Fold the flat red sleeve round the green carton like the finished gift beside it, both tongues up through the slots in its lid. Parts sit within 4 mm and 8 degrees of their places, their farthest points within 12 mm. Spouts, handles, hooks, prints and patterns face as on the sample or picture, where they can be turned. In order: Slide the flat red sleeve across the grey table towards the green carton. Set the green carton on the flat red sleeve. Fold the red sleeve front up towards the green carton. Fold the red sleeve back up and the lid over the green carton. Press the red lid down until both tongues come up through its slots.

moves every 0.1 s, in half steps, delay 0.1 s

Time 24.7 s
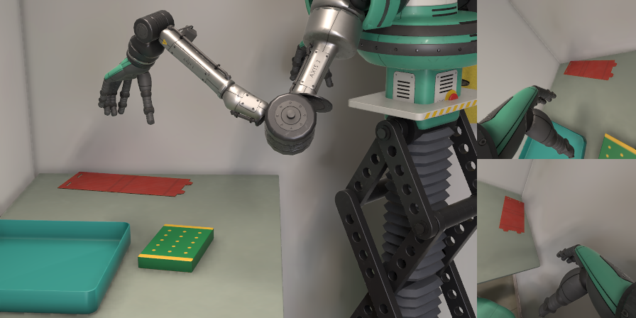C517 R546593733499600500433499574096t515488623i521606624m504606625r487607622l472604602e622606721 L447597657500600499567499426096t515512623i521394624m504394625r487393622l472396602e526590604

hold
B499502500
B496507500
B491514500
B487520500
B483525500
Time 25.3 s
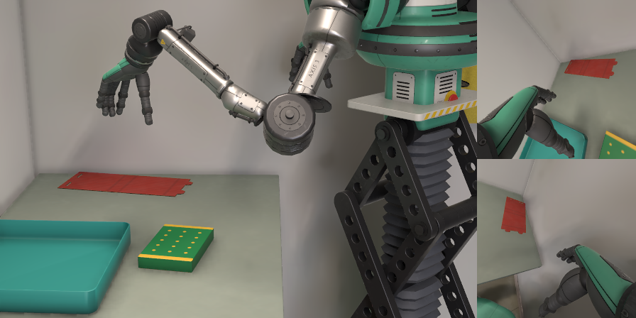C517 R544594728499600500433499574096t515488623i521606624m504606625r487607622l472604602e621606715 L446597652500600499567499426096t515512623i521394624m504394625r487393622l472396602e524590598

B481530500
B479533501
B479534501
B479533500
B480532500
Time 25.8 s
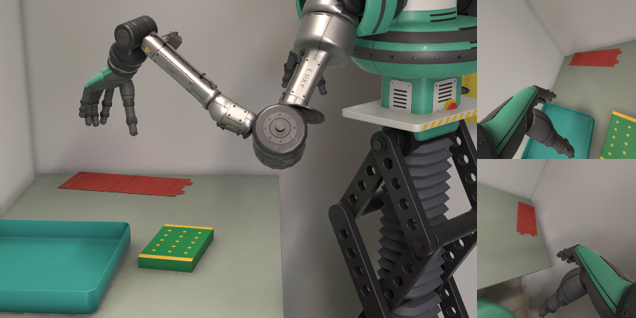C517 R538593707499600500433499574096t515488623i521606624m504606625r487607622l472604602e615606695 L440597631500600499567500426096t515512623i521394624m504394625r487393622l472396602e519590579

B481529500
B484524500
B488519500
B492513500
hold
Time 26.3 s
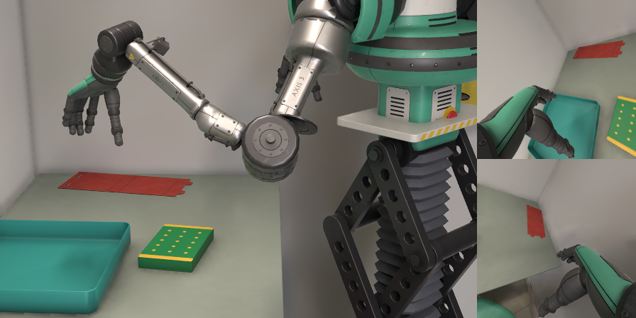C517 R535593692499600501433499574096t515488623i521606624m504606625r487607622l472604602e611606681 L436597616500600500567500426096t515512623i521394624m504394625r487393622l472396602e515590565

hold
hold
hold
hold
hold
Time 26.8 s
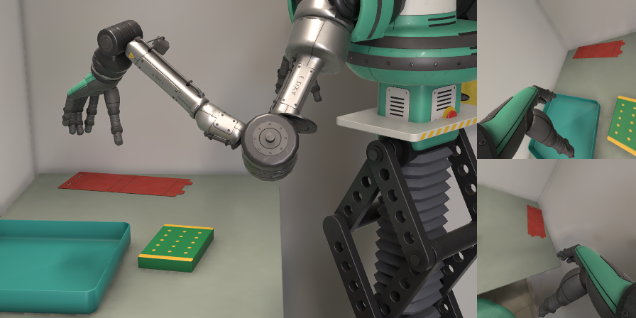C517 R535593693499600500433499574096t515488623i521606624m504606625r487607622l472604602e611606681 L436597617500600499567499426096t515512623i521394624m504394625r487393622l472396602e515590565

R499502497 L499504497
R499516502e500516500 L500516500e500514500
R501534503e497534501 L501532503e498532499
R502546501e497548501 L501544503e498546499
R500542500e495548502 L500542500e498546499
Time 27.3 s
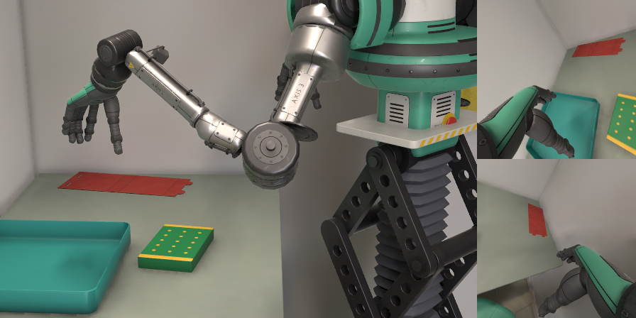C517 R535600693499600500433499574096t515488623i521606624m504606625r487607622l472604602e612612681 L436604617500600499567499426096t515512623i521394624m504394625r487393622l472396602e515596564

R498532499e491542501 L500534500e496540499
R500516500e492526499 L500518500e496524499
hold
hold
hold
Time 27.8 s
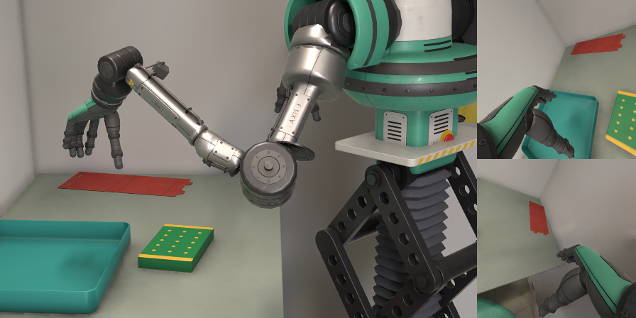C517 R535604693499600500433499574096t515488623i521606624m504606625r487607622l472604602e610618681 L436608617500600499567500426096t515512623i521394624m504394625r487393622l472396602e515601564

hold
hold
Lm500502500
Li498500500m500519499r500511501l500502501
Li496500500m500544485r500542494l502524507
Li495500500m502555462r502564467l506554496
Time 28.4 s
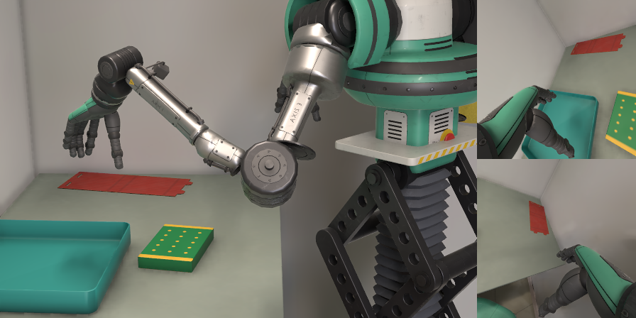C517 R535605693499600500433499574096t515488623i521606624m504606625r487607622l472604602e611618681 L436608617500600499567500426096t515512623i520394624m504405625r487400622l472397603e515601564

Lm502542456r503552448l507562468
Li498500500m502519468r502525456l504538454
Ll502512462
Lm500501494r500500495l500500484
Li500501500m500500495r500499495l501500494
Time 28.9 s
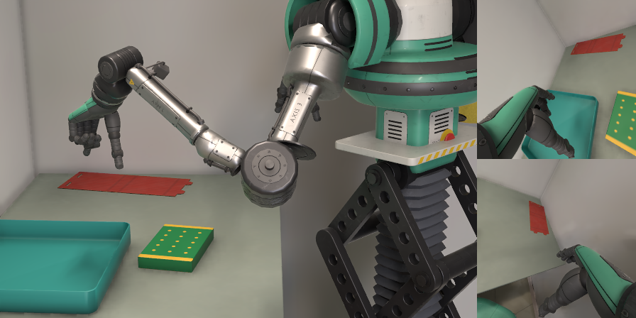C517 R535605693499600500433499574096t515488623i521606624m504606625r487607622l472604602e611618681 L436608617500600499567500426072t515512623i516395624m506457578r490461571l478461563e515601564

L505504510500502500500t500494501i500506501
L509510527500506500500t500489501i500511501
R500500500 L514518553500514500500t500488501i499515498
L519524576500520500500t500489499i499514492
L522530591502522501500t500489494i500513485
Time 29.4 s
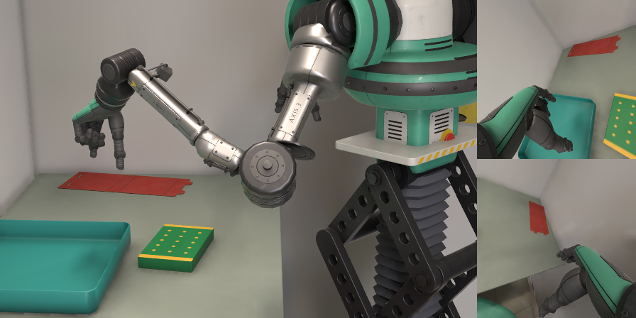C517 R535605693499600500433499574096t515488623i521606624m504606625r487607622l472604602e611618681 L438611625500600499561499421053t515501624i515410624m506457574r490460567l479461559e513602566

L525532596502522501500t500487485i501511485
L528534599502524501500t500489484i501508491
L528534599502526501500t501491488i501503497
L528534599502526501500i500502499
L527532601502524501500
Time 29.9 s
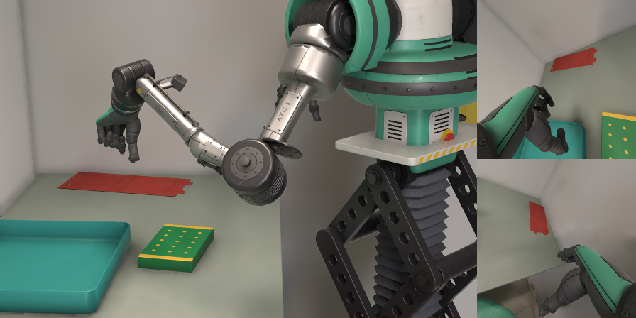C517 R535605693499600500433499574096t515488623i521606624m504606625r487607622l472604602e611618681 L445621651500600500542500409028t516483608i516424608m506457574r490460567l479461559e507603574

L527532601502524501500i501503499r500500499
L528534599502524501500t500497500i501505499m500500497r500500497l500499498
L528534599503524499500t500499500i500500501m500500501r500500499l500500501
L527532601503524499500i500498501m500500501l500500501
L527532601502526501500r500500501e491510578
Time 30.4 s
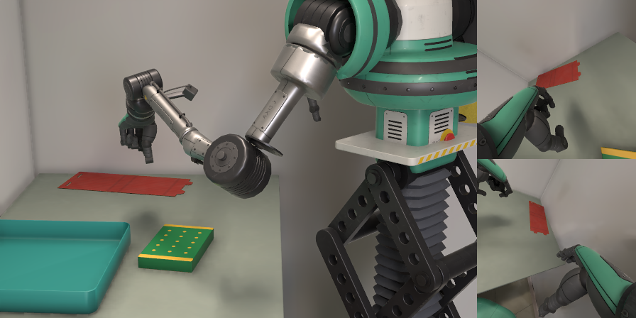C517 R535605693499600501433499574096t515488623i521606624m504606625r487607622l472604602e611618681 L452630677501600500521500402023t516480607i517427608m506457573r490460565l479461559e500604590

L527534601502526501500i500499500
L529534602504524501500
L528532599504524501500
L528532599502524501500
L528532599502524501500
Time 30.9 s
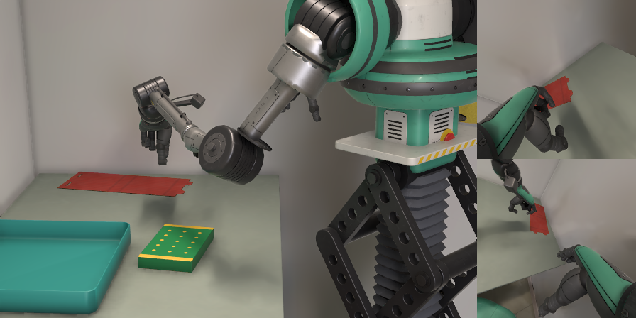C517 R535605693499600500433499574096t515488623i521606624m504606625r487607622l472604602e611618681 L459639704500600501498501400025t516481607i517425608m506457574r490460566l479461560e498604612

L527536595502524501500
L524540587502522501500
L519548568502516501500
L513554544502510501500
L508556523502506501500
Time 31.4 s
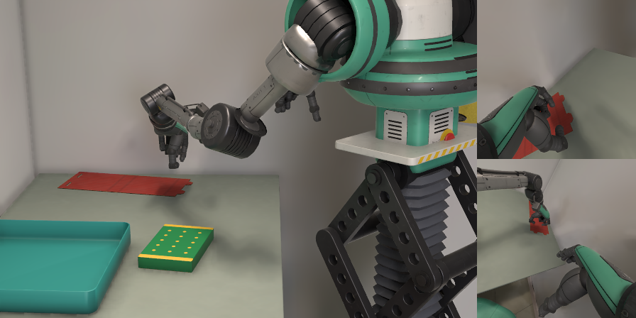C517 R535605693499600500433499574096t515488623i521606624m504606625r487607622l472604602e611618681 L464651726501600501480501402025t516481607i517425608m506457574r490460566l479461560e499598632

L503554508
L502550501
L500542500
L499528502
hold
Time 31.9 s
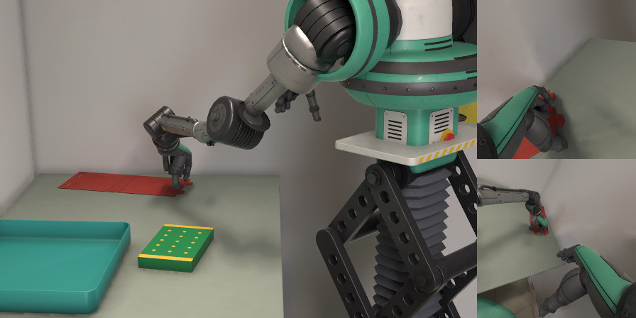C517 R535605693499600500433499574096t515488623i521606624m504606625r487607622l472604602e611618681 L465664728501600502478502402025t516481607i517425608m506457574r490460566l479461560e501597637

hold
L501500498
hold
hold
hold
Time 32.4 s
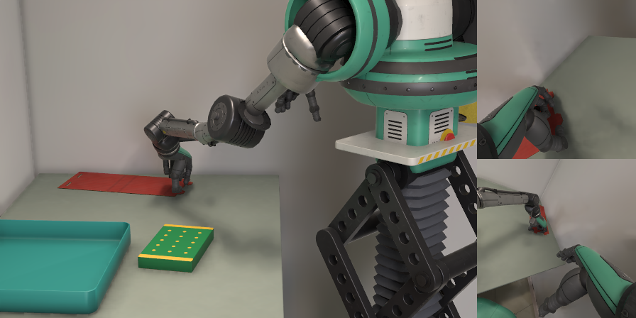C517 R535605693499600500433499574096t515488623i521606624m504606625r487607622l472604602e611618681 L465665728501600502478502402025t516481607i517425608m506457574r490460566l479461560e501597637

L499504497
L495512496
L493514495
L496510499
L500508500
L500504500
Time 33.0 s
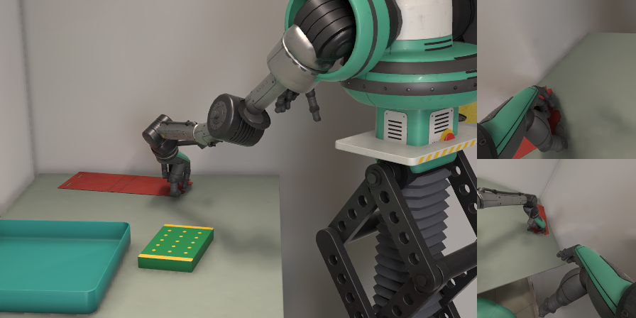C517 R535605693499600500433499574096t515488623i521606624m504606625r487607622l472604602e611618681 L464668727501600502478502402025t516481607i517425608m506457574r490460566l479461560e501596638

L500502500
hold
Lt500501500
hold
Li499500500
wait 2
Lt500497500i500503500
Lt500496500i500505500
Li501505500
Li501505500
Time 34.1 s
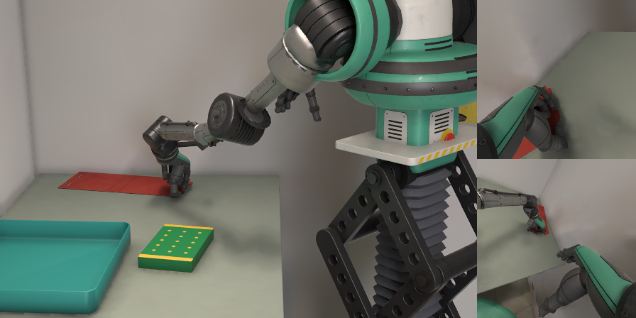C517 R535605693499600500433499574096t515488623i521606624m504606625r487607622l472604602e611618681 L464668727501600502478502402021t516479606i517429607m506457574r490460566l479461560e501596639

Li501505500
Lt500497500i500505500
Lt501496500i500505500
Lt501496500i500505500
Lt501496500i501505500
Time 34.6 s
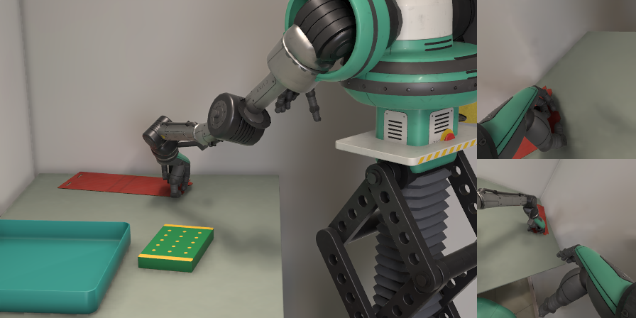C517 R535605693499600500433499574096t515488623i521606624m504606625r487607622l472604602e611618681 L464668727501600502478502402014t517475606i518436608m506457574r490460566l479461560e501596639

Lt501500500i500501500
Lt500497499i500503498m500500498r500499498l500500498
Li500504497m500500497r500500497l501500497
Lt500495499i501505498m500500497
Lt500496499m500500497r500500497l501499497
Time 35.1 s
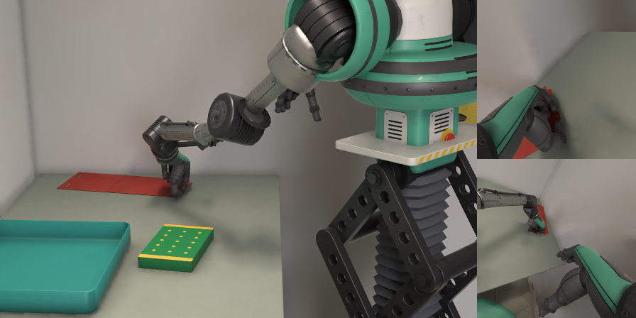C517 R535605693499600500433499574096t515488623i521606624m504606625r487607622l472604602e611618681 L464668727501600502478502402013t517474607i517435608m506457571r490460563l479461557e501596638

Lm500500497r500500497
Lm500500497l500500498
Lt500497498m500500497r500500497l500500498
hold
Lm500500497r500499498l500499498
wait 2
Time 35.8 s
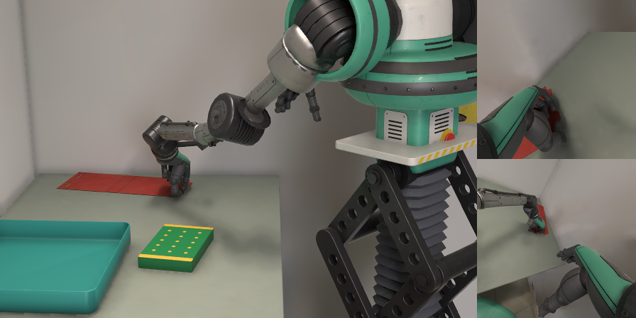C517 R535605693499600500433499574096t515488623i521606624m504606625r487607622l472604602e611618681 L464668727501600502478502402013t517473607i518435608m506457565r490459558l478459553e501596638

Lm500499498r500499499l500499499
hold
hold
Lr499499499
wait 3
L503500497
L510500487
L515500472
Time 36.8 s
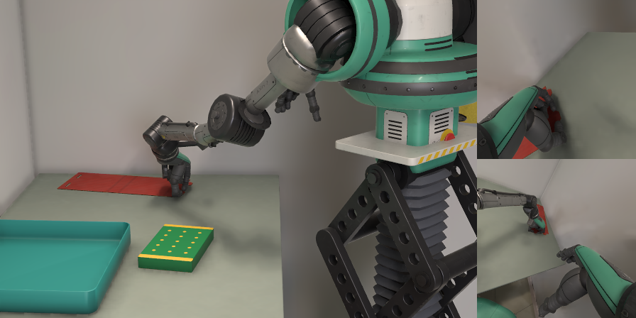C517 R535605693499600500433499574096t515488623i521606624m504606625r487607622l472604602e611618681 L465668726501600502478502402013t517473607i518435608m506456563r489458557l478458552e501598636

L525500454
L535502445
L539502440
L538502437
L538502437
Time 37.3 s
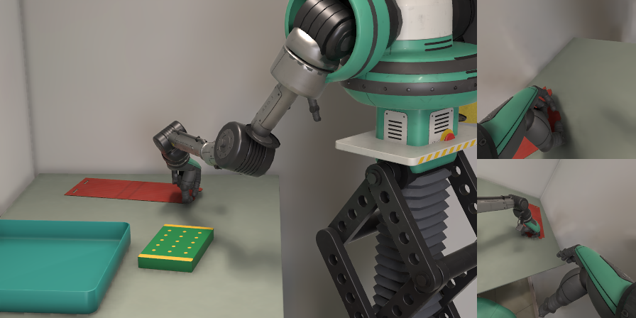C517 R535605693499600500433499574096t515488623i521606624m504606625r487607622l472604602e611618681 L474668712500600502478502402013t518473607i518435608m506456563r489458557l478458552e506608617

L537502439501502498500
L538502437
L536502437
L536502437
L538502437
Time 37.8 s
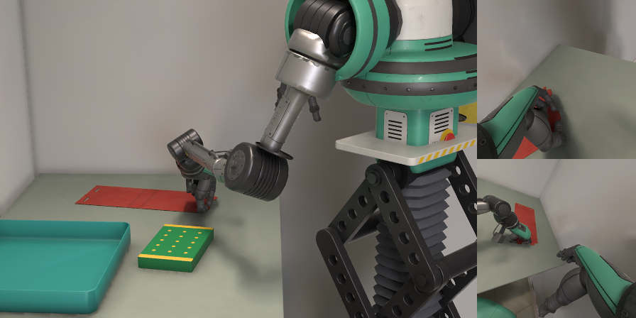C517 R535605693499600500433499574096t515488623i521606624m504606625r487607622l472604602e611618681 L484668695500600502477502403013t518473607i518435608m506456563r489458557l478459552e511612597

L538502437
L535502439
L535502439
L538502437
L537502439e528488440
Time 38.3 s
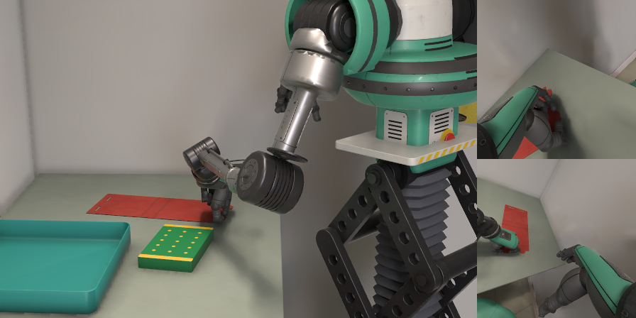C517 R535605693499600500433499574096t515488623i521606624m504606625r487607622l472604602e611618681 L494667679500600502477502403013t518473607i518435608m506456563r489458557l478458552e517610579

L530502445e527486448
L526502456t498498498i501507497e518486460
L516502470e511488472
L508502484e505496487
hold
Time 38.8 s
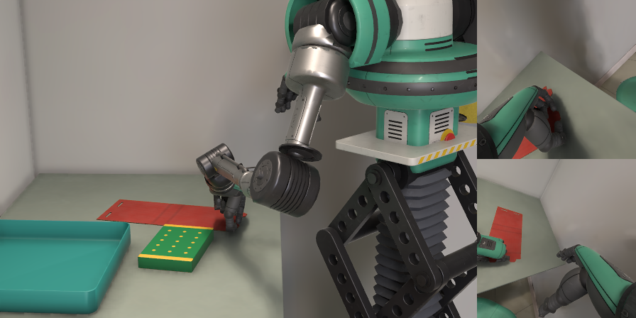C517 R535605693499600500433499574096t515488623i521606624m504606625r487607622l472604602e611618681 L500667669501600502477502403013t516473607i518435608m506456563r489458557l478458552e522607569

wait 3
Lt500498499i501505498
Lt500499500i500501500
Lt500501500i500499500
Lt500502500i500498500
Lt500503500i500497500
Lt499504501i499497500
Lt499507500i499492500m500500502r500501502l500501501
Lt498513503i498485500m500501506r500501504l500500503
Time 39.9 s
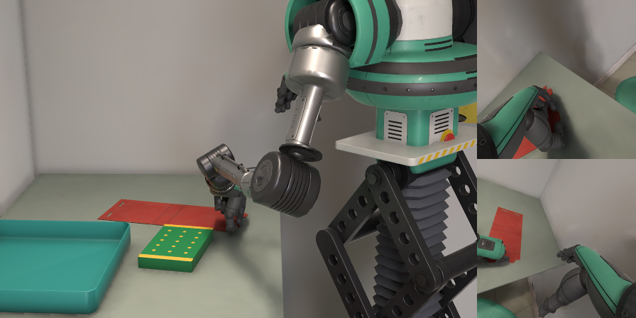C517 R535605693499600500433499574096t515488623i521606624m504606625r487607622l472604602e611618681 L500667669501600502477502403017t516476606i517432608m506456564r489458557l478459552e522607569

Lt498518510i497478508m500501507l501502505
Lt498525516i498474516m500501507l500500503
Lt496530514i499481515m500500505r500500502
Lt497534506i501484507r500500502l500500502
Lt497538498i502492500
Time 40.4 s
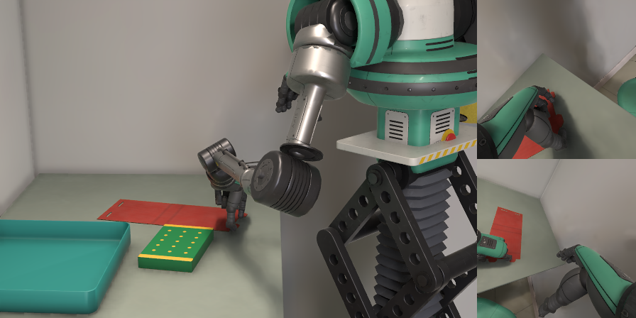C517 R536604693499600500433499574096t515488623i521606624m504606625r487607622l472604602e611618681 L500663671500600503477503403041t516484622i514400624m506457573r490459562l478459556e521607570

Lt499540493i501495499m500500501r500500502
L494540483501502498500t502535491i500498500r500500502l501500501
Lt503520493
Lt503504498i500507503r500500502
Lt502495503i500511505l500501501
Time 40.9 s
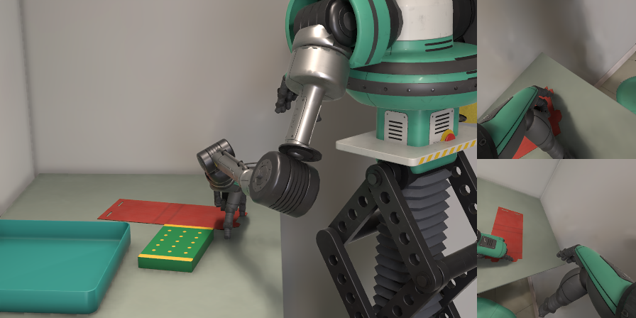C517 R535605693499600501433499574096t515488623i521606624m504606625r487607622l472604602e610618681 L500665669500600503476503403091t515527615i515386620m506457574r490459564l479460558e521607569

Lt502492504i500513505r500501501
Lt502489505i501514505
Lt505486507i501515506
Lt505485507i501516506
L500518496t504484508i501517506l501500500
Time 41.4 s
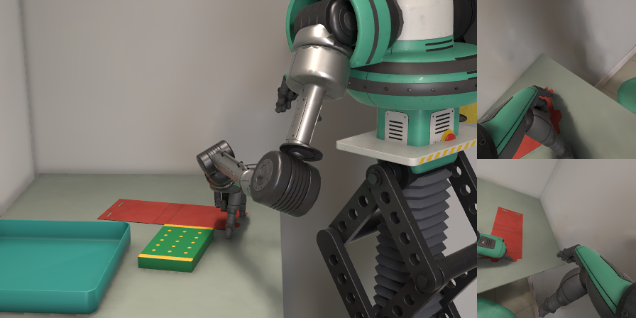C517 R535605693499600500433499574096t515488623i521606624m504606625r487607622l472604602e611618681 L500665670500600504476504403089t516526616i515387621m506457574r490460566l478461559e521607569

L501516496t503482508i501519506
L500514494496498499500t503481508i501518506
L498500488496492499500t503479507i501517505
L491486484496486499500t502481506i501515504
L486468481498476499500
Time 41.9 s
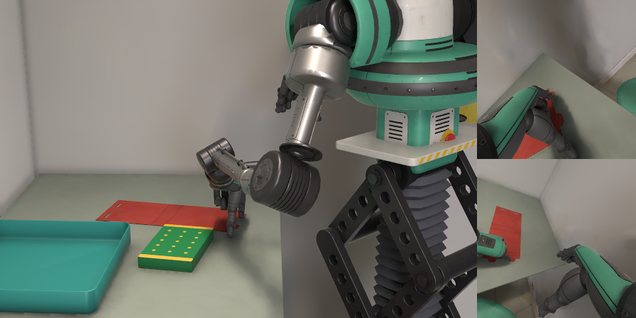C517 R535605693499600500433499574096t515488623i521606624m504606625r487607622l472604602e610618681 L500663669501600502480502402065t519509623i516401626m506457574r490460566l479461559e522606567

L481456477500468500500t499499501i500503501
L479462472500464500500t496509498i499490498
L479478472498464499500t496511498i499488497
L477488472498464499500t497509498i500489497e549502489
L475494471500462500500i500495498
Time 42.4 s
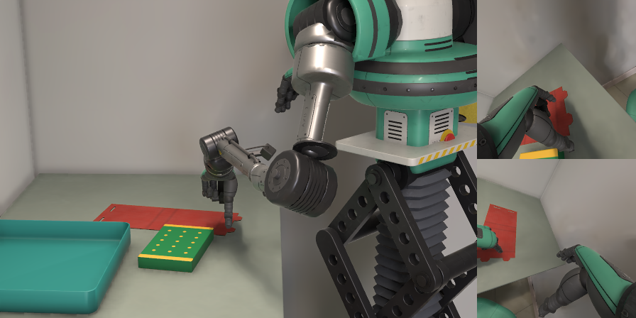C517 R535605693499600500433499574096t515488623i521606624m504606625r487607622l472604602e610618681 L494655662501600502510502400067t516509624i515398625m506457574r490460566l479461559e532605562

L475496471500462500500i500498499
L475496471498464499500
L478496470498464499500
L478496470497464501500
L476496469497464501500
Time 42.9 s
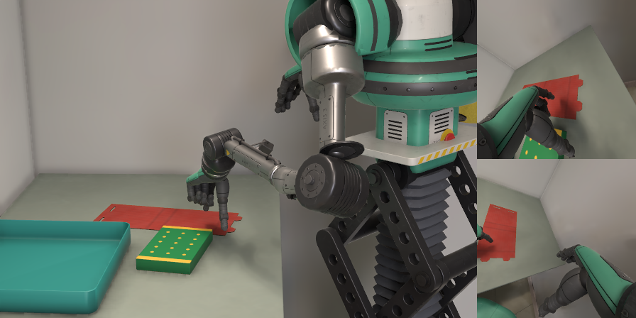C517 R535605693499600500433499574096t515488623i521606624m504606625r487607622l472604602e611618681 L487654654501600502543501410072t516512623i515395624m506457574r490460566l479461559e545606562

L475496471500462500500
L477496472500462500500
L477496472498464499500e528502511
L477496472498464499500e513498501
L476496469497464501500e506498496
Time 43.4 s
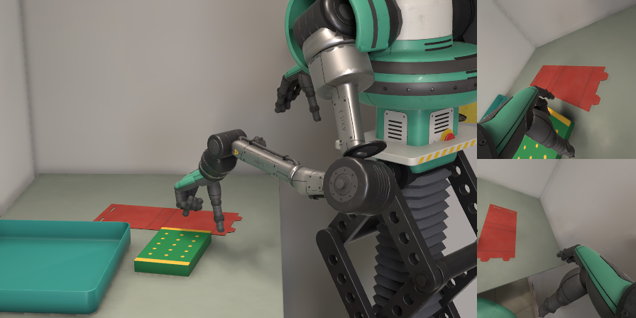C517 R535605693499600500433499574096t515488623i521606624m504606625r487607622l472604602e611618681 L481653646501600501572500430072t516512623i515395624m506457574r490460566l479461559e553606565

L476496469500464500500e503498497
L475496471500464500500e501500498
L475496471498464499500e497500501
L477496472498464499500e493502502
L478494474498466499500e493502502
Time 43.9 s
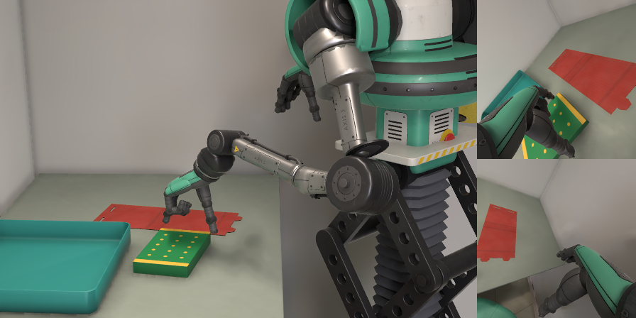C517 R535605693499600500433499574096t515488623i521606624m504606625r487607622l472604602e611618681 L474652637501600501591500458072t516512623i515395624m506457574r490460566l479461559e553606564

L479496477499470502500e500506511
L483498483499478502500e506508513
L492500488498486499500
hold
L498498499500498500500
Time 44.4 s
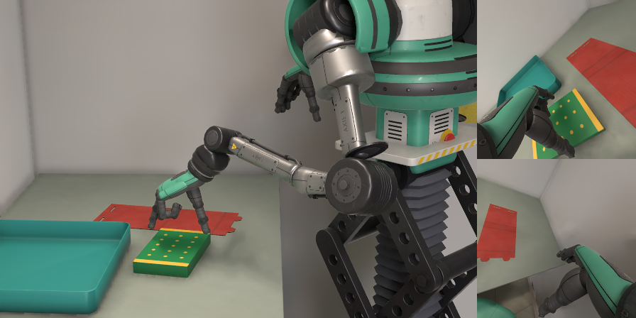C517 R535605693499600500433499574096t515488623i521606624m504606625r487607622l472604602e610618681 L470651632500600500598500479072t516512623i515395624m506457574r490460566l479461559e554608566

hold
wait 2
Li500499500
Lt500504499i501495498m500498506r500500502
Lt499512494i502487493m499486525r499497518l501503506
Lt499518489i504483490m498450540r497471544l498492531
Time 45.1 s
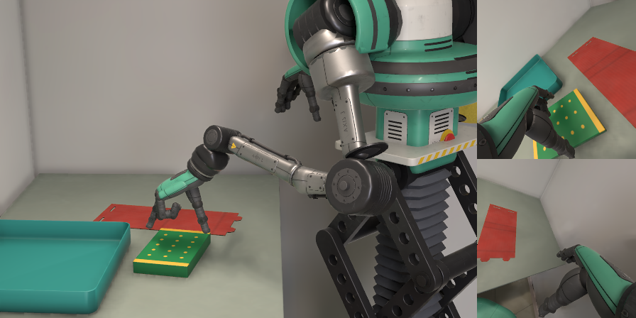C517 R535605693499600500433499574096t515488623i521606624m504606625r487607622l472604602e610618681 L470651632500600500598500479079t515517621i516391623m506454583r490460570l479462561e554608566

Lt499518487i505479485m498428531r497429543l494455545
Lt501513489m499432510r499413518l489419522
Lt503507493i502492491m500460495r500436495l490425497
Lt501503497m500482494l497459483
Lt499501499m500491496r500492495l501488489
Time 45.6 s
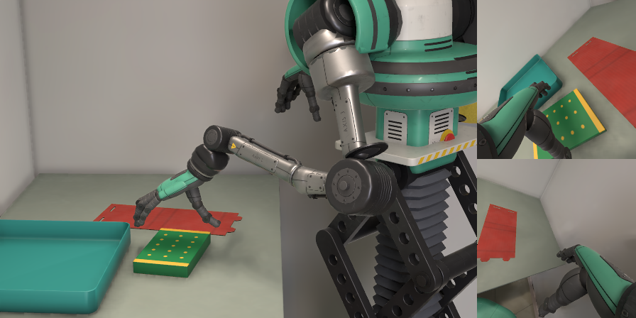C517 R535605693499600500433499574096t515488623i521606624m504606625r487607622l472604602e610618681 L470651632500600500598500479096t517536607i521371608m504375611r487371606l468382591e554608566

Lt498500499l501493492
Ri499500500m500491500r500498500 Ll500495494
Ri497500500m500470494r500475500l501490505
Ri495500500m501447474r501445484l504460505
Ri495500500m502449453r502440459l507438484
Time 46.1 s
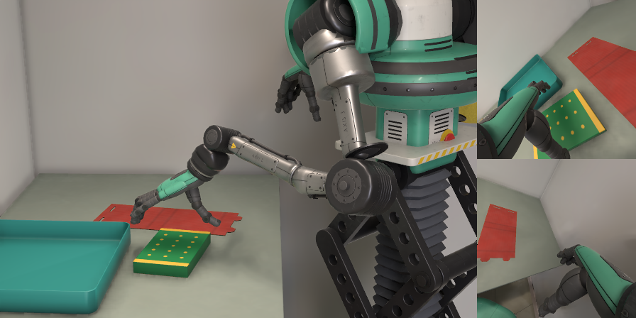C517 R535605693499600500433499574087t515488623i518605624m504574618r488579621l473590608e610618681 L470651632500600500598500479096t515536606i521370607m504369608r487369604l469375584e554608566

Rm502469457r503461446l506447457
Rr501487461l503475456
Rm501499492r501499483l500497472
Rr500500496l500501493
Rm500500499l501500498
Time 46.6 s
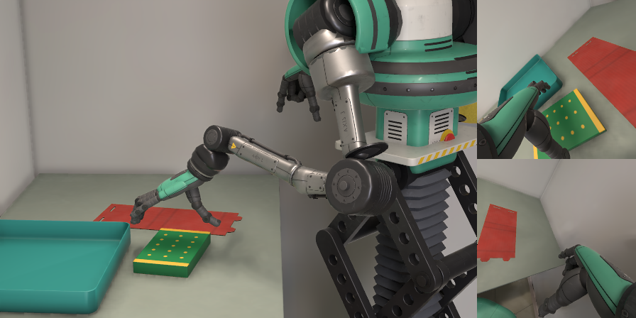C517 R535605693499600500433499574072t515488623i515605624m506544575r490540567l479539562e610618681 L470651632500600500598500479096t515536606i521370607m504369608r487369604l469375583e554608566

Rr500500499l501500498
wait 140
L501502492t500497503i500504503m500504503r500504503l501502503
L501504481t500496505i500506505m500506505r500505505l502503504
L500512478
L499522480t500497503i500505504m500505504r500505504l501504505
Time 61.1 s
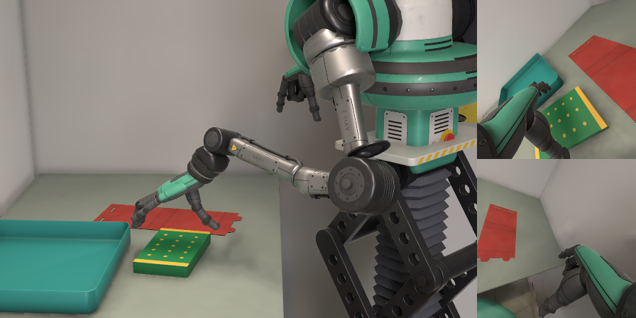C517 R535605693499600500433499574072t515488623i515605624m506544574r490540566l479539560e610618681 L470652629500600500598500479096t515533610i521375611m504374613r487373608l470378587e555606564

L498528484t500497502i500505504m500505504r500506504l501505505
L497528490t500497502i500505504m500505504r500506504l501505505
L497526497t500497502i500505504m500505504r500505504l501504504e494496493
L496522500t500497502i500505504m500505504r500504503l501503503e487496490
L496518500t500497502i500506504m500506504r500504503l500504504e489498496
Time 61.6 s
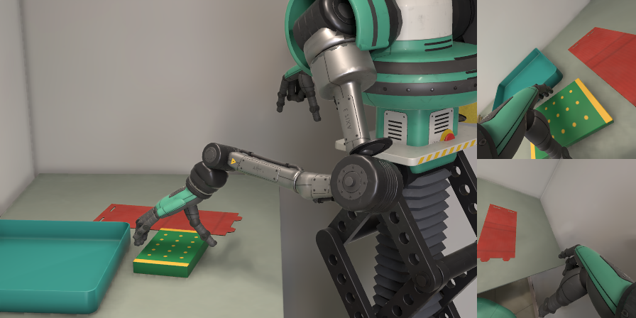C517 R535605693499600500433499574072t515488623i515605624m506544574r490540566l479539560e611618681 L469659627500600500598500479096t515528613i521382617m504382619r487381614l472384593e554605563

L496512500i500507504m500506504r500505503l500505504
L497506501t500498501i500507504m500506503r500504503l500505504
Lt500497502i500506503m500506503r500504503l500505503
Lt500496503i501500500m500506503r500504503l500505503
Lt500496503i500499499m500505502r500505503l500505503
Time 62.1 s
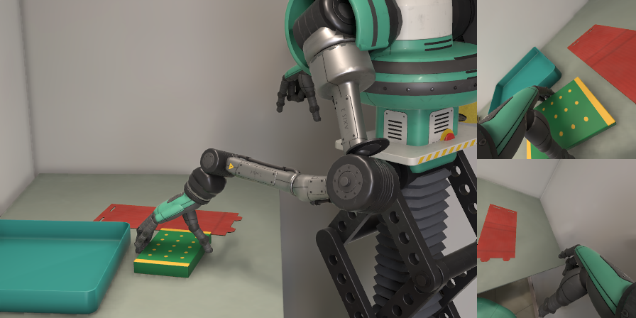C517 R535605693499600500433499574072t515488623i515605624m506544574r490540566l479539560e611618681 L468661627500600500598500479096t515523617i521389621m504391624r487387619l472392599e554605563

Lt500495503m500501500r500506503l500505504
Lt500495502m500499499r500506502l500503503
Lt500494503r500505501
Lr500502500
Li500503501m500502500r500502501
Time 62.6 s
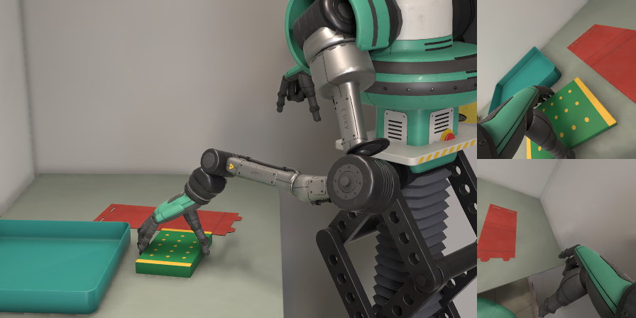C517 R535605693499600500433499574072t515488623i515605624m506544574r490540566l479539560e611618681 L469661627500600500598500479096t515518620i521387620m504391624r487393621l472398604e554605563

Lt500493502i500504502m500503501
Lr500499500
Lt499493502i500504502m500504502r500501500
Lt499495501r501503501
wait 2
R499504502500494500500t500503501i500492502 L500482500r500503501
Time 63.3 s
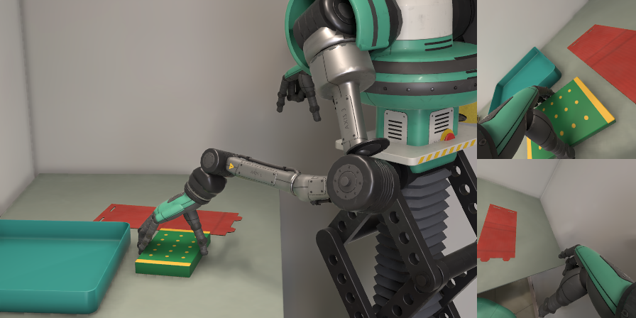C517 R535605693499600500433499574072t515488623i515605624m506544574r490540566l479539560e611618681 L469661627500600500598500479096t516514622i521389622m504391625r488392621l472398604e554605563

R496508505500488500500t500508502i500486502 L501462503
R494514510500480500500t500511501i500484497 L502442518
R492518514500472500500t500511501i500488494 L503434536
R492522516497466501500t500509498i500490486 L509450564
R491524518497464501500t500509493i501489485e530500533 L512476589
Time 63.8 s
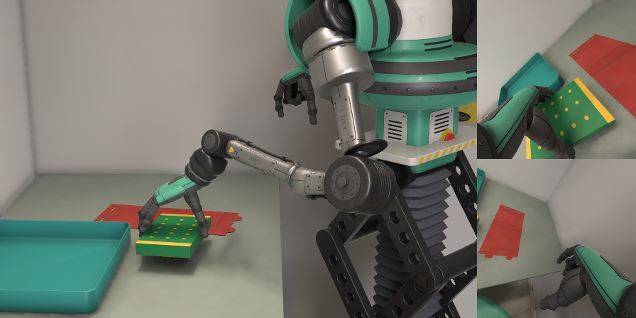C517 R533608695499600500421499561050t515500625i515586621m506544574r490540566l479539560e616618684 L469649632500600500598500479096t516514622i521390622m504391625r487392621l472398604e551608566

R491524518497464501500t500511486i501490489e531496553 L514492600
R490522520499464502500t500511484i501490495e530492561 L515496605500502500500e456532562
R491524518500464500500t500511488i501490499e528488560 L517496604e445524558
R492524516498464499500t501512494i501489500e523490546 L516498601t497496501r500504501e453522565
R489522517497466501500t502511498i501495500e518492531 L515500598e455516566
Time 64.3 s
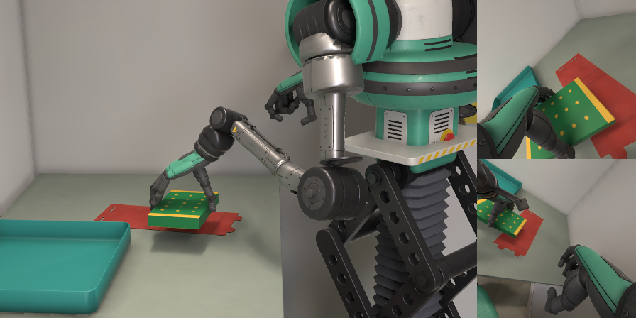C517 R530615700500600500405500531024t516517608i517569608m506544574r490540566l479539560e623616698 L473647659500600500598500479096t516514622i521390622m504392625r487392621l472398604e539616584

R489522517497466501500t502511499i501496500 L515504592e454510561
R492522516499466502500i500498500 L512520567e470504544
R492520514499470502500t500505500 L508534544e480502522
R494514509498478499500t499498499i500496498m500500499r500500499l500500499 L503538519e489500506
R498508506500486500500t499497500i500499500m499500500r500501500 L500534504e499500497
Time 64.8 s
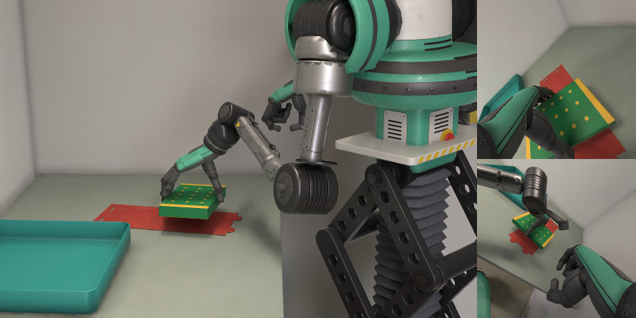C517 R528620704500600498400500502008t518530606i518564608m506544574r490540566l479539560e625614704 L476653678500600500598500479096t515515622i521390622m504392625r487392621l472398604e531618594

R499504502t500499500i500499500m500500501r500500501 L501520498
Rt501506498i501495498m500500499r500500499l500500499 L501506498t500495501m501503500
R500500500t501501500i500501500m501500500r500499500l500500501
Rt500501500i500499500l500500501
Ri499503501m500500501r500500501
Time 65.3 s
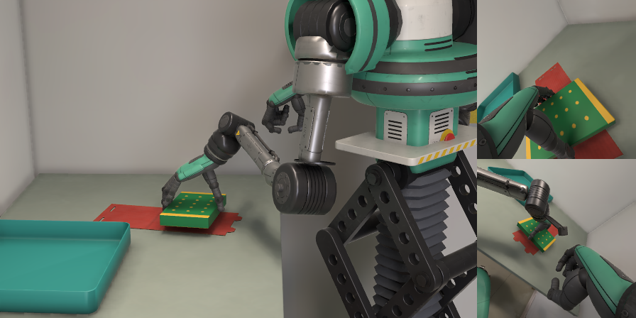C517 R527621705500600498400500497006t518531605i518561607m507543574r490540566l479539559e625614705 L476657678500600500598500479096t516514622i521390622m504391625r487392621l472398604e532618593

Rt500501501
hold
hold
L496506499504502501500t497496500
L495514496507504503500
L497514497
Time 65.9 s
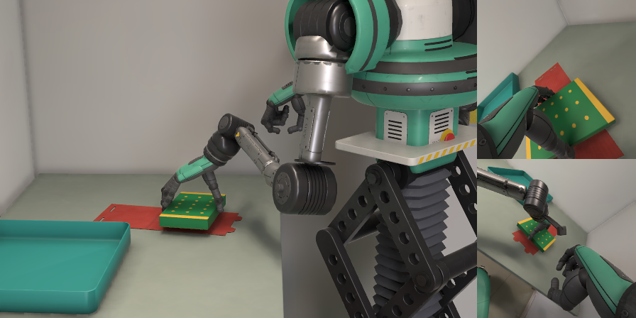C517 R527621705500600498400500498007t518531607i518563607m506543574r490540566l479539560e625614705 L475658678499600503597501477096t515514621i521390622m504392624r487392621l472398604e532617592

L498510499
L500508500
L500506500
L500504500t500496501m500503500r501504501
L500502500
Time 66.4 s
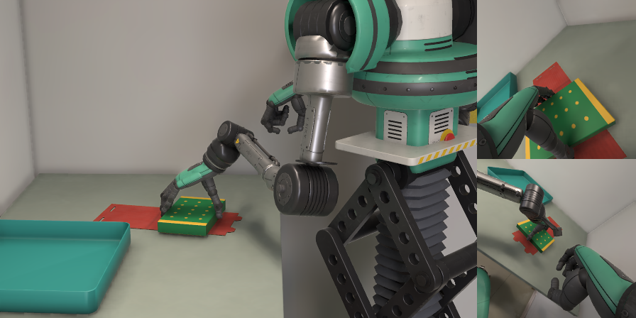C517 R527621705500600498400500498007t518531607i518563607m506543574r490540566l479539560e625614705 L475661677499600504597502477096t515514621i521390622m504392624r487392621l472398604e532617591

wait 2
Lt499498501i500502501m500501501r500502501l500499500
Lt499500500i500501500m500500501r499500500
Lt500501499i500499499m500499499r500499499
Lt500501499i500498499m500498499r500498499l500499499
Lt500502499i500497499m500498498r500498499l500498499
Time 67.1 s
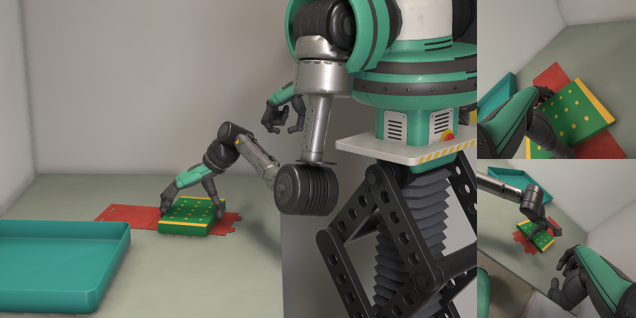C517 R527621705500600498400500498007t518531607i518563607m506543574r490540566l479539560e625614705 L475661677499600504597502477096t515516620i521389621m504390624r487391620l472397603e532617591

Lt500503498i500497498m500497498r500497498
Lt500508496i500492494m500490493r500490494l500491494
Lt501510495i500491493m500490493r501492494l500487490
Lt499508496m500491494r501493495l500489491
Lt497505497r500494495
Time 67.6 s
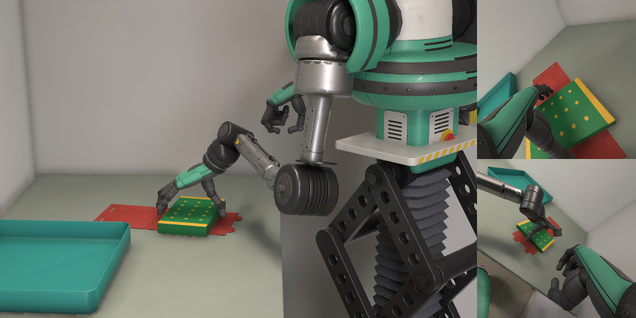C517 R527621705500600498400500498007t518531607i518563607m506543574r490540566l479539560e625614705 L475661677499600504597502477096t516527615i521379614m504379616r488382614l472385594e532617591

Lt499502498l499496496
hold
hold
hold
L500498500
L500496500
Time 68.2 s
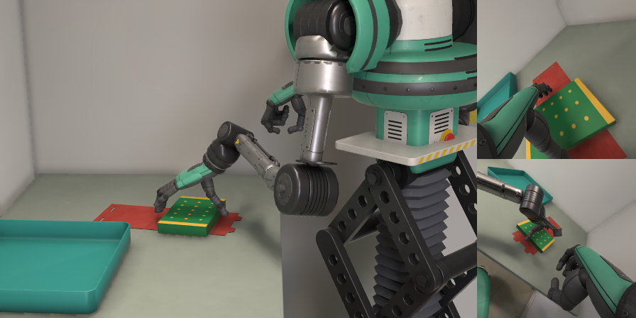C517 R527621705500600498400500498007t518531607i518563607m506543574r490540566l479539560e625614705 L475661677499600504597502477096t515528613i521378613m504378615r487377611l471381590e532617591

L500490500
L501480498
L501470498
L500464500
L500464500
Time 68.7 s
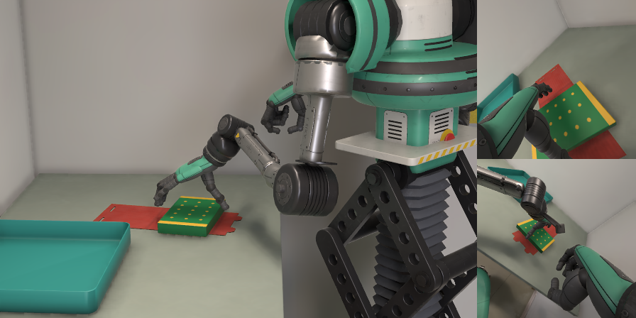C517 R527621705500600498400500498007t518531607i518563607m506543574r490540566l479539560e625614705 L475655677499600504597502477096t515528613i521378613m504378615r487377611l471381590e532617591

L500468500501500498500
L500478500
hold
hold
hold
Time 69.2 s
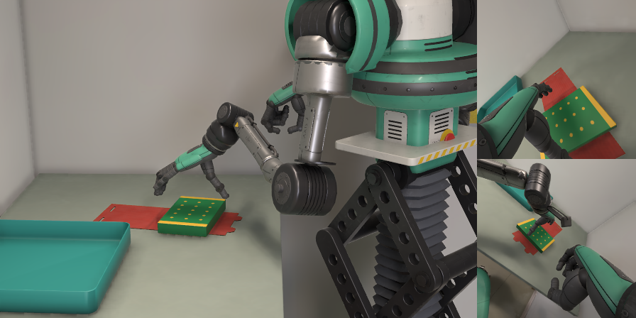C517 R527621705500600498400500498007t518531607i518563607m506543574r490540566l479539560e625614705 L475650677500600504597501477096t515528613i521378613m504378615r487377611l471381590e532617592

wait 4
Lt500499501i499502502m499507502r500502501
Lt503495504i497507506m499532502r500520506l501508507
Lt499489508i495513509m501567483r500563496l503541516
Lt498486508i495515508m502567465r502576470l507572499
Lt501489506i497511505m502543459r503557452l507569467
Lt501493503m501515474r502523463l504539455
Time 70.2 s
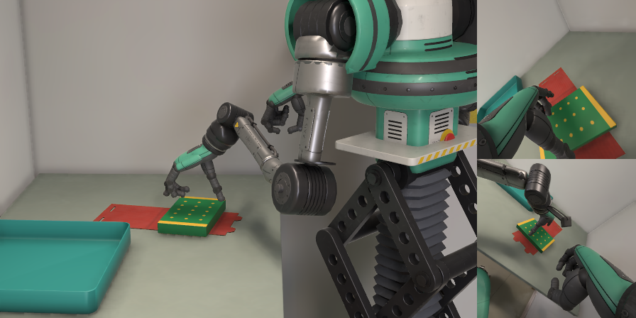C517 R527621705500600498400500498007t518531607i518563607m506543574r490540566l479539560e625614705 L475650677500600504597501477077t514515622i515393623m505453586r489455586l477452592e532617592

Lt501497501l502510472
Lm500501496l500500489
Lr500500498l501500496
L497500501t500496501i500508502r501500496
R497502497498494499500 L487500506500502500500t500491502i500513502
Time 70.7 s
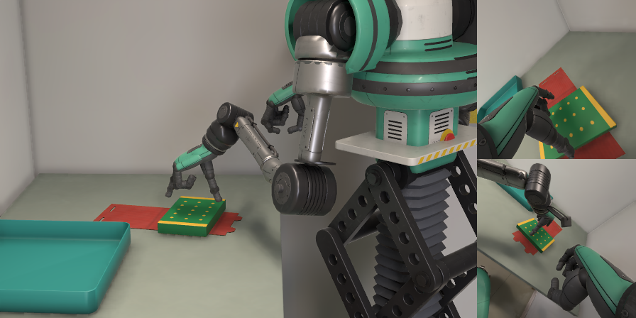C517 R527621705500600498400500498007t518531607i518563607m506543574r490540566l479539560e625614705 L475650677500600504597501477071t515512623i515396624m506456574r490460569l479461560e531617592

R492508493498488499500 L473500509498506499500t500486502i500516498
R488514487500480500500 L453500516497512497500t500488501i500512494r500500499
R483520483500472500500 L435500522497516497500t500492500i500511487
R479522481498468499500 L423500526497518497500i501510485e438486527
R478524479497466501500 L416500527497518497500t500500497i500504492e433482529
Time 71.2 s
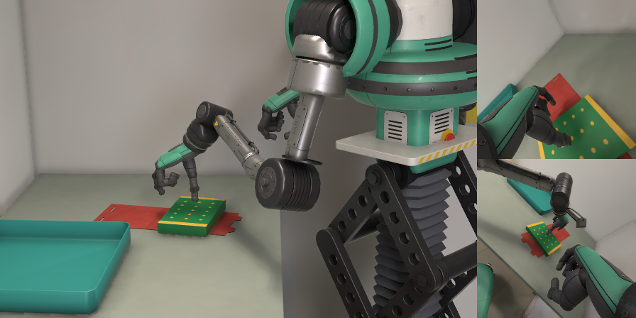C517 R524625701501600498403500477007t518531607i518563607m506543574r490540566l479539560e622613707 L462651682502600501594498466043t515496625i516420613m506456574r490460567l479461560e521616597

R478524479497464501500 L414500526497520497500t500496493i500503494
R478524479497464501500 L414500526496520494500t500490486i500501498
R479524477500464500500 L414500528495520496500t501488488i500501500
R478524479500464500500 L415500529497520497500t500489499i501507498m500500498r500500498l500499499
R477524478497464501500 L418502528497520497500t499503501i500500499m500501500r500500499l500499500
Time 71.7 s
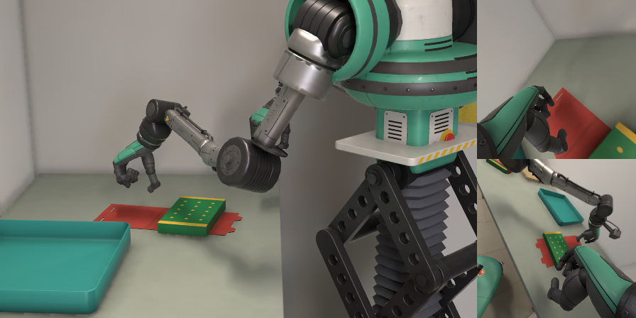C517 R518632695502600498416500446007t518531607i518563607m506543574r490540566l479539560e615612709 L438651689507600496586492450029t516484613i516423608m506456574r490460566l479461559e504608609

R479524477497464501500 L421506525497518497500t500500495i500498500m500500501
R479524477497464501500e465486512 L440522521498514499500t500496493i501502499m500500499r500500499l500500499
R478524479498464499500e463480522 L460536514498510499500t500502497i500499500m500500501r500500501l500501500
R478524479500466500500e459480516 L482544508500506500500t500502499i500500499
R478524479499466502500 L495544502t500502498i499497501m500500501l500500501
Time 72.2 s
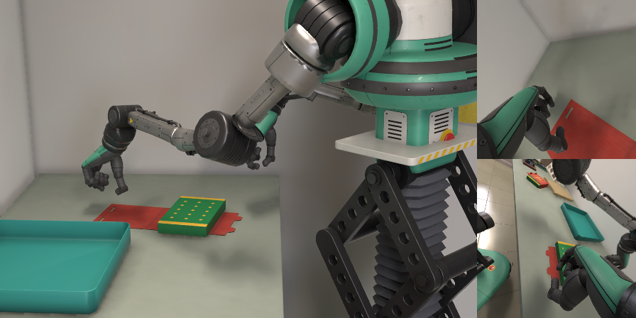C517 R512639689503600497439500421007t518531607i518563607m506543574r490540566l479539560e605608713 L424658694509599493579488440030t516485610i516424607m506457574r490460566l479461559e495600620

R479526477497464501500 L500540500t500499497
R479528477497464501500 L500532500
R478534479498466499500 L502518501
R480542479498466499500
R485550483499474502500
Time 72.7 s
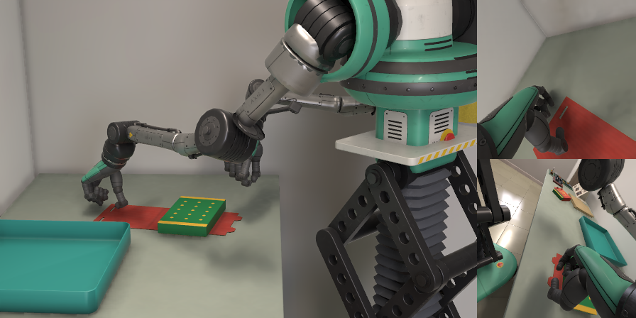C517 R506648683505600497468499405007t518531607i518563607m506543574r490540566l479539560e592604710 L424665694509599494579489440030t516484607i516422608m506456574r490460566l478461560e496600621

R490556487499484502500
R496556494500492500500
R501552498
R500546500e495500496
R500538500e496496505
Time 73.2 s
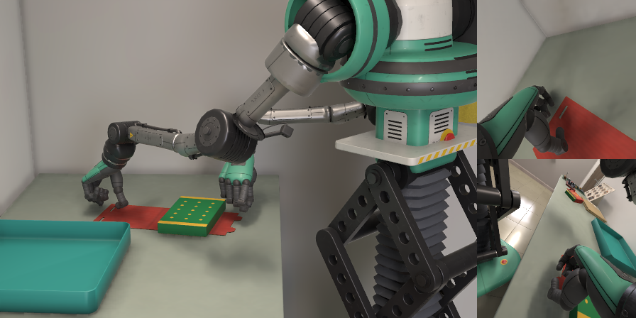C517 R505663681505600497476498403007t518531607i518563607m506543574r490540566l479539560e587603706 L424665694509599494579489440030t516484607i516422608m506456574r490460566l478461560e496600621

R500522500e498494506
hold
hold
L500500500
hold
hold
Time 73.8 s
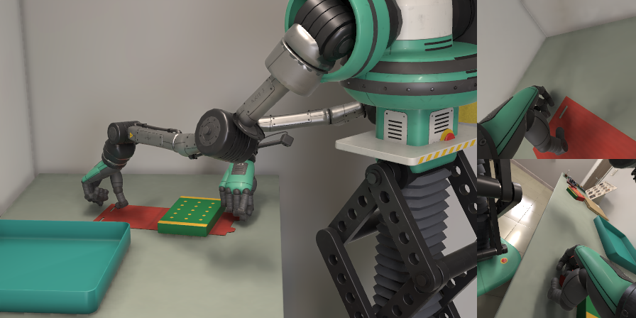C517 R505666681505600497476498403007t518531607i518563607m506543574r490540566l479539560e587602707 L424665694509599494579489440030t516484607i516422608m506456574r490460566l478461560e496600622

hold
R497502503 L501504498
R492506503501500503500 L503508497
R490504503 L503508497
R495502502 L503504499
R496502500 L503502499
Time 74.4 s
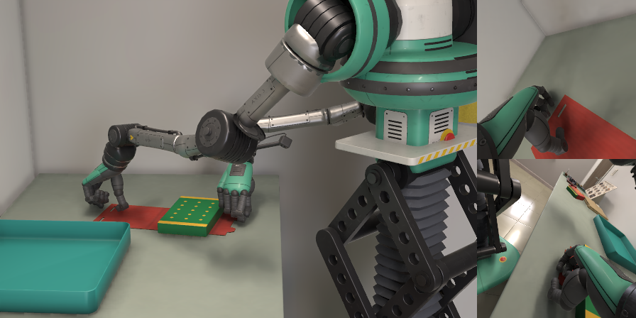C517 R503666682503600498476499403007t518531607i518563607m506543574r490540566l479539560e585602707 L424666693509599493579489440030t516484607i516422608m506456574r490460566l478461560e496601621

L504500500
R497502501 L504500500
R496502500 L505502498
R495502502 L505502498
R495502502t499499500 L504502500
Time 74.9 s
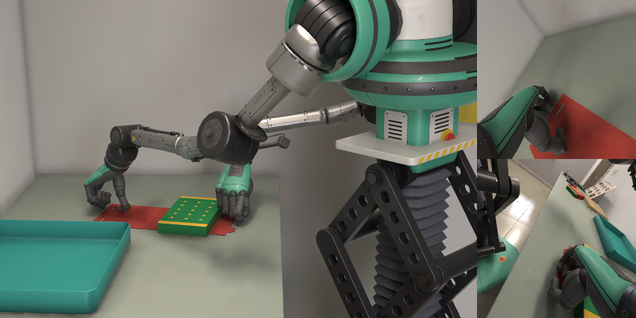C517 R502667682503600498476499403006t518532606i518563607m506543574r490540566l479539560e584601706 L426667693509599494579489440030t516484607i516422608m506456574r490460566l478461560e497602620

L503502499
R497500501t499498501i500500501 L503502499
L503502499
R498500499
hold
hold
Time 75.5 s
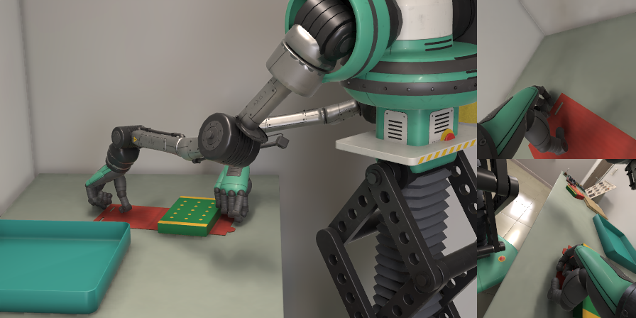C517 R502667682503600498476499403007t517531606i518562608m506543574r490540566l479539560e583600706 L426667693508599494579489440030t516484607i516422608m506456574r490460566l478461560e497602620

R497502501 L503504499i500501500
R496502500i499501501 L506504500
R495502502e491490507 L507504498
R495500502e491488512 L507504498
R494498504e494490510
R495494502i500501500e494492509 Li501504500
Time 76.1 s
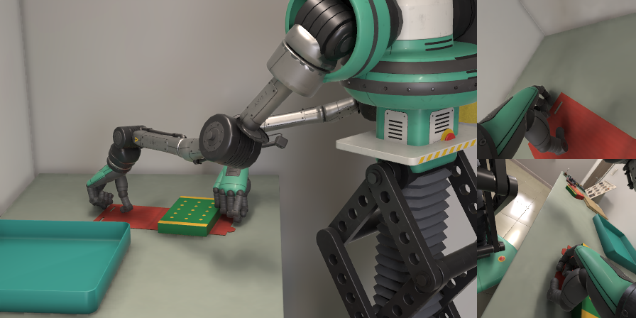C517 R501667682504600498476499403008t518530607i518563608m506543574r490540566l479539560e582599707 L427667693508599494580490440031t516484607i515419608m506456574r490460566l478461560e498602619

R495490502t498501500e496492509 Li501505499
R496488500e496492511 L504504500
R496486500i500499499e496492511 L504500500i501505500
R497486501t500501499i500499499e497492512 L500494500
R495484502e496490511 L498488499
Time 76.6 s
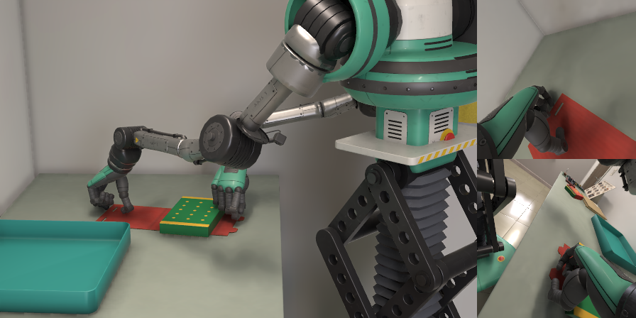C517 R500664682503600498476499403008t517531607i518564608m506543574r490540566l479539560e582596710 L428667693509599494579489440029t516484607i516424607m506456574r490460566l478461560e498603619

R495484502t501500500i500499500e494488510 L499482502i499499500
R493484502t501500500e490488509 L500478500i499498500
R490484503e489486506 L502470501i499497500
R489486500e488486504 L505462498i500498500
R487486501e486484503 L510452497
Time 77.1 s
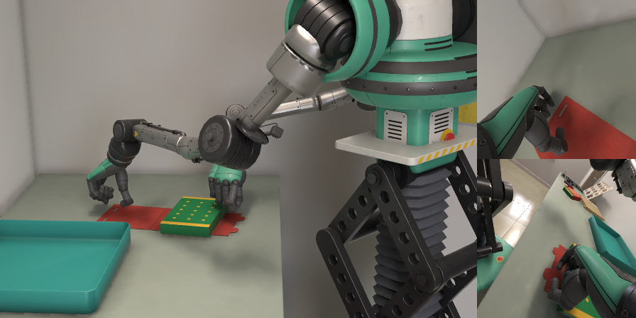C517 R498660683504600498476499403007t518531606i518563608m506543574r490540566l479539560e579593712 L428661693509599493579489440029t516484607i516423607m506456574r490460566l478461560e498603617

R488490502e484486502 L517446496
R488492504e487486501 L526438495
R490494503e488488502 L538434491
R495496502e490490503 L549434489499500497500
R498496499e494492504 L562442486
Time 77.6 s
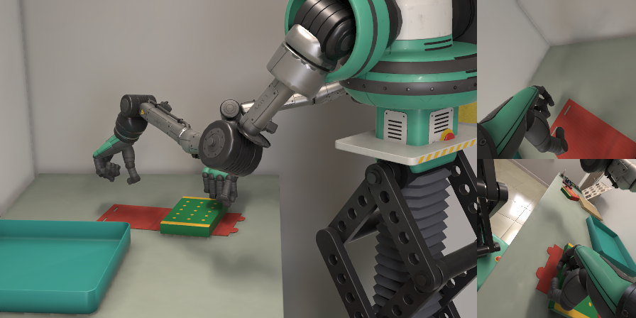C517 R495658684504600498476499403007t518531606i518563608m506543574r490540566l479539560e576589713 L435645691508599494579490440030t516484607i516422607m506456574r490460566l478461560e499605611

R498498499e494492504 L569448484
Re496494505 L574460482
R502500501 L576472483
R504500500 L575486484
R505502498e501494509 L572494486
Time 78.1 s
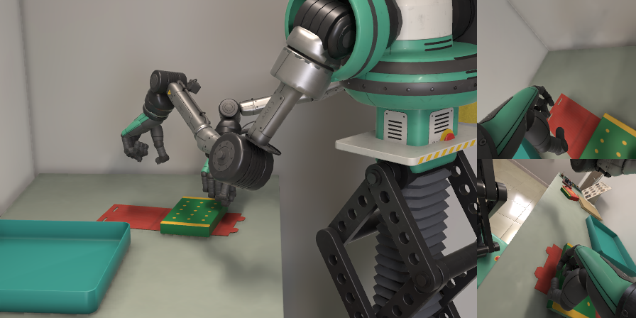C517 R495658684503600498476499403007t518531606i518563608m506543574r490540566l479539560e576588714 L454634687509599493579489440030t516484607i516422607m506456574r490460566l478461560e505609602

R505502498e500490511 L565502487
R506502500e503494510 L554506489
R509504499e505500509 L540508492
R507504498 L526506495
L512504496
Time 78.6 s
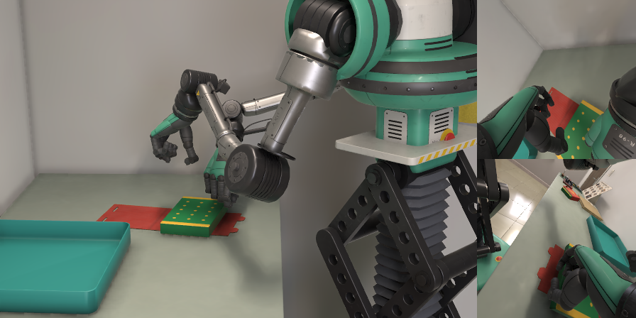C517 R497659683503600498476499403007t518531606i518563608m506543574r490540566l479539560e577587716 L468635684509599493579489440030t516484607i516422607m506456574r490460566l478461560e511612597

hold
L500500500
hold
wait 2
L499498502
hold
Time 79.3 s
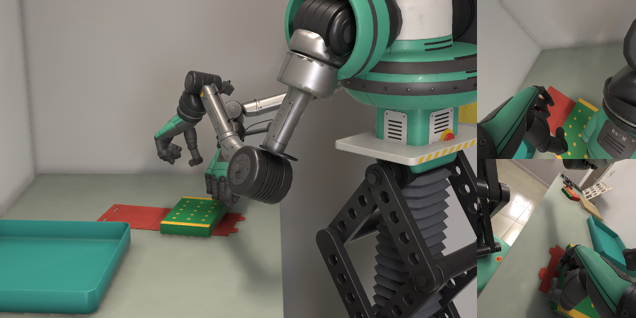C517 R497659683503600498476499403007t518531606i518563608m506543574r490540566l479539560e577587716 L469635684509599493579488440030t516484607i516422607m506456574r490460566l478461560e511612597

hold
hold
R507500498t499494501i499505500 L493496502
R512500498500502500500t499490500i499509500 L481494503
R516492498500510500500 L465490508
R520482497499518502500 L450490512
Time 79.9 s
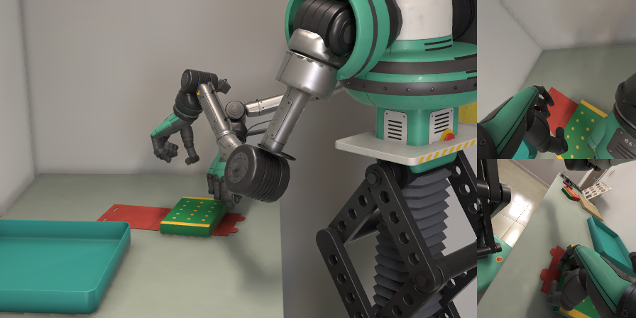C517 R499658683503600498473499404019t517523607i517571608m506543574r490540566l479539560e580588719 L465634685509599493579488440030t516484607i516422607m506456574r490460566l478461560e509611599

R526482500499528504500 L438492514
R530484501497534503500 L434496515
R532486502497538503500 L427496516
R530488501499538504500 L422498517
R528490500499538504500 L427504512
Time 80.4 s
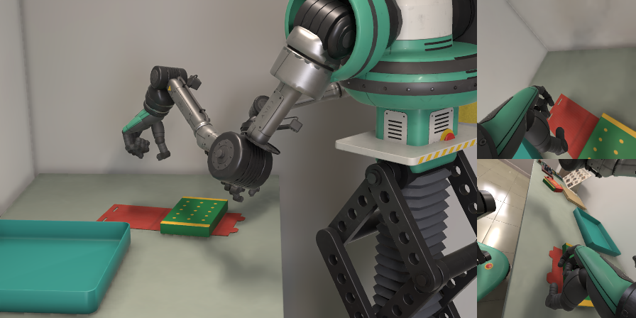C517 R506654683498600496445496417021t517521606i517572608m506543574r490540566l479539560e596590730 L446633689510599493579488440030t516484607i516422607m506456574r490460566l478461560e501606607

R523490501499538504500 L432508508
R522490500499538504500 L436510505
R519490501499538504500 L436510505
R517494500497538503500 L436510505
R502498501500500500500 L525494501500500500500
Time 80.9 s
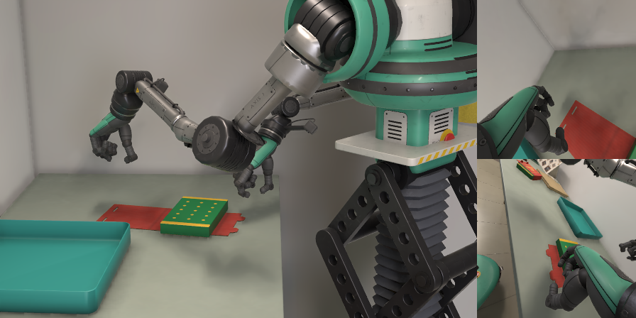C517 R509652683495600496428494431021t517521606i517572608m506543574r490540566l479539560e605591733 L428636690510599493579488440030t516484607i516422607m506456574r490460566l478461560e494600614

hold
L529496497
hold
hold
B499502499
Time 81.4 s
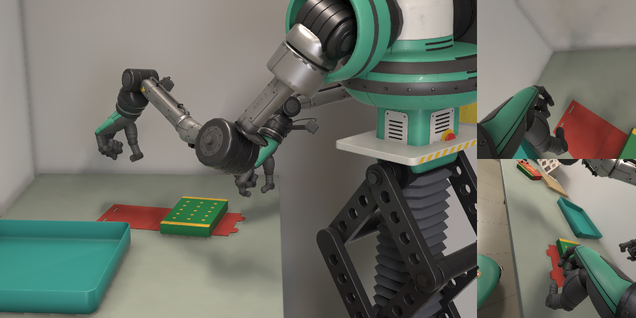C517 R510652683495600496428494431021t517521606i517572608m506543574r490540566l479539560e605591733 L435635690510599493579488440030t516484607i516422607m506456574r490460566l478461560e496603612

B494509494
B488518488
B483526483
B481529481
B482527483
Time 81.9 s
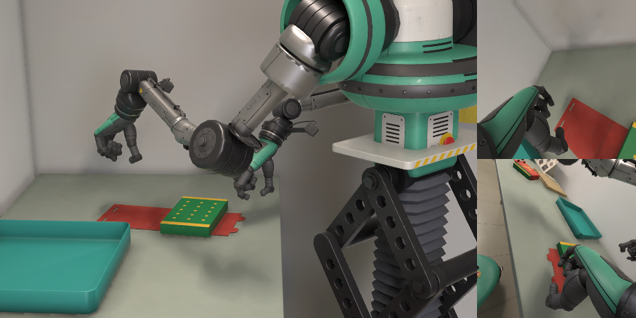C517 R509652675495600496425493434021t517521606i517572608m506543574r490540566l479539560e606591721 L434635685510599492576488436030t516484607i516422607m506456574r490460566l478461560e492603604

B486520487
B494509493
hold
hold
hold
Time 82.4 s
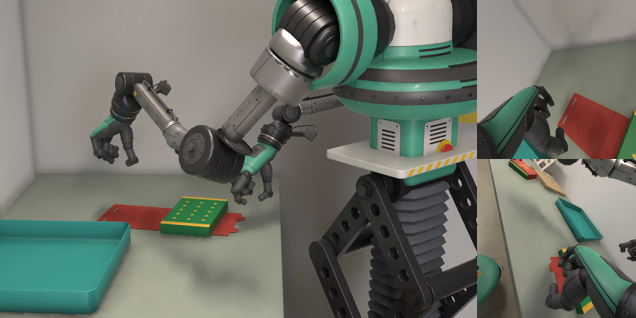C517 R508652671495600496423493436021t517521606i517572608m506543574r490540566l479539560e607591714 L434635684509599492575488434030t516484607i516422607m506456574r490460566l478461560e490603601

hold
hold
hold
hold
hold
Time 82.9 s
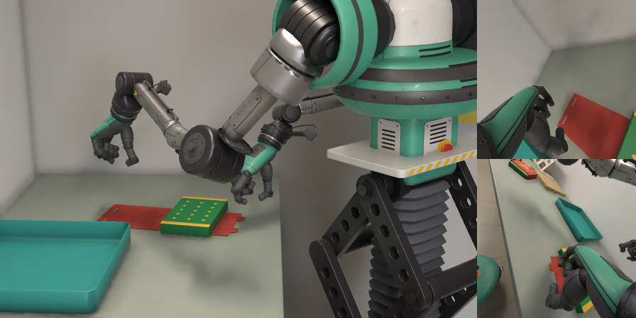C517 R508652670495600496423494436021t517521606i517572608m506543574r490540566l479539560e607591714 L434635683510599492575488435030t516484607i516422607m506456574r490460566l478461560e490603600

hold
R499500502500494500500t500502500i500498500 L496510505
R498502506501488498500t501505500i501495500 L492522510500498500500
R497504512501480498500i501495500 L487538516500496500500
R495506517501472498500i500495500 L482550525502496501500
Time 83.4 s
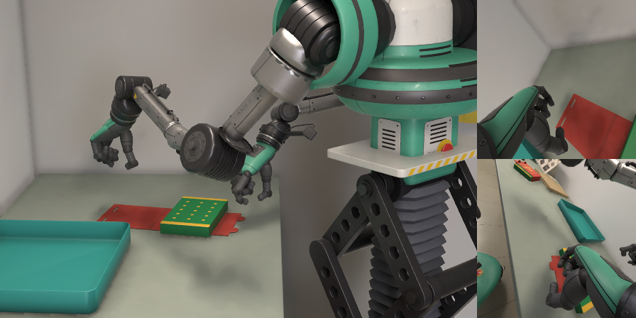C517 R508653672496600496429494430016t517525606i517568608m506543574r490540566l479539560e605590714 L432640685510599492575487436030t516484607i516422607m506456574r490460566l478461560e490603603

R495508519501468496500t500502500i500495500 L477560530501494503500
R495508519500466496500 L477564532501494503500
R496508520500466496500t500502500 L479564526499494502500
R496508520501464496500t500503500 L483560521
R495512519501464496500t500503500 L491552512501498503500
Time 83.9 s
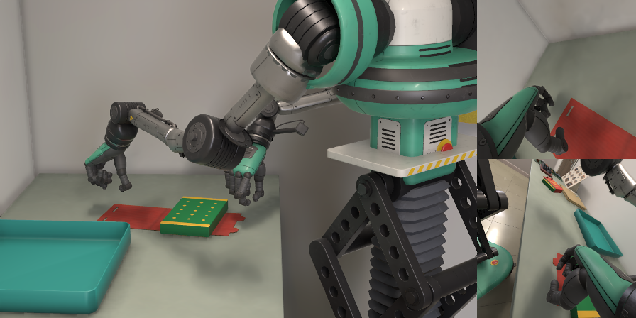C517 R507655677501600496454497411010t517528606i518564608m506543574r490540566l479539560e596589711 L426656692510599492578488439030t516484607i516422607m506456574r490460566l478461560e491600613

R495518517501466496500t500501499i501496499m500500499r500500499l500500499 L498544506
R497526514501472498500t500501500i500499500m500501500 L500536500
R498534510501480498500t500501499i500498499m500501500 L500526500
R500538506501490498500t500501500i499501500m500500501 L500514500
R501536503i500501500r500500501
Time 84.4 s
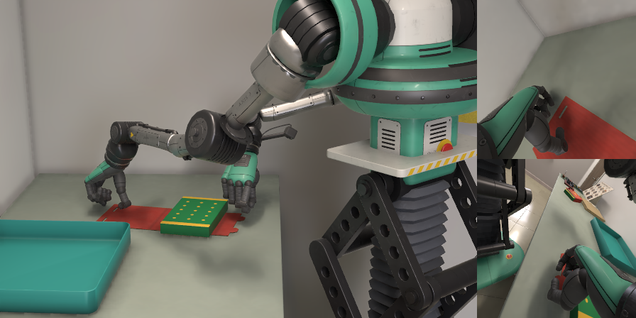C517 R506663681504600497475498403007t517531606i518562607m506544574r490540565l478539559e586589705 L426665693509599493579489439030t516484607i516422607m506456574r490460566l478461560e492599616

R500522500t500500501
hold
hold
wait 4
L499500497
hold
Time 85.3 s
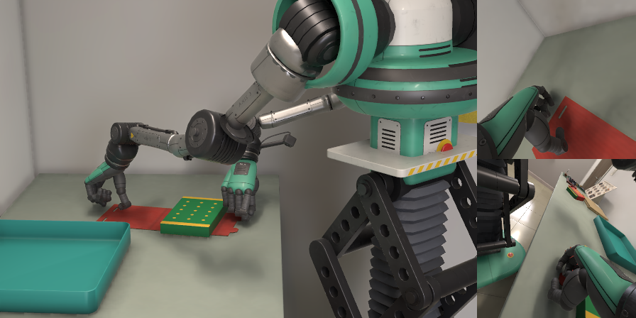C517 R506665681504600498475499403007t517531607i518563608m506543575r490540566l478539559e585590704 L426665693509599493579489439030t516484607i516422607m506456574r490460566l478461560e492599616

hold
hold
R500502500500498500500 L501502498
R496506499 L501506496
R494506498 L501508496501498498500
R494504498 L503506497
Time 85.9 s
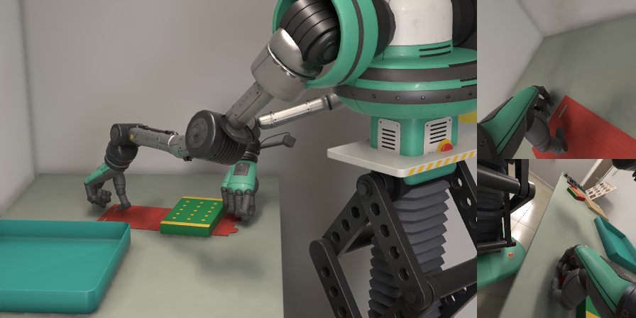C517 R505666681504600498476499403007t517531607i518563608m506543575r490540566l478539559e584590702 L426666692509599493579489440030t516484607i516422607m506456574r490460566l478461560e492599615

R496502500 L504502500500500500500
L504502500
R497502501 L504502500
R497502501 L504502500
R495502502 L505502498
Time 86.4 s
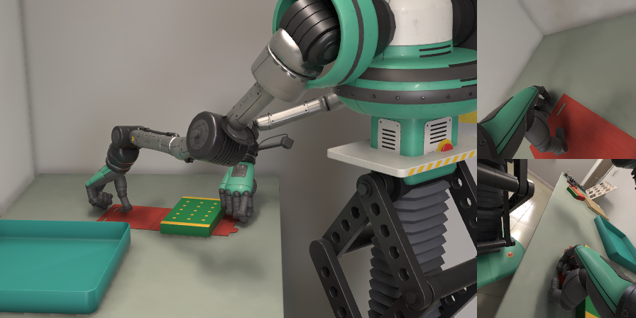C517 R504667681504600498476499403007t518531606i518563608m506543575r490540566l478539559e582590701 L427667692509599494579489440030t516484607i516422607m506456574r490460566l478461560e492600615

R495502502 L505502498
R496500500
R497502501 L503502499
R497502501
L503502499
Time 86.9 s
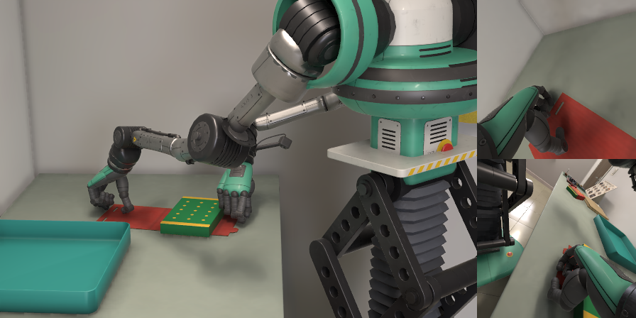C517 R503667681504600498476499403007t518532606i518563608m506543575r490540566l478539559e581590701 L428667692509599494579489440030t516484607i516422607m506456574r490460566l478461560e493601614

Rt499499501
hold
Rt499498501 Li499501501
L502502501
R497502501502500501500 L504502500
R495502502503500499500
L504504500
R497502503i499500501 L504504500
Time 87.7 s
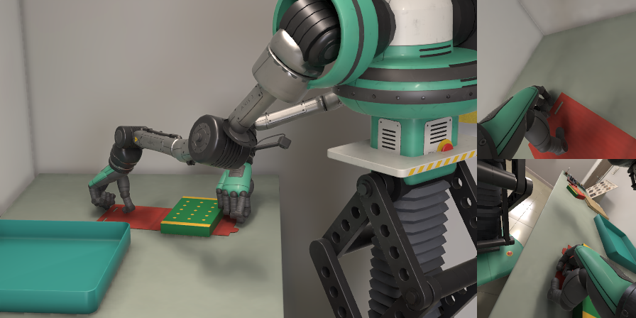C517 R503667681504600499476500403008t518530606i518563608m506543575r490540566l478539559e580589700 L428667692509599494579489440030t516484607i516421608m506456574r490460566l478461560e493601614

Li500502500
Li500503500
hold
Rt499500500 Li500504500
hold
Li500505500
hold
Rt498501500
Li500505499
R498504506500498500500 L506504500499498497500
R495504507 L508504501i500506499
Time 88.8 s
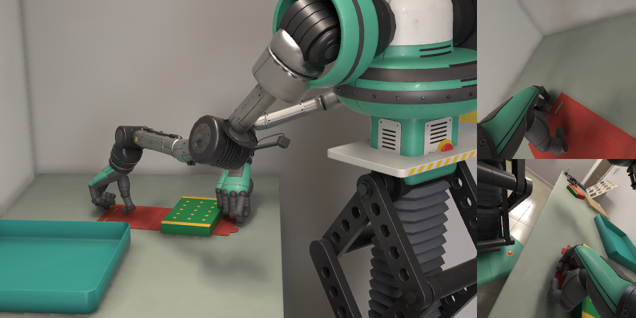C517 R503667681505600499476500403008t518530607i518563608m506543575r490540566l478539559e580589700 L428667692509599494579489440031t516484607i516421608m506456574r490460566l478461560e493601613

L509506499i501506499
L508506501i501507499
Ri500499500 Li501508499
Li501509499
Li501510498
Rt497501500
Li501511498
hold
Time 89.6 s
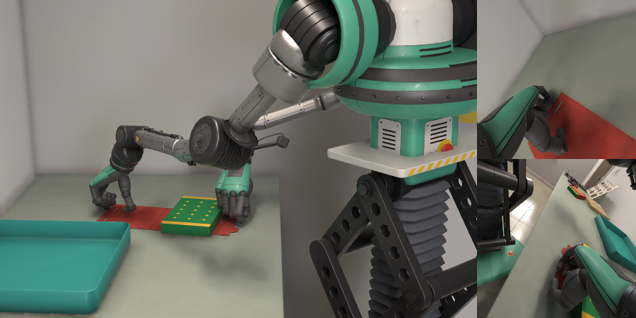C517 R503667682505600499477500403008t518531606i518564608m506543575r490540566l478539559e579589700 L429667692509599494580489441031t516484607i516420608m506456574r490460566l478461560e493602613

hold
R496500505 Li502512498
R496498505t496501500i499498500 Li502512497
R495494502 Li502512497
R493490502 L509506499500502500500i502512497
R493486502t496502499 L509504499
R493484502i500497499 Li502512497
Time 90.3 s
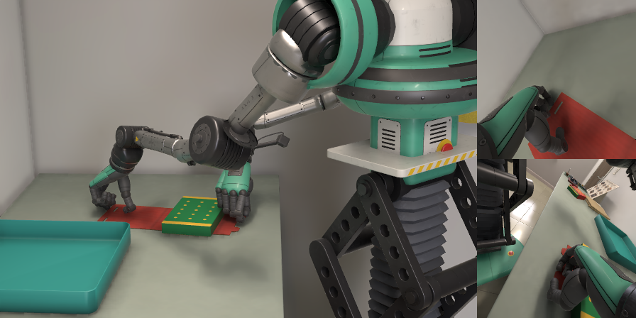C517 R503666682505600499477500403009t518530607i517564609m506543575r490540566l478539559e580589701 L429667692509599494580489441030t516484607i516421608m506456574r490460566l478461560e493602613

R493488502t496503498
Ri500497498 Li502512497
hold
Rt495503498
Rt495504498 Li502513497
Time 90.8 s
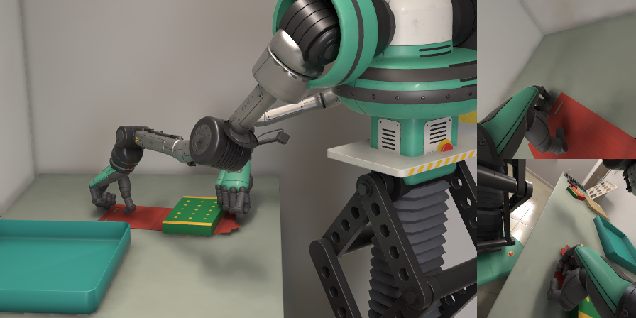C517 R503664682505600499477500403009t518530607i518564608m506543575r490540566l478539559e580588701 L429667692509599494580489441030t516484607i516421608m506456574r490460566l478461560e493602613

Rt495504497i500496498
hold
Rt495505497
hold
R491494501
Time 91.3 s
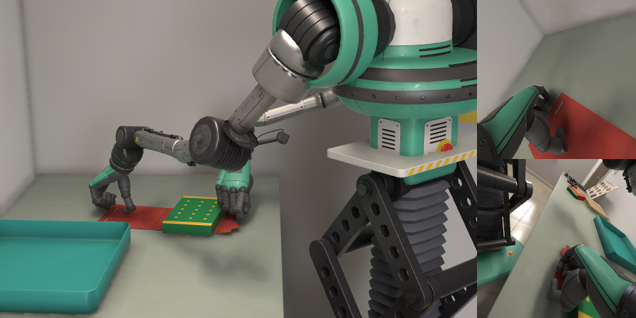C517 R503664682505600499477500403009t518529607i518564608m506543575r490540566l478539559e580589701 L429667692509599494580489441030t516484607i516422608m506456574r490460566l478461560e493602613

R491492501
R488490502t495506497 L508502501i502513496
R488488502i500495497 L508498501
R486484503 L508490501
R484482502t494506498 L510482502
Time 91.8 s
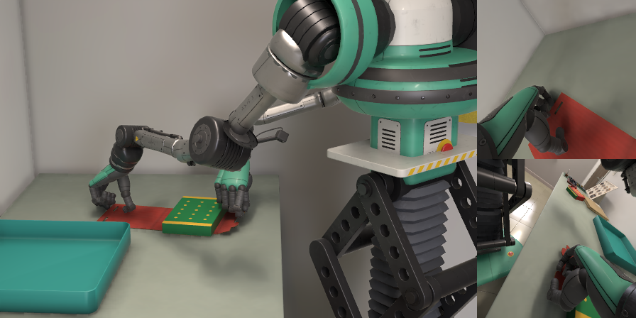C517 R502663682505600499477500403009t518530606i518564608m506543575r490540566l478539559e580588701 L428666692509599494580489441030t516484607i516422608m506456574r490460566l478461560e493602613

R481482503 L511476500
R481484503t498503499i500497499m500500499r500500499 L513468501
R481488503t501505499i501495499m500500497r500501498l501501499 L518460498i502512496
R481492503t501504499i501496499r500500497l501501497 L525450497
R483494504m500500497r500500497e483484493 L529450497
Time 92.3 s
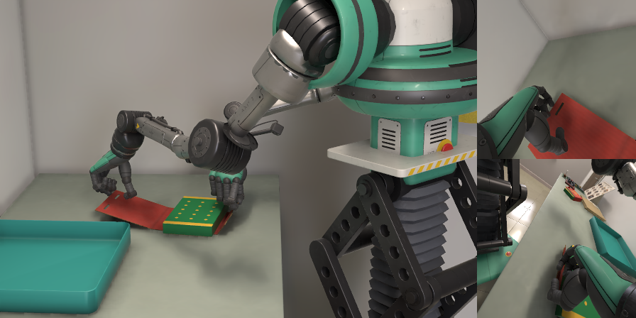C517 R498659683505600498477500403009t518530606i518564607m506544572r490540565l479540558e577586700 L431655691509599494580490441028t516484607i516425606m506456574r490460566l478461560e493603609

Rm500500497r500500497 L525468497i501509498
Rm500500497l500500498 Li501506499
Li500503500
Rm500500498r500501498 L504504501i500502501
Li500501501
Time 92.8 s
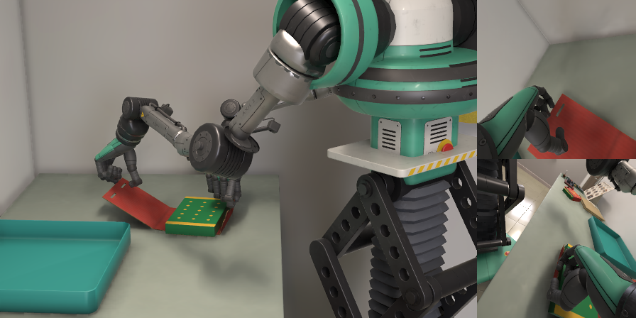C517 R497658683504600499477500403009t518530606i518564607m506544569r490540561l479540555e576584700 L433650691509599494580489441027t516484607i517428606m506456574r490460566l478461560e494604608

Li500500501
Li500500501
Li500499501
Li500499500
hold
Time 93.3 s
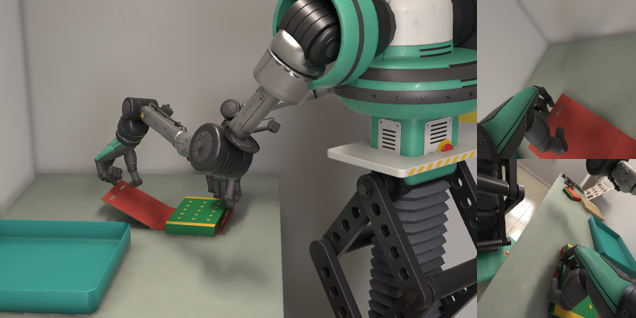C517 R497658683504600499477500403009t518530606i518564607m506544568r490541560l479540555e576584700 L433651690509599494580489441029t516484607i516424608m506456574r490460566l478461560e494604608

Li500500499
hold
R497504501 L506494502
R495504502500498500500 L513480499500498500500i500500501
R495502502500496500500 L526466495500496500500
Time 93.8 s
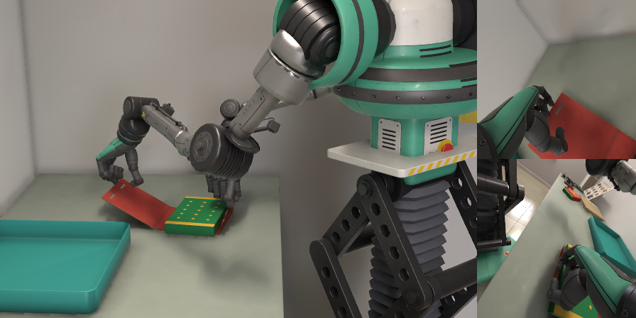C517 R497658683504600499477500403009t519530606i518564607m506544568r490541560l479540555e575584700 L435649691509599494580489441030t516484607i516422607m506456574r490460566l478461560e494604607

R495502502 L537458493
R495502502 L549454491
L558458489i500504499
R497504501 L565464487
L572472487
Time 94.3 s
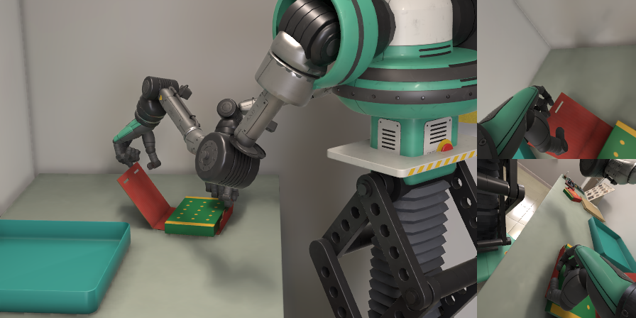C517 R496657683505600499478500402008t519530606i518564607m506544568r490541560l479540555e573583698 L448637688508599495581490442030t516484607i516422607m506456574r490460566l478461560e498608602

R502504501 L574480486i500503500
R504504500t499504499l500501499 L572490486i500502500
R506504500 L565498487
R509504499m500500499r499500499 L558502490499500497500
R509506499i500496499 L547504491i500500501
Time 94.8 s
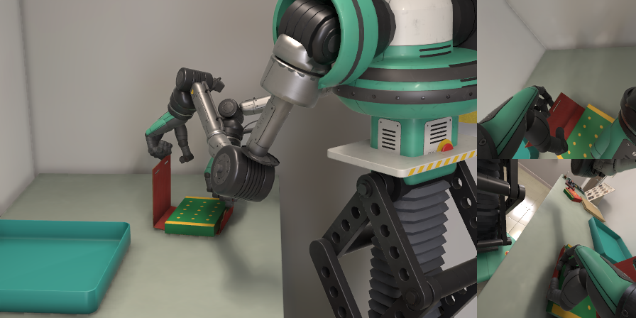C517 R497658683504600499478500402008t519530606i518564608m506544567r490541560l479541554e575584700 L466634685509599494581489442029t516484607i516424607m506456574r490460566l478461560e505612597

R509506499 L535506494
R507504498 L520506497i500499500
hold
Rr500501499
R500500500m500501499l500500499
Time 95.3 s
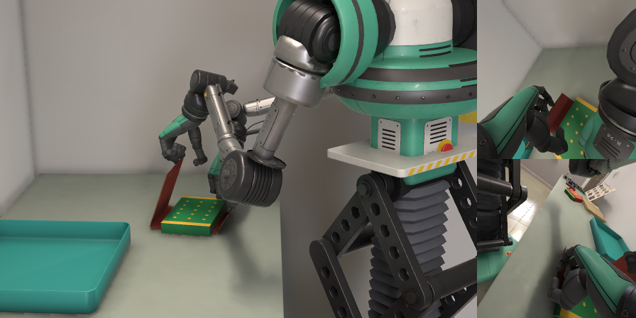C517 R498658683505600499478500402006t518532606i518562607m506544567r490541559l478541554e576585701 L471635684510599494581489442030t516484607i516422608m506456574r490460566l478461560e507613596

hold
R503500499t500501500i500499500 L497498501
R509500499t501500500i500500501m500499501r500499501l500500501 L488496502
R516496498500504500500t500499500i500501500 L474492505
R523488496499514502500t500497500i500503500 L458490507
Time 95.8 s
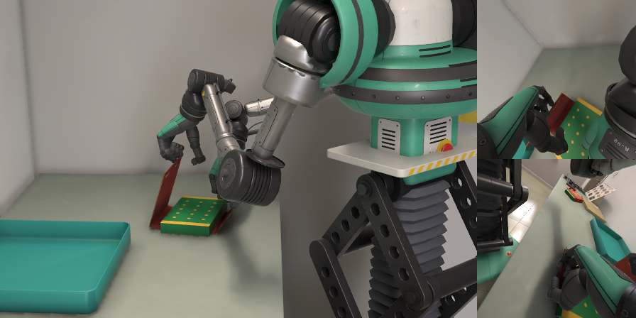C517 R500658683504600499477500403005t519532606i518562608m506544567r490541559l478541554e579585703 L468634684510599494581488442030t516484607i516422608m506456574r490460566l478461560e506613597

R529482497499524504500t499494500i499506499m500500502r500500502l501500501 L444492510
R534482501499532504500t499492501i499510500m500500504r500500502l501499503 L437496514
R535484503499536504500t499492501i499508500m500500505 L430498513
R533488502497536503500t499494501m500500505r500500502l501498503e572502535 L424500513
R529490503497538503500t499497500r500500502l500499503 L422504512
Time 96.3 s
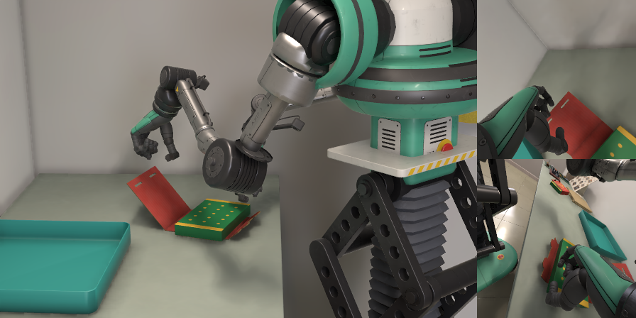C517 R508654683500600497451497413020t517522607i517572607m506543572r490541562l479540557e599587714 L451634688510599494581488442030t516484607i516423607m506456574r490460566l478461560e498608603

R525490503499538504500r500500502l500500502 L431508507
R523490502499538504500m500500501r500500502 L437508503
R523492501498538506500r500500502 L442508501
R521494502498538506500l501500501 L442510501
R516494502499536504500r500499501 L442510501500500500500
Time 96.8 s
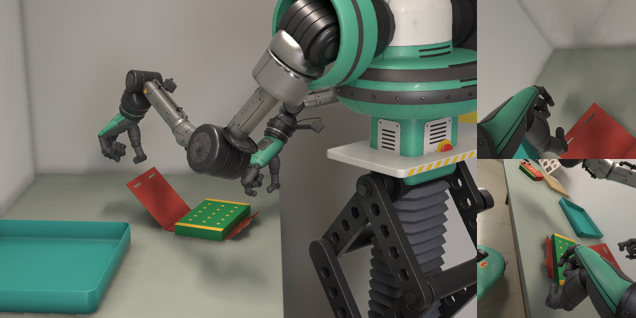C517 R514652684494600496423493436021t517521607i517572607m506543574r490541565l478539559e615587718 L433636689510599494581488442030t516484607i516423607m506456574r490460566l478461560e492603608

R513496501497536503500 L440508500
R511496500497538503500 L439510502
R511498500499538504500 L452508501
R508498501499538504500 L478502500499500502500
R506498500499538504500 L496498500
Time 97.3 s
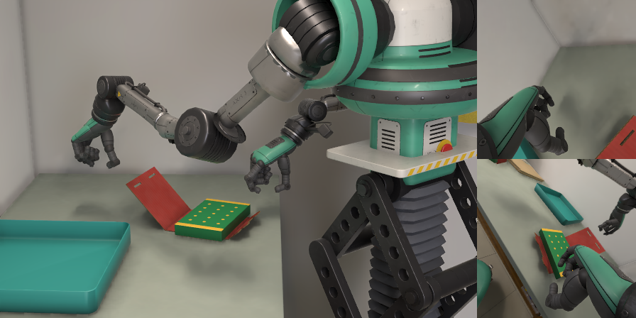C517 R517651684489599496407489466021t517521607i517572607m506543574r490540566l479539560e625590717 L420638689511599493581487442030t516484607i516423607m506456574r490460566l478461560e487597612

R504498500499538504500
R503498499500532504500
hold
R498500499500504500500
hold
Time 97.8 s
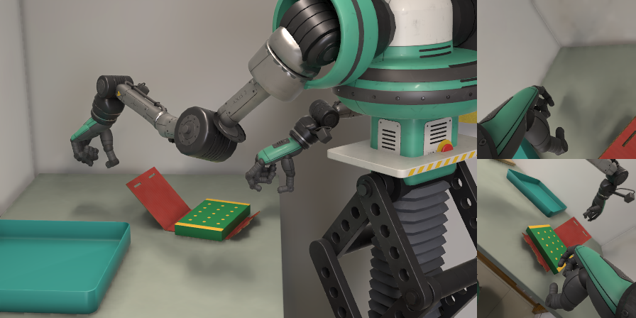C517 R518650684486599498402486487021t517521607i517572607m506543574r490540566l479539560e629595712 L421638689510599493581488442030t516484607i516423607m506456574r490460566l478461560e487597612

hold
hold
hold
Rt510505502i500506503m500500505r500500501
Rt535523501i500531508m498508528r500499513l500500502 L500500500
Rt548543491i502551503m497548550r497523546l497505526
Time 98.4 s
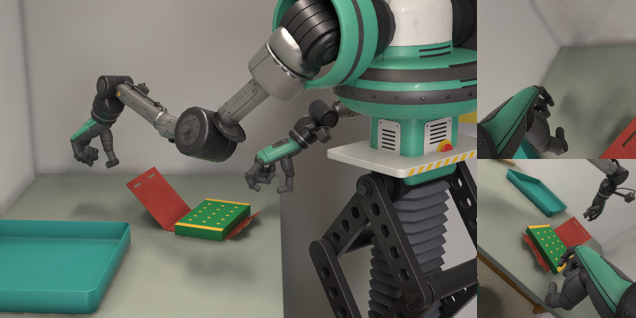C517 R517650684486599498402486487020t529527609i516582612m506543583r490539569l479539560e629595712 L421638689510599493581488442030t516484607i516423607m506456574r490460566l478461560e487597612

Rt540558477i508558488m497593534r492573549l488534544
Rt512560466i508537485m498595503r493604516l479573528
Rt491544472i508518488m502561481r495584486l482576500
Rt489523484i504508493r499539477
Rt490509496m502509492l499518487
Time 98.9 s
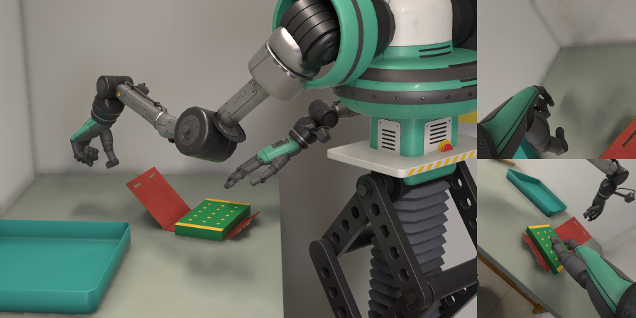C517 R517650684486599498402486487028t561601574i526641600m504647608r482643600l459617591e629595712 L421638689510599493581488442030t516484607i516423607m506456574r490460566l478461560e487597612

R503502499t494503500r500502497l501506495 L502500501t499503502i499497503
R507512488500506500500t495501501m500504496 L510508508495506496500t499507510i499492511
R515524474500512500500t498501500m500503497l501501499 L519516516493512491500t500510515i500490517
R521536459500518500500 L523518522492514488500t499514514i500486514
R525546452502520501500 L524518520489516489500t500518508i500487507
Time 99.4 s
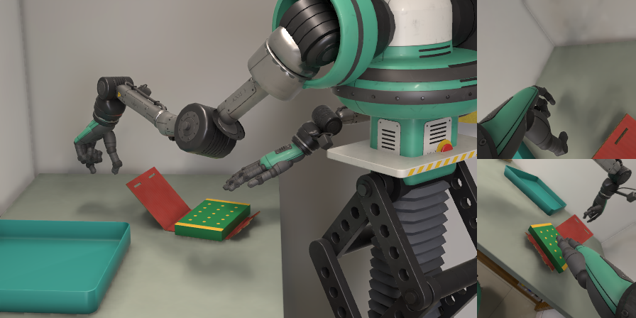C517 R520655679486599499401486495029t556604574i527643597m505653602r482644598l460623586e632600707 L424641692515598488576480437047t515495622i515410624m506456574r490460566l478461560e487595616

R522548459502518501500 L524516520489516489500t501516502i500488501
R515542472500512500500l500500499 L524518520489516489500t501511499i500490498
R507532488 L514526514494510493500
R501524496l500499500 L506534507
R500514500l500499501 L500536500
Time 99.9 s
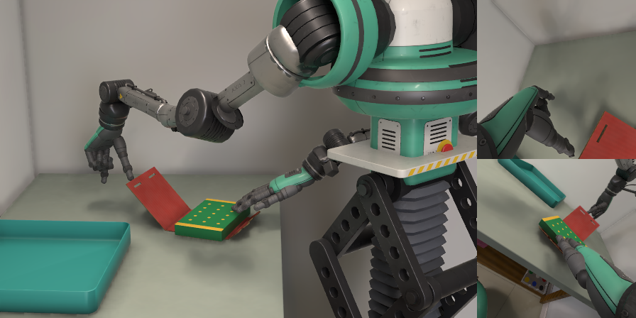C517 R523665673486599500401486504030t556604574i527643597m505654601r482644598l461620589e635606698 L429648696521596479567471432071t516512623i515395624m506456574r490460566l478461560e487590623

Rl499503496 L501536498500500500500
Rm500498503 L503532499
Rm500497503 L505526498
Rm500497504 L512518496
L518510492
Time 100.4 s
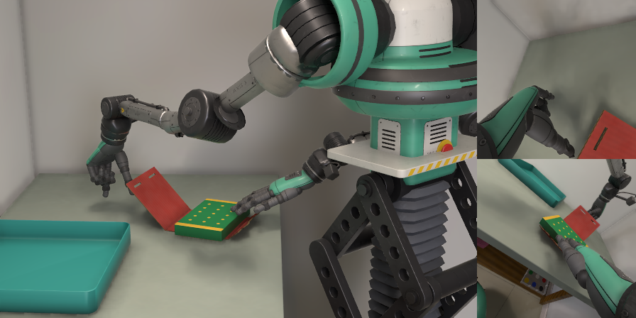C517 R523666673485599501401485504030t556604574i527643597m504655600r482645597l460621588e635606697 L430656695521596479567470432071t516512623i515394624m506456574r490460566l478461560e488592623

Rm500496504 L526498489
Rm500497504l500502497 L534488485
Rm500496504 L543480483
Rm500496505 L550478481
Rm500495505 L556480479
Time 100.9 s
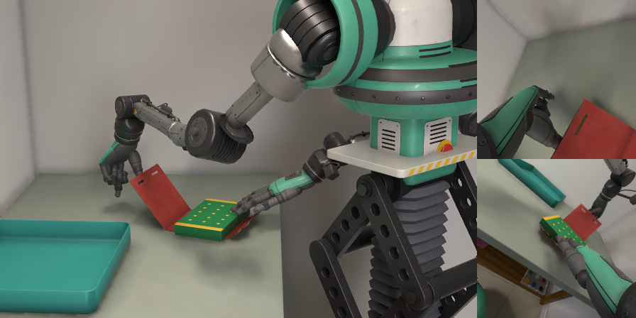C517 R523666673485599501401485504030t556604574i527643597m504655600r482645597l461621588e635606697 L440652691520596479567471432071t516512623i515394624m506456574r490460566l478461560e492601614

Rm500495505 L561486477499500497500e517528457
L563492476498500495500
Rm500495506 L563496476494500493500
L565502476491500490500
L566508479487500489500t499501499
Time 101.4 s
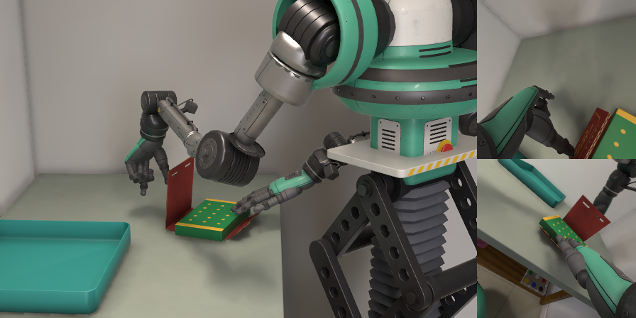C517 R523666673485599501401485504030t556604574i527643597m504654601r482645597l461621588e635606697 L457650685524594476566466433071t515511623i515394624m506456574r490460566l478461560e498608605

L564514480486500486500t500502499
Rm500494506 L557516482486500486500
L546518486488500487500t501503499
L539520489489500489500
L528520489
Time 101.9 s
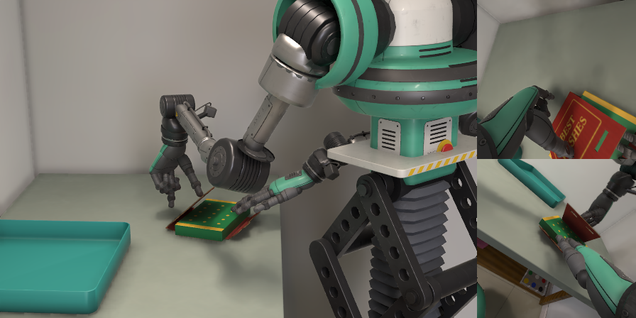C517 R523666673485599501401485504029t556604574i527643597m504654601r482645597l461621588e635606697 L472654680534588466561452437073t515513622i515394624m506456574r490460566l478461560e502610604

L521516491500500500500
R503504499 L514512493504500506500t501500500
L514510493508500507500
R503492499m499494506 L511506494506500507500t501498500
R507478498 L509504495503500503500t501497501
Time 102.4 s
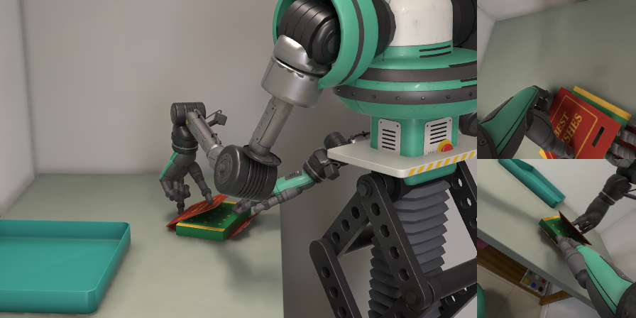C517 R523665673485599501401485504028t556604574i527643597m504652603r482645597l461621588e635606697 L476657678531590468563456436073t515514622i515394624m506456574r490460566l478461560e506613599

R528476489m500496504 L505502498t503497501
R554478478m500501500e543484504 Lt503496501
R576482472500500489500m500504496e550480505 Lt504495501
R580486471499500480500m500505495e542480504 Lt502495501
R566504474498500478500e525488501 Li501501500
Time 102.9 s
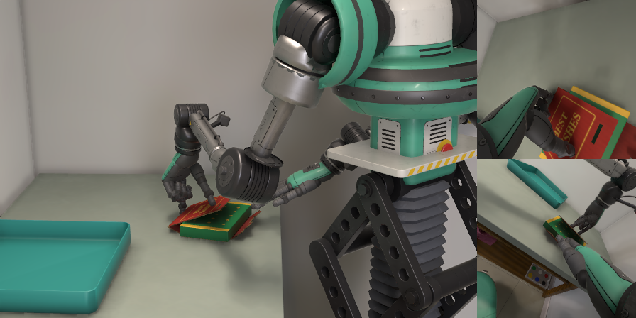C517 R539660667492600501400492504028t556604574i527643597m504651604r482645597l461621588e645602699 L477657678531590469563456436070t517510623i515394623m506456574r490460566l478461560e506613598

R544522481499500480500 Lt500497501
R516532493499500491500
R492532503501500503500 Lt499497501
R474528511501500513500 L503500499
R462522515501500520500 Lt499498500
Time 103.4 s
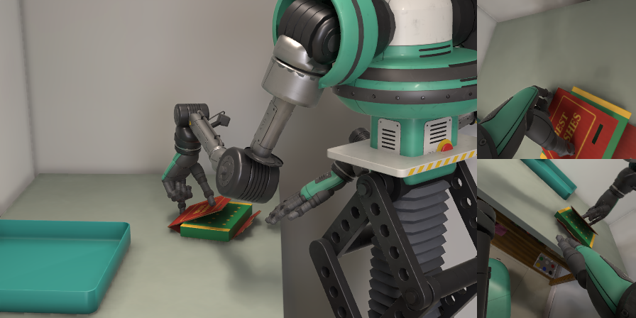C517 R542667666496600501400496505029t556604574i527643597m504653602r482645597l461621588e646603697 L477657678531590469563456436069t517509623i515394623m506456574r490460566l478461560e506613598

R462512515500500517500
R470502512499500513500 Lt499499500
R476494508 Lt499498500
R478492506501500503500 Li500502500
R480492507 Li500503501
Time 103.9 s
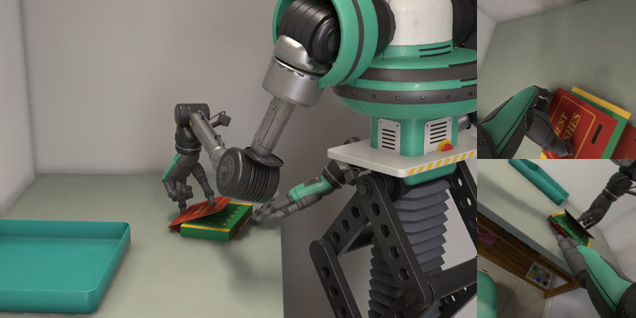C517 R533668669487599500401487504028t556604574i527643597m504652604r482644598l461621588e643605696 L477657678531590469563456436068t516508623i515394623m506456574r490460566l478461560e506613598

R482492508m500502498 L503500499i500505501
R484494507m500503497 L505500498502500501500i501507502
R487498506m499504495 L508500497i501509503
R490500505m499503496 L510500497502500501500i502511503
L512498496503502503500i502513504
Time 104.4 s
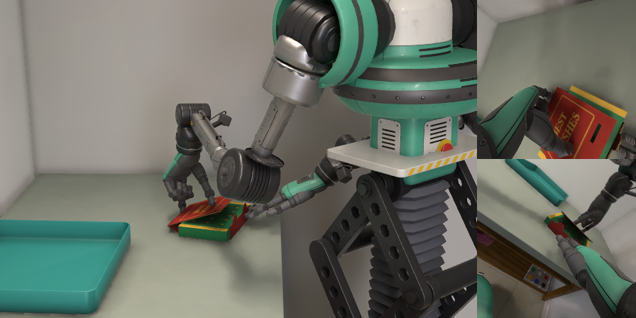C517 R530667670486599501401486504028t556604574i527643597m506651605r482644598l461621588e640605696 L478657678530591470564458436067t515508623i514394623m506456574r490460566l478461560e507613597

Rm498505494 L514498493503502503500i502514504
R499498502 L514496491505500504500
R502498501m497505495 L516498493505500504500t500501501
R504500500m497504496 L516498493507502505500t500503501
R506500500m497503496 L513500494507502505500t500503500
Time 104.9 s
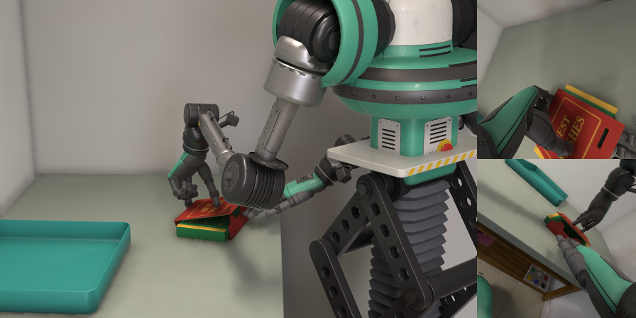C517 R530667670486599501401486504029t556604574i527643597m505654602r482644598l461621588e640605696 L481656676525593474565464433064t515509624i516405626m506456574r490460566l478461560e509614592

R507498498 L510502495507500505500t500503500
L508502497504500506500i501503501
R504500500l500499501 L506502496505500504500
Rl499502497
Li500502500
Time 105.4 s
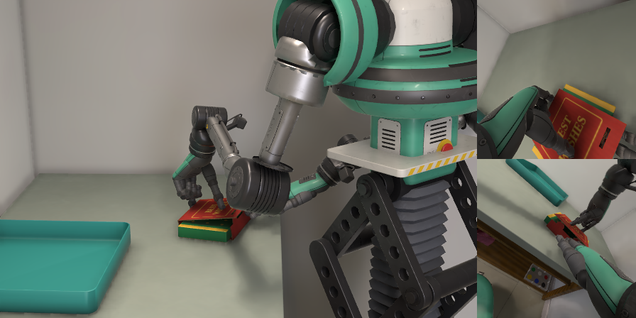C517 R531667670486599501401486504030t556604574i527643597m504655600r482644598l461619590e642605696 L482657676522595479567470432067t515512623i516405627m506456574r490460566l478461560e511615589

R500500500 Li500501500
Rm500501499 Li500500499
hold
Li500499500
Rm500500501 Li500501501
Li500502501
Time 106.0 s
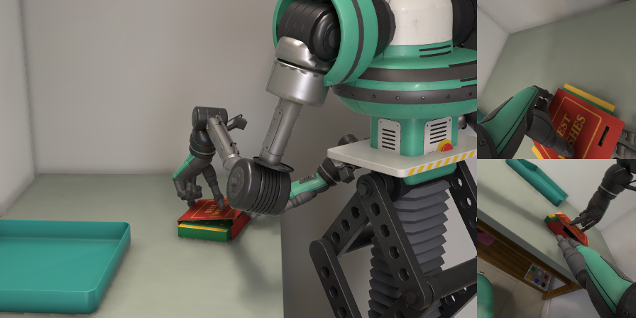C517 R532667670486599501401486504030t556604574i527643597m504655600r482644598l460621588e642605696 L482657676522595479567469432068t515512623i516402626m506456574r490460566l478461560e511615589

hold
Rm500499501
Rm500498502 Li500502500
hold
Rm500500499 Li500501500
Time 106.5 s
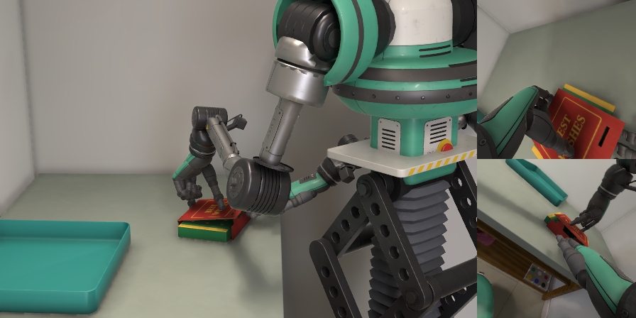C517 R531667670486599501401486504029t556604574i527643597m504653603r482644598l460621588e642605696 L482657676522595479567469432067t515512623i515403626m506456574r490460566l478461560e511615589

hold
Rm500502498
hold
Li500502501
Rm499502497
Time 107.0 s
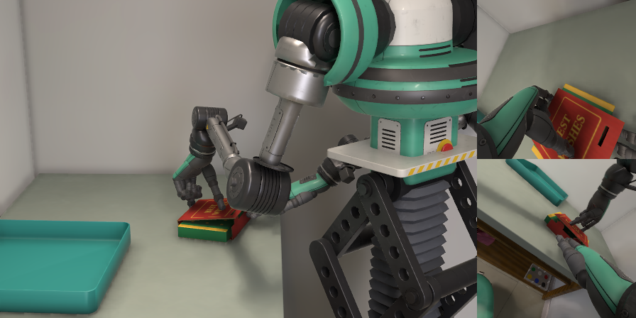C517 R532667670486599501401486504029t556604574i527643597m505653603r482644598l460621588e642605696 L482657676522595479567469432068t515512623i515402626m506456574r490460566l478461560e511615589

Rm499501498 Li501503501
Rl500502497
Rm499502498 Li501502500
hold
hold
Rm500502497 Li500501500
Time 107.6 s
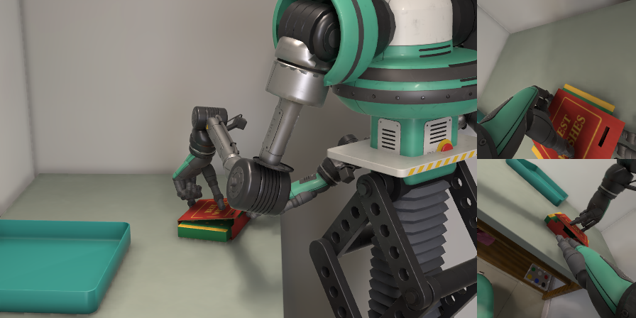C517 R532667670486599501401486504029t556604574i527643597m504653602r482644598l461620588e642605696 L482657676522595479567469432067t515512623i516403626m506456574r490460566l478461560e511615589

hold
hold
Li500502501
hold
Li501503501
hold
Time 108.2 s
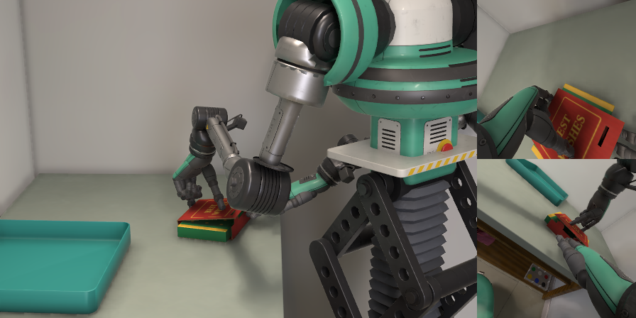C517 R532667670486599501401486504029t556604574i527643597m505653602r482644598l461620588e642605696 L482657676522595479567469432068t515512623i515402626m506456574r490460566l478461560e511615589

hold
Rm499502498
hold
hold
Li500502500
hold
Li500501500
hold
Li501502501
hold
hold
Li500503501
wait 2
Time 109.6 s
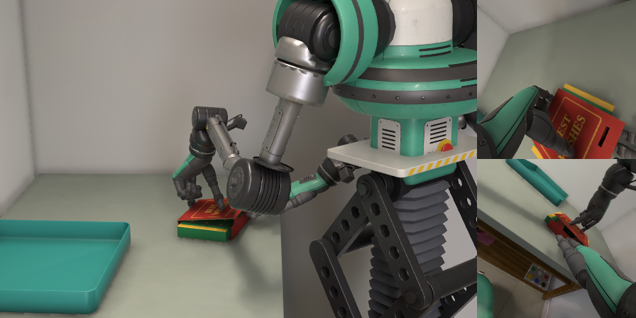C517 R532667670486599501401486504029t556604574i527643597m504653602r482644598l461620588e642605696 L482657676522595479567470432068t515512623i515402626m506456574r490460566l478461560e511615589

Li500502500
hold
Li501500500
hold
hold
hold
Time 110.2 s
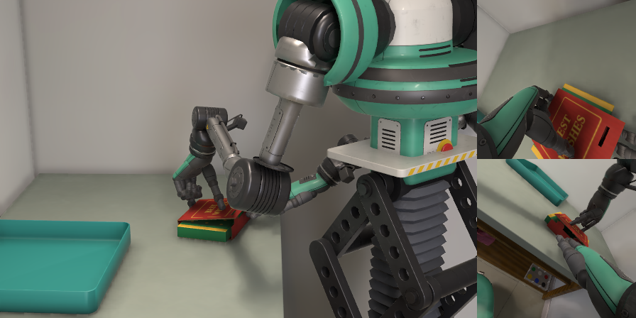C517 R532667670486599501401486504029t556604574i527643597m504653602r482644598l461620588e642605696 L482657676522595479567469432068t515512623i516402626m506456574r490460566l478461560e511615589

Li500501500
hold
hold
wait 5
Rm500502497 Li500502500
hold
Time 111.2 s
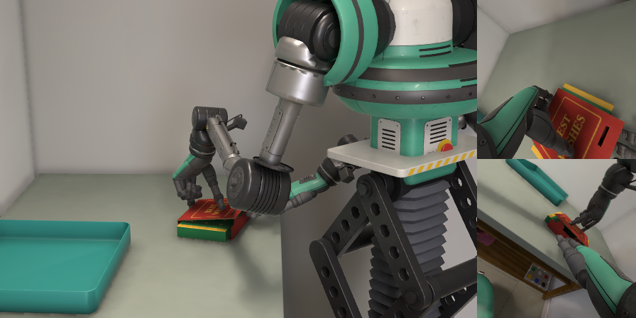C517 R532667670486599501401486504029t556604574i527643597m504653602r482644598l461620588e642605696 L482657676522595479567469432068t515512623i515402625m506456574r490460566l478461560e511615589

hold
Li500502501
Rm500501498 Li501503501
Rm500501499
Li501504501
Rm499500500
Rm499501499
hold
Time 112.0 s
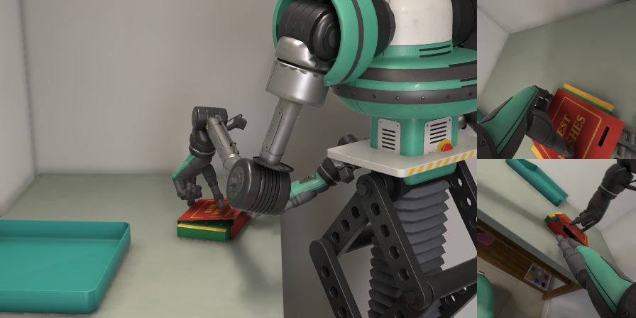C517 R531667670486599501401486504029t556604574i527643597m505653602r482644598l461620588e642605696 L482657676522595479567470432067t515512623i516403626m506456574r490460566l478461560e511615589

Rm499501499
hold
Rm499501499
hold
hold
Rm499502498
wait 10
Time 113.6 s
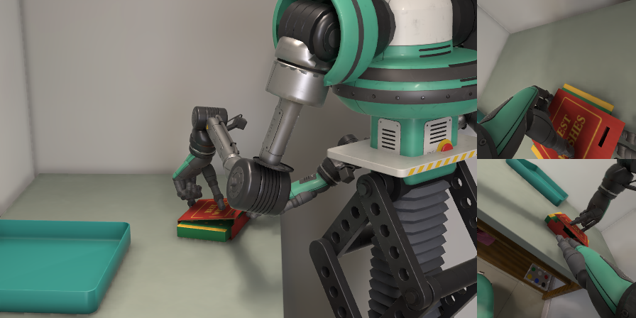C517 R532667670486599501401486504029t556604574i527643597m504653602r482644598l461621588e642605696 L482657676522595479567470432067t515512623i516403626m506456574r490460566l478461560e511615589

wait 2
L503502499503500503500
L503504497504500506500
R498500499
R496500500m499502497 L501502498502500501500
R495500502 L501502498502500501500
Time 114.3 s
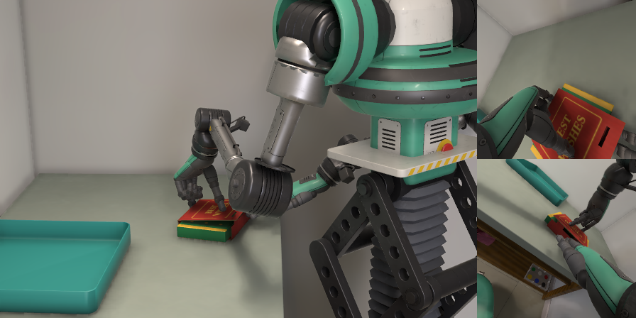C517 R531667670486599501401486504029t556604574i527643597m504653602r482644598l461621588e641605696 L482657675519596481567473431067t515512623i516403626m506456574r490460566l478461560e512615587

R495500502
R493498502m499502498 Li500502500
R493498502 L502502501502500501500
hold
R497500503
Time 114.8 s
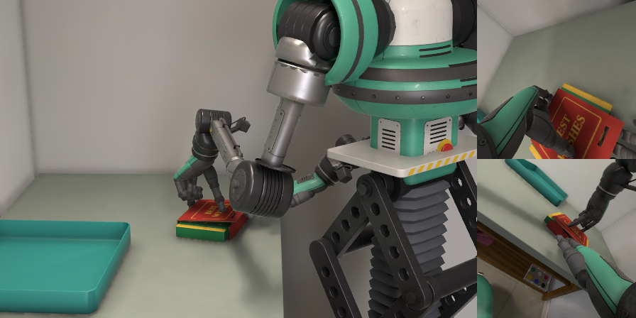C517 R530667670486599501401486504029t556604574i527643597m504653602r482644598l461621588e640605696 L482657675518597482568474431068t515512623i515402625m506456574r490460566l478461560e512615586

L503502499501502503500i501504501
R497500501
Li501506502
Rm499503497
Li501507502
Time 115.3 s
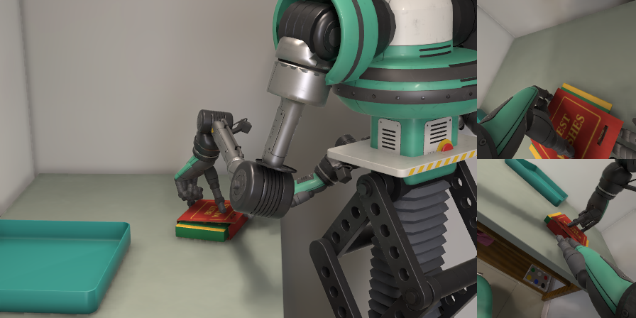C517 R530667670486599501401486504029t556604574i527643597m505653603r482644598l461621588e640605696 L482657675517597483568476431068t515512623i515402626m506456574r490460566l478461560e512615586

hold
Rm498504494 Li502507501
Rm498504495 Li502506501
Rm498503496
Rm498504495
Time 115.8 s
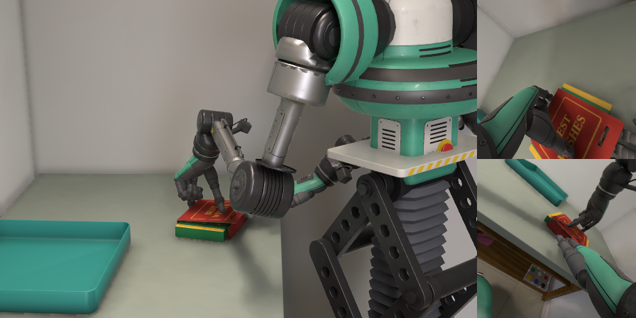C517 R530667670486599501401486504029t556604574i527643597m505653603r482644598l461621588e640605696 L482657675517597483568476431068t515512623i515403626m506456574r490460566l478461560e512615586

Rm498504494
hold
Rm498504494
Rm498503495
Rm498504493
hold
Rm498505492 Lt500500499
Rm498505492
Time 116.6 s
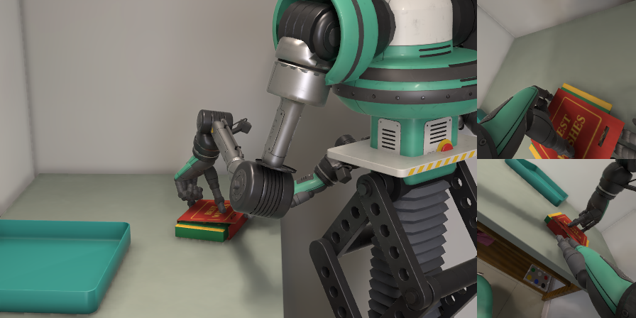C517 R530667670486599501401486504029t556604574i527643597m505652604r482644598l461621588e640605696 L482657675517597483568476431068t515512623i516403626m506456574r490460566l478461560e512615586

Rm497505492 Lt500499500
Rm497505491
Rm497506489l500499501 Lt500500501
Rm497507488l499502497
Rm498507487
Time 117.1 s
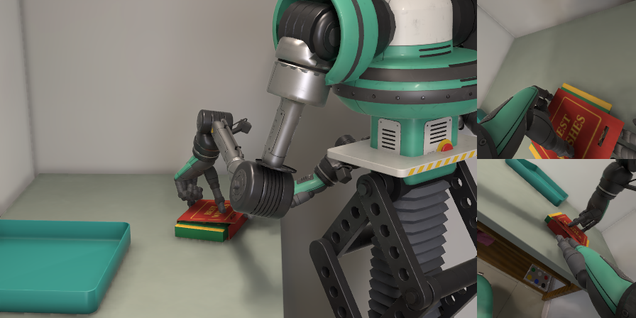C517 R530667670486599501401486504029t556604574i527643597m504654600r482644598l461620589e640605696 L482657675517597483568476431068t515513623i515402626m506456574r490460566l478461560e512615586

Rm498505489
Rm498505491
Rm498505493
Rl500502497
Rm498505495 Lt501499500
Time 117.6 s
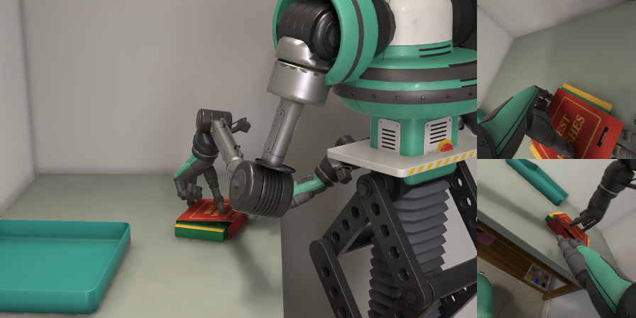C517 R530668670487599501401487504030t556604574i527643597m504654597r482644598l460621588e640605696 L482657675517597482568475431068t514513623i515402626m506456574r490460566l478461560e512615586

Rm498505495
Rm498504496
hold
Rm498504496
Rm498504496
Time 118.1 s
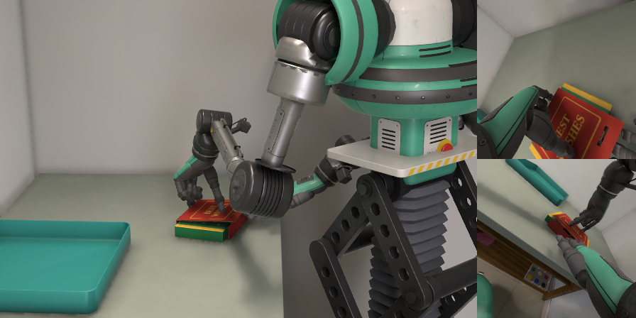C517 R530667670487599501401486504030t556604574i527643597m504655599r482644598l461620588e640605696 L482657675517597482568475431069t515513622i515402625m506456574r490460566l478461560e512615586

Rm498504497 Lt501498501
hold
Rm498503497 Lt502497501
hold
hold
Rm498503496 Lt501497500
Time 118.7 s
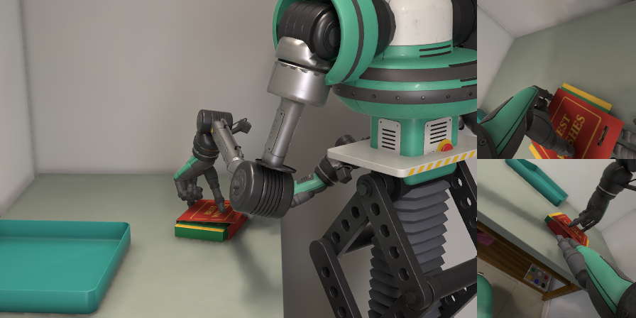C517 R530667670486599501401486504030t556604574i527643597m504654602r482644598l461620588e640605696 L482657675517597482568476431066t516511623i515402625m506456574r490460566l478461560e512615586

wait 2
Rm498503495 Lt500497501
hold
R499498502m498504494 L502502501
R506498500m498503496 L500502500502500501500t500498500
R512498496 L500502500
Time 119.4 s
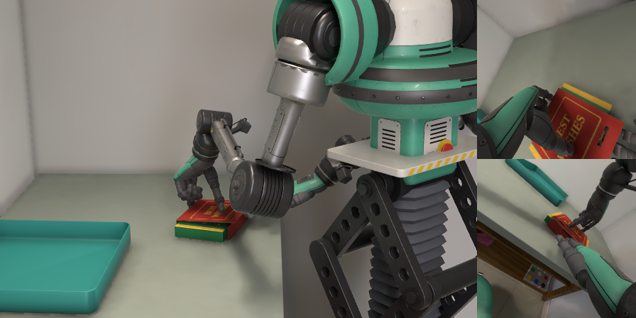C517 R531667670486599501401486504030t556604574i527643597m504655600r482644598l461620588e641605696 L482657675517597483568476431065t516510623i516403626m506456574r490460566l478461560e512615586

R517500494 L497502501502500501500t499498500
R522502494 L496502500504500501500t499498501i500504501
R522504494m500502497 L496502500505500504500
R517502494m501498503 L498502499504500506500
R513500494m502497505 L501504498506500507500t499499500i499492499
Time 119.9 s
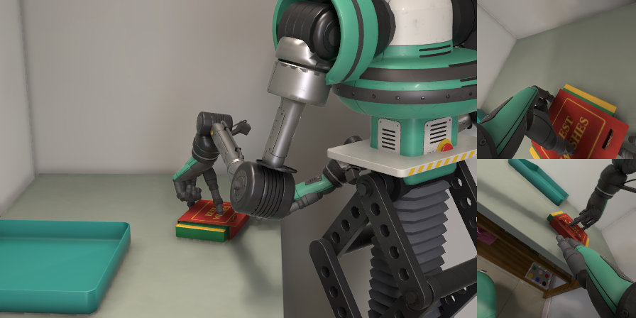C517 R536668669486599501401486504031t556604574i527643597m503657597r482644598l461620588e645604695 L481658676514598486569480430062t516509624i516408627m506456574r490460566l478461560e513615584

R510500497 L501504498506500507500i499488497
L501504498505500504500i499488497
Rm500499500
Rm500499500 L498506499
hold
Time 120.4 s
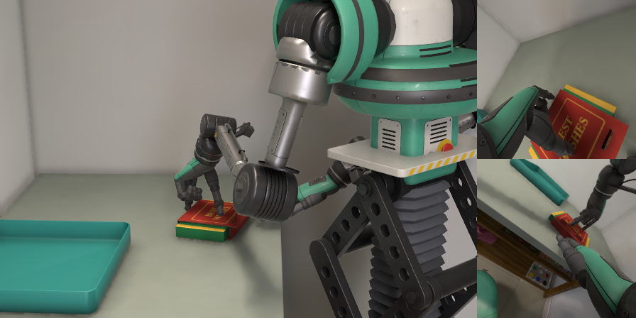C517 R537668668486599501401486504029t556604574i527643597m504653602r482644598l461621588e646604695 L481658676512599488569483430069t515510623i515394624m506456574r490460566l478461560e513616582

Lt500498500
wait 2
R503496499 L499498497
R505492498 L496488499
R507486498 L491474501t500499500
R508480497e505490510 L488460504t500502500
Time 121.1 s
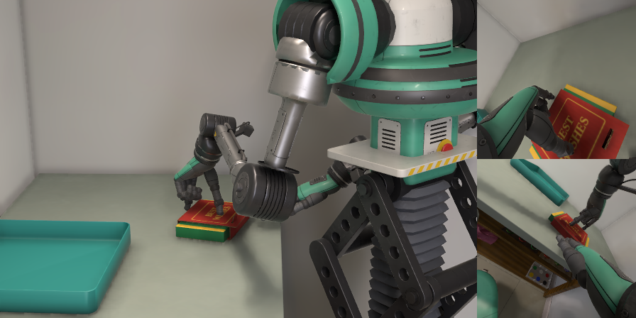C517 R537667668486599501401486504029t556604574i527643597m504653602r482644598l461621588e647603696 L481657676512599489569484430068t515508623i515394624m506456574r490460566l478461560e513615583

R505472498 L487446506t500504500
R502466501 L485434505
R500466500 L485430505
R498470499 L490432505
R497476501 L495442502
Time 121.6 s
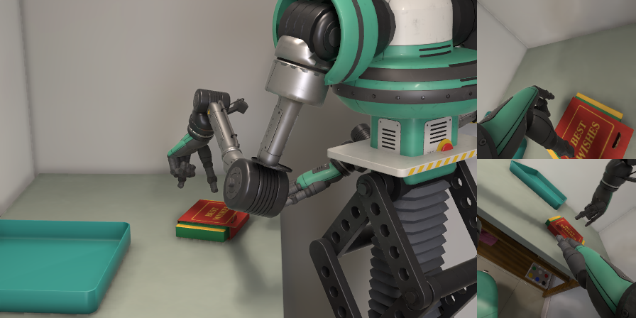C517 R538659668486599501401486504029t556604574i527643597m504653602r482644598l461621588e648601698 L477641677511599489569484430072t515512623i515394624m506456574r490460566l478461560e508614587

R497482501 L497456501
L498476499
hold
hold
hold
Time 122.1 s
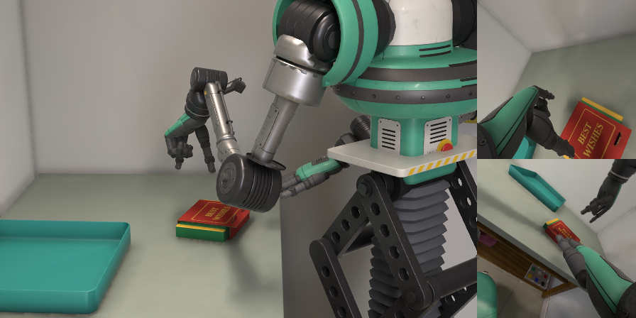C517 R538656668486599501401486504029t556604574i527643597m504653602r482644598l461621588e648601699 L476633677511599489569484430072t515512623i515394624m506456574r490460566l478461560e507613589

hold
hold
hold
R500498500
hold
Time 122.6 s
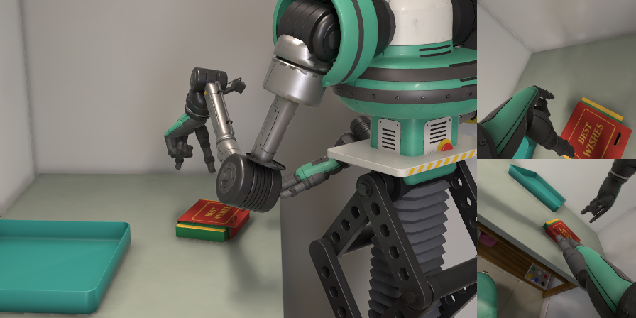C517 R538656668486599501401486504029t556604574i527643597m504653602r482644598l461621588e648601699 L476633677511599489569484430072t515512623i515394624m506456574r490460566l478461560e507613589

hold
hold
hold
hold
hold
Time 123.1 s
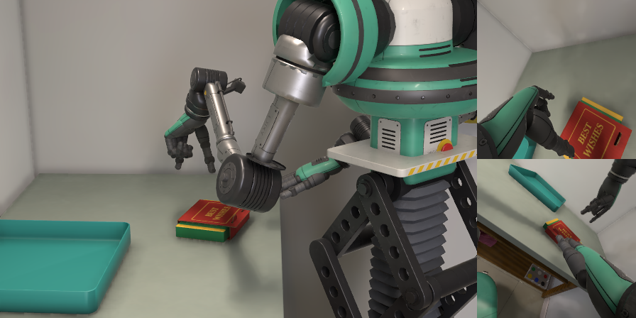C517 R538656668486599501401486504029t556604574i527643597m504653602r482644598l461621588e648601699 L476633677511599489569484430072t515512623i515394624m506456574r490460566l478461560e507613589

done
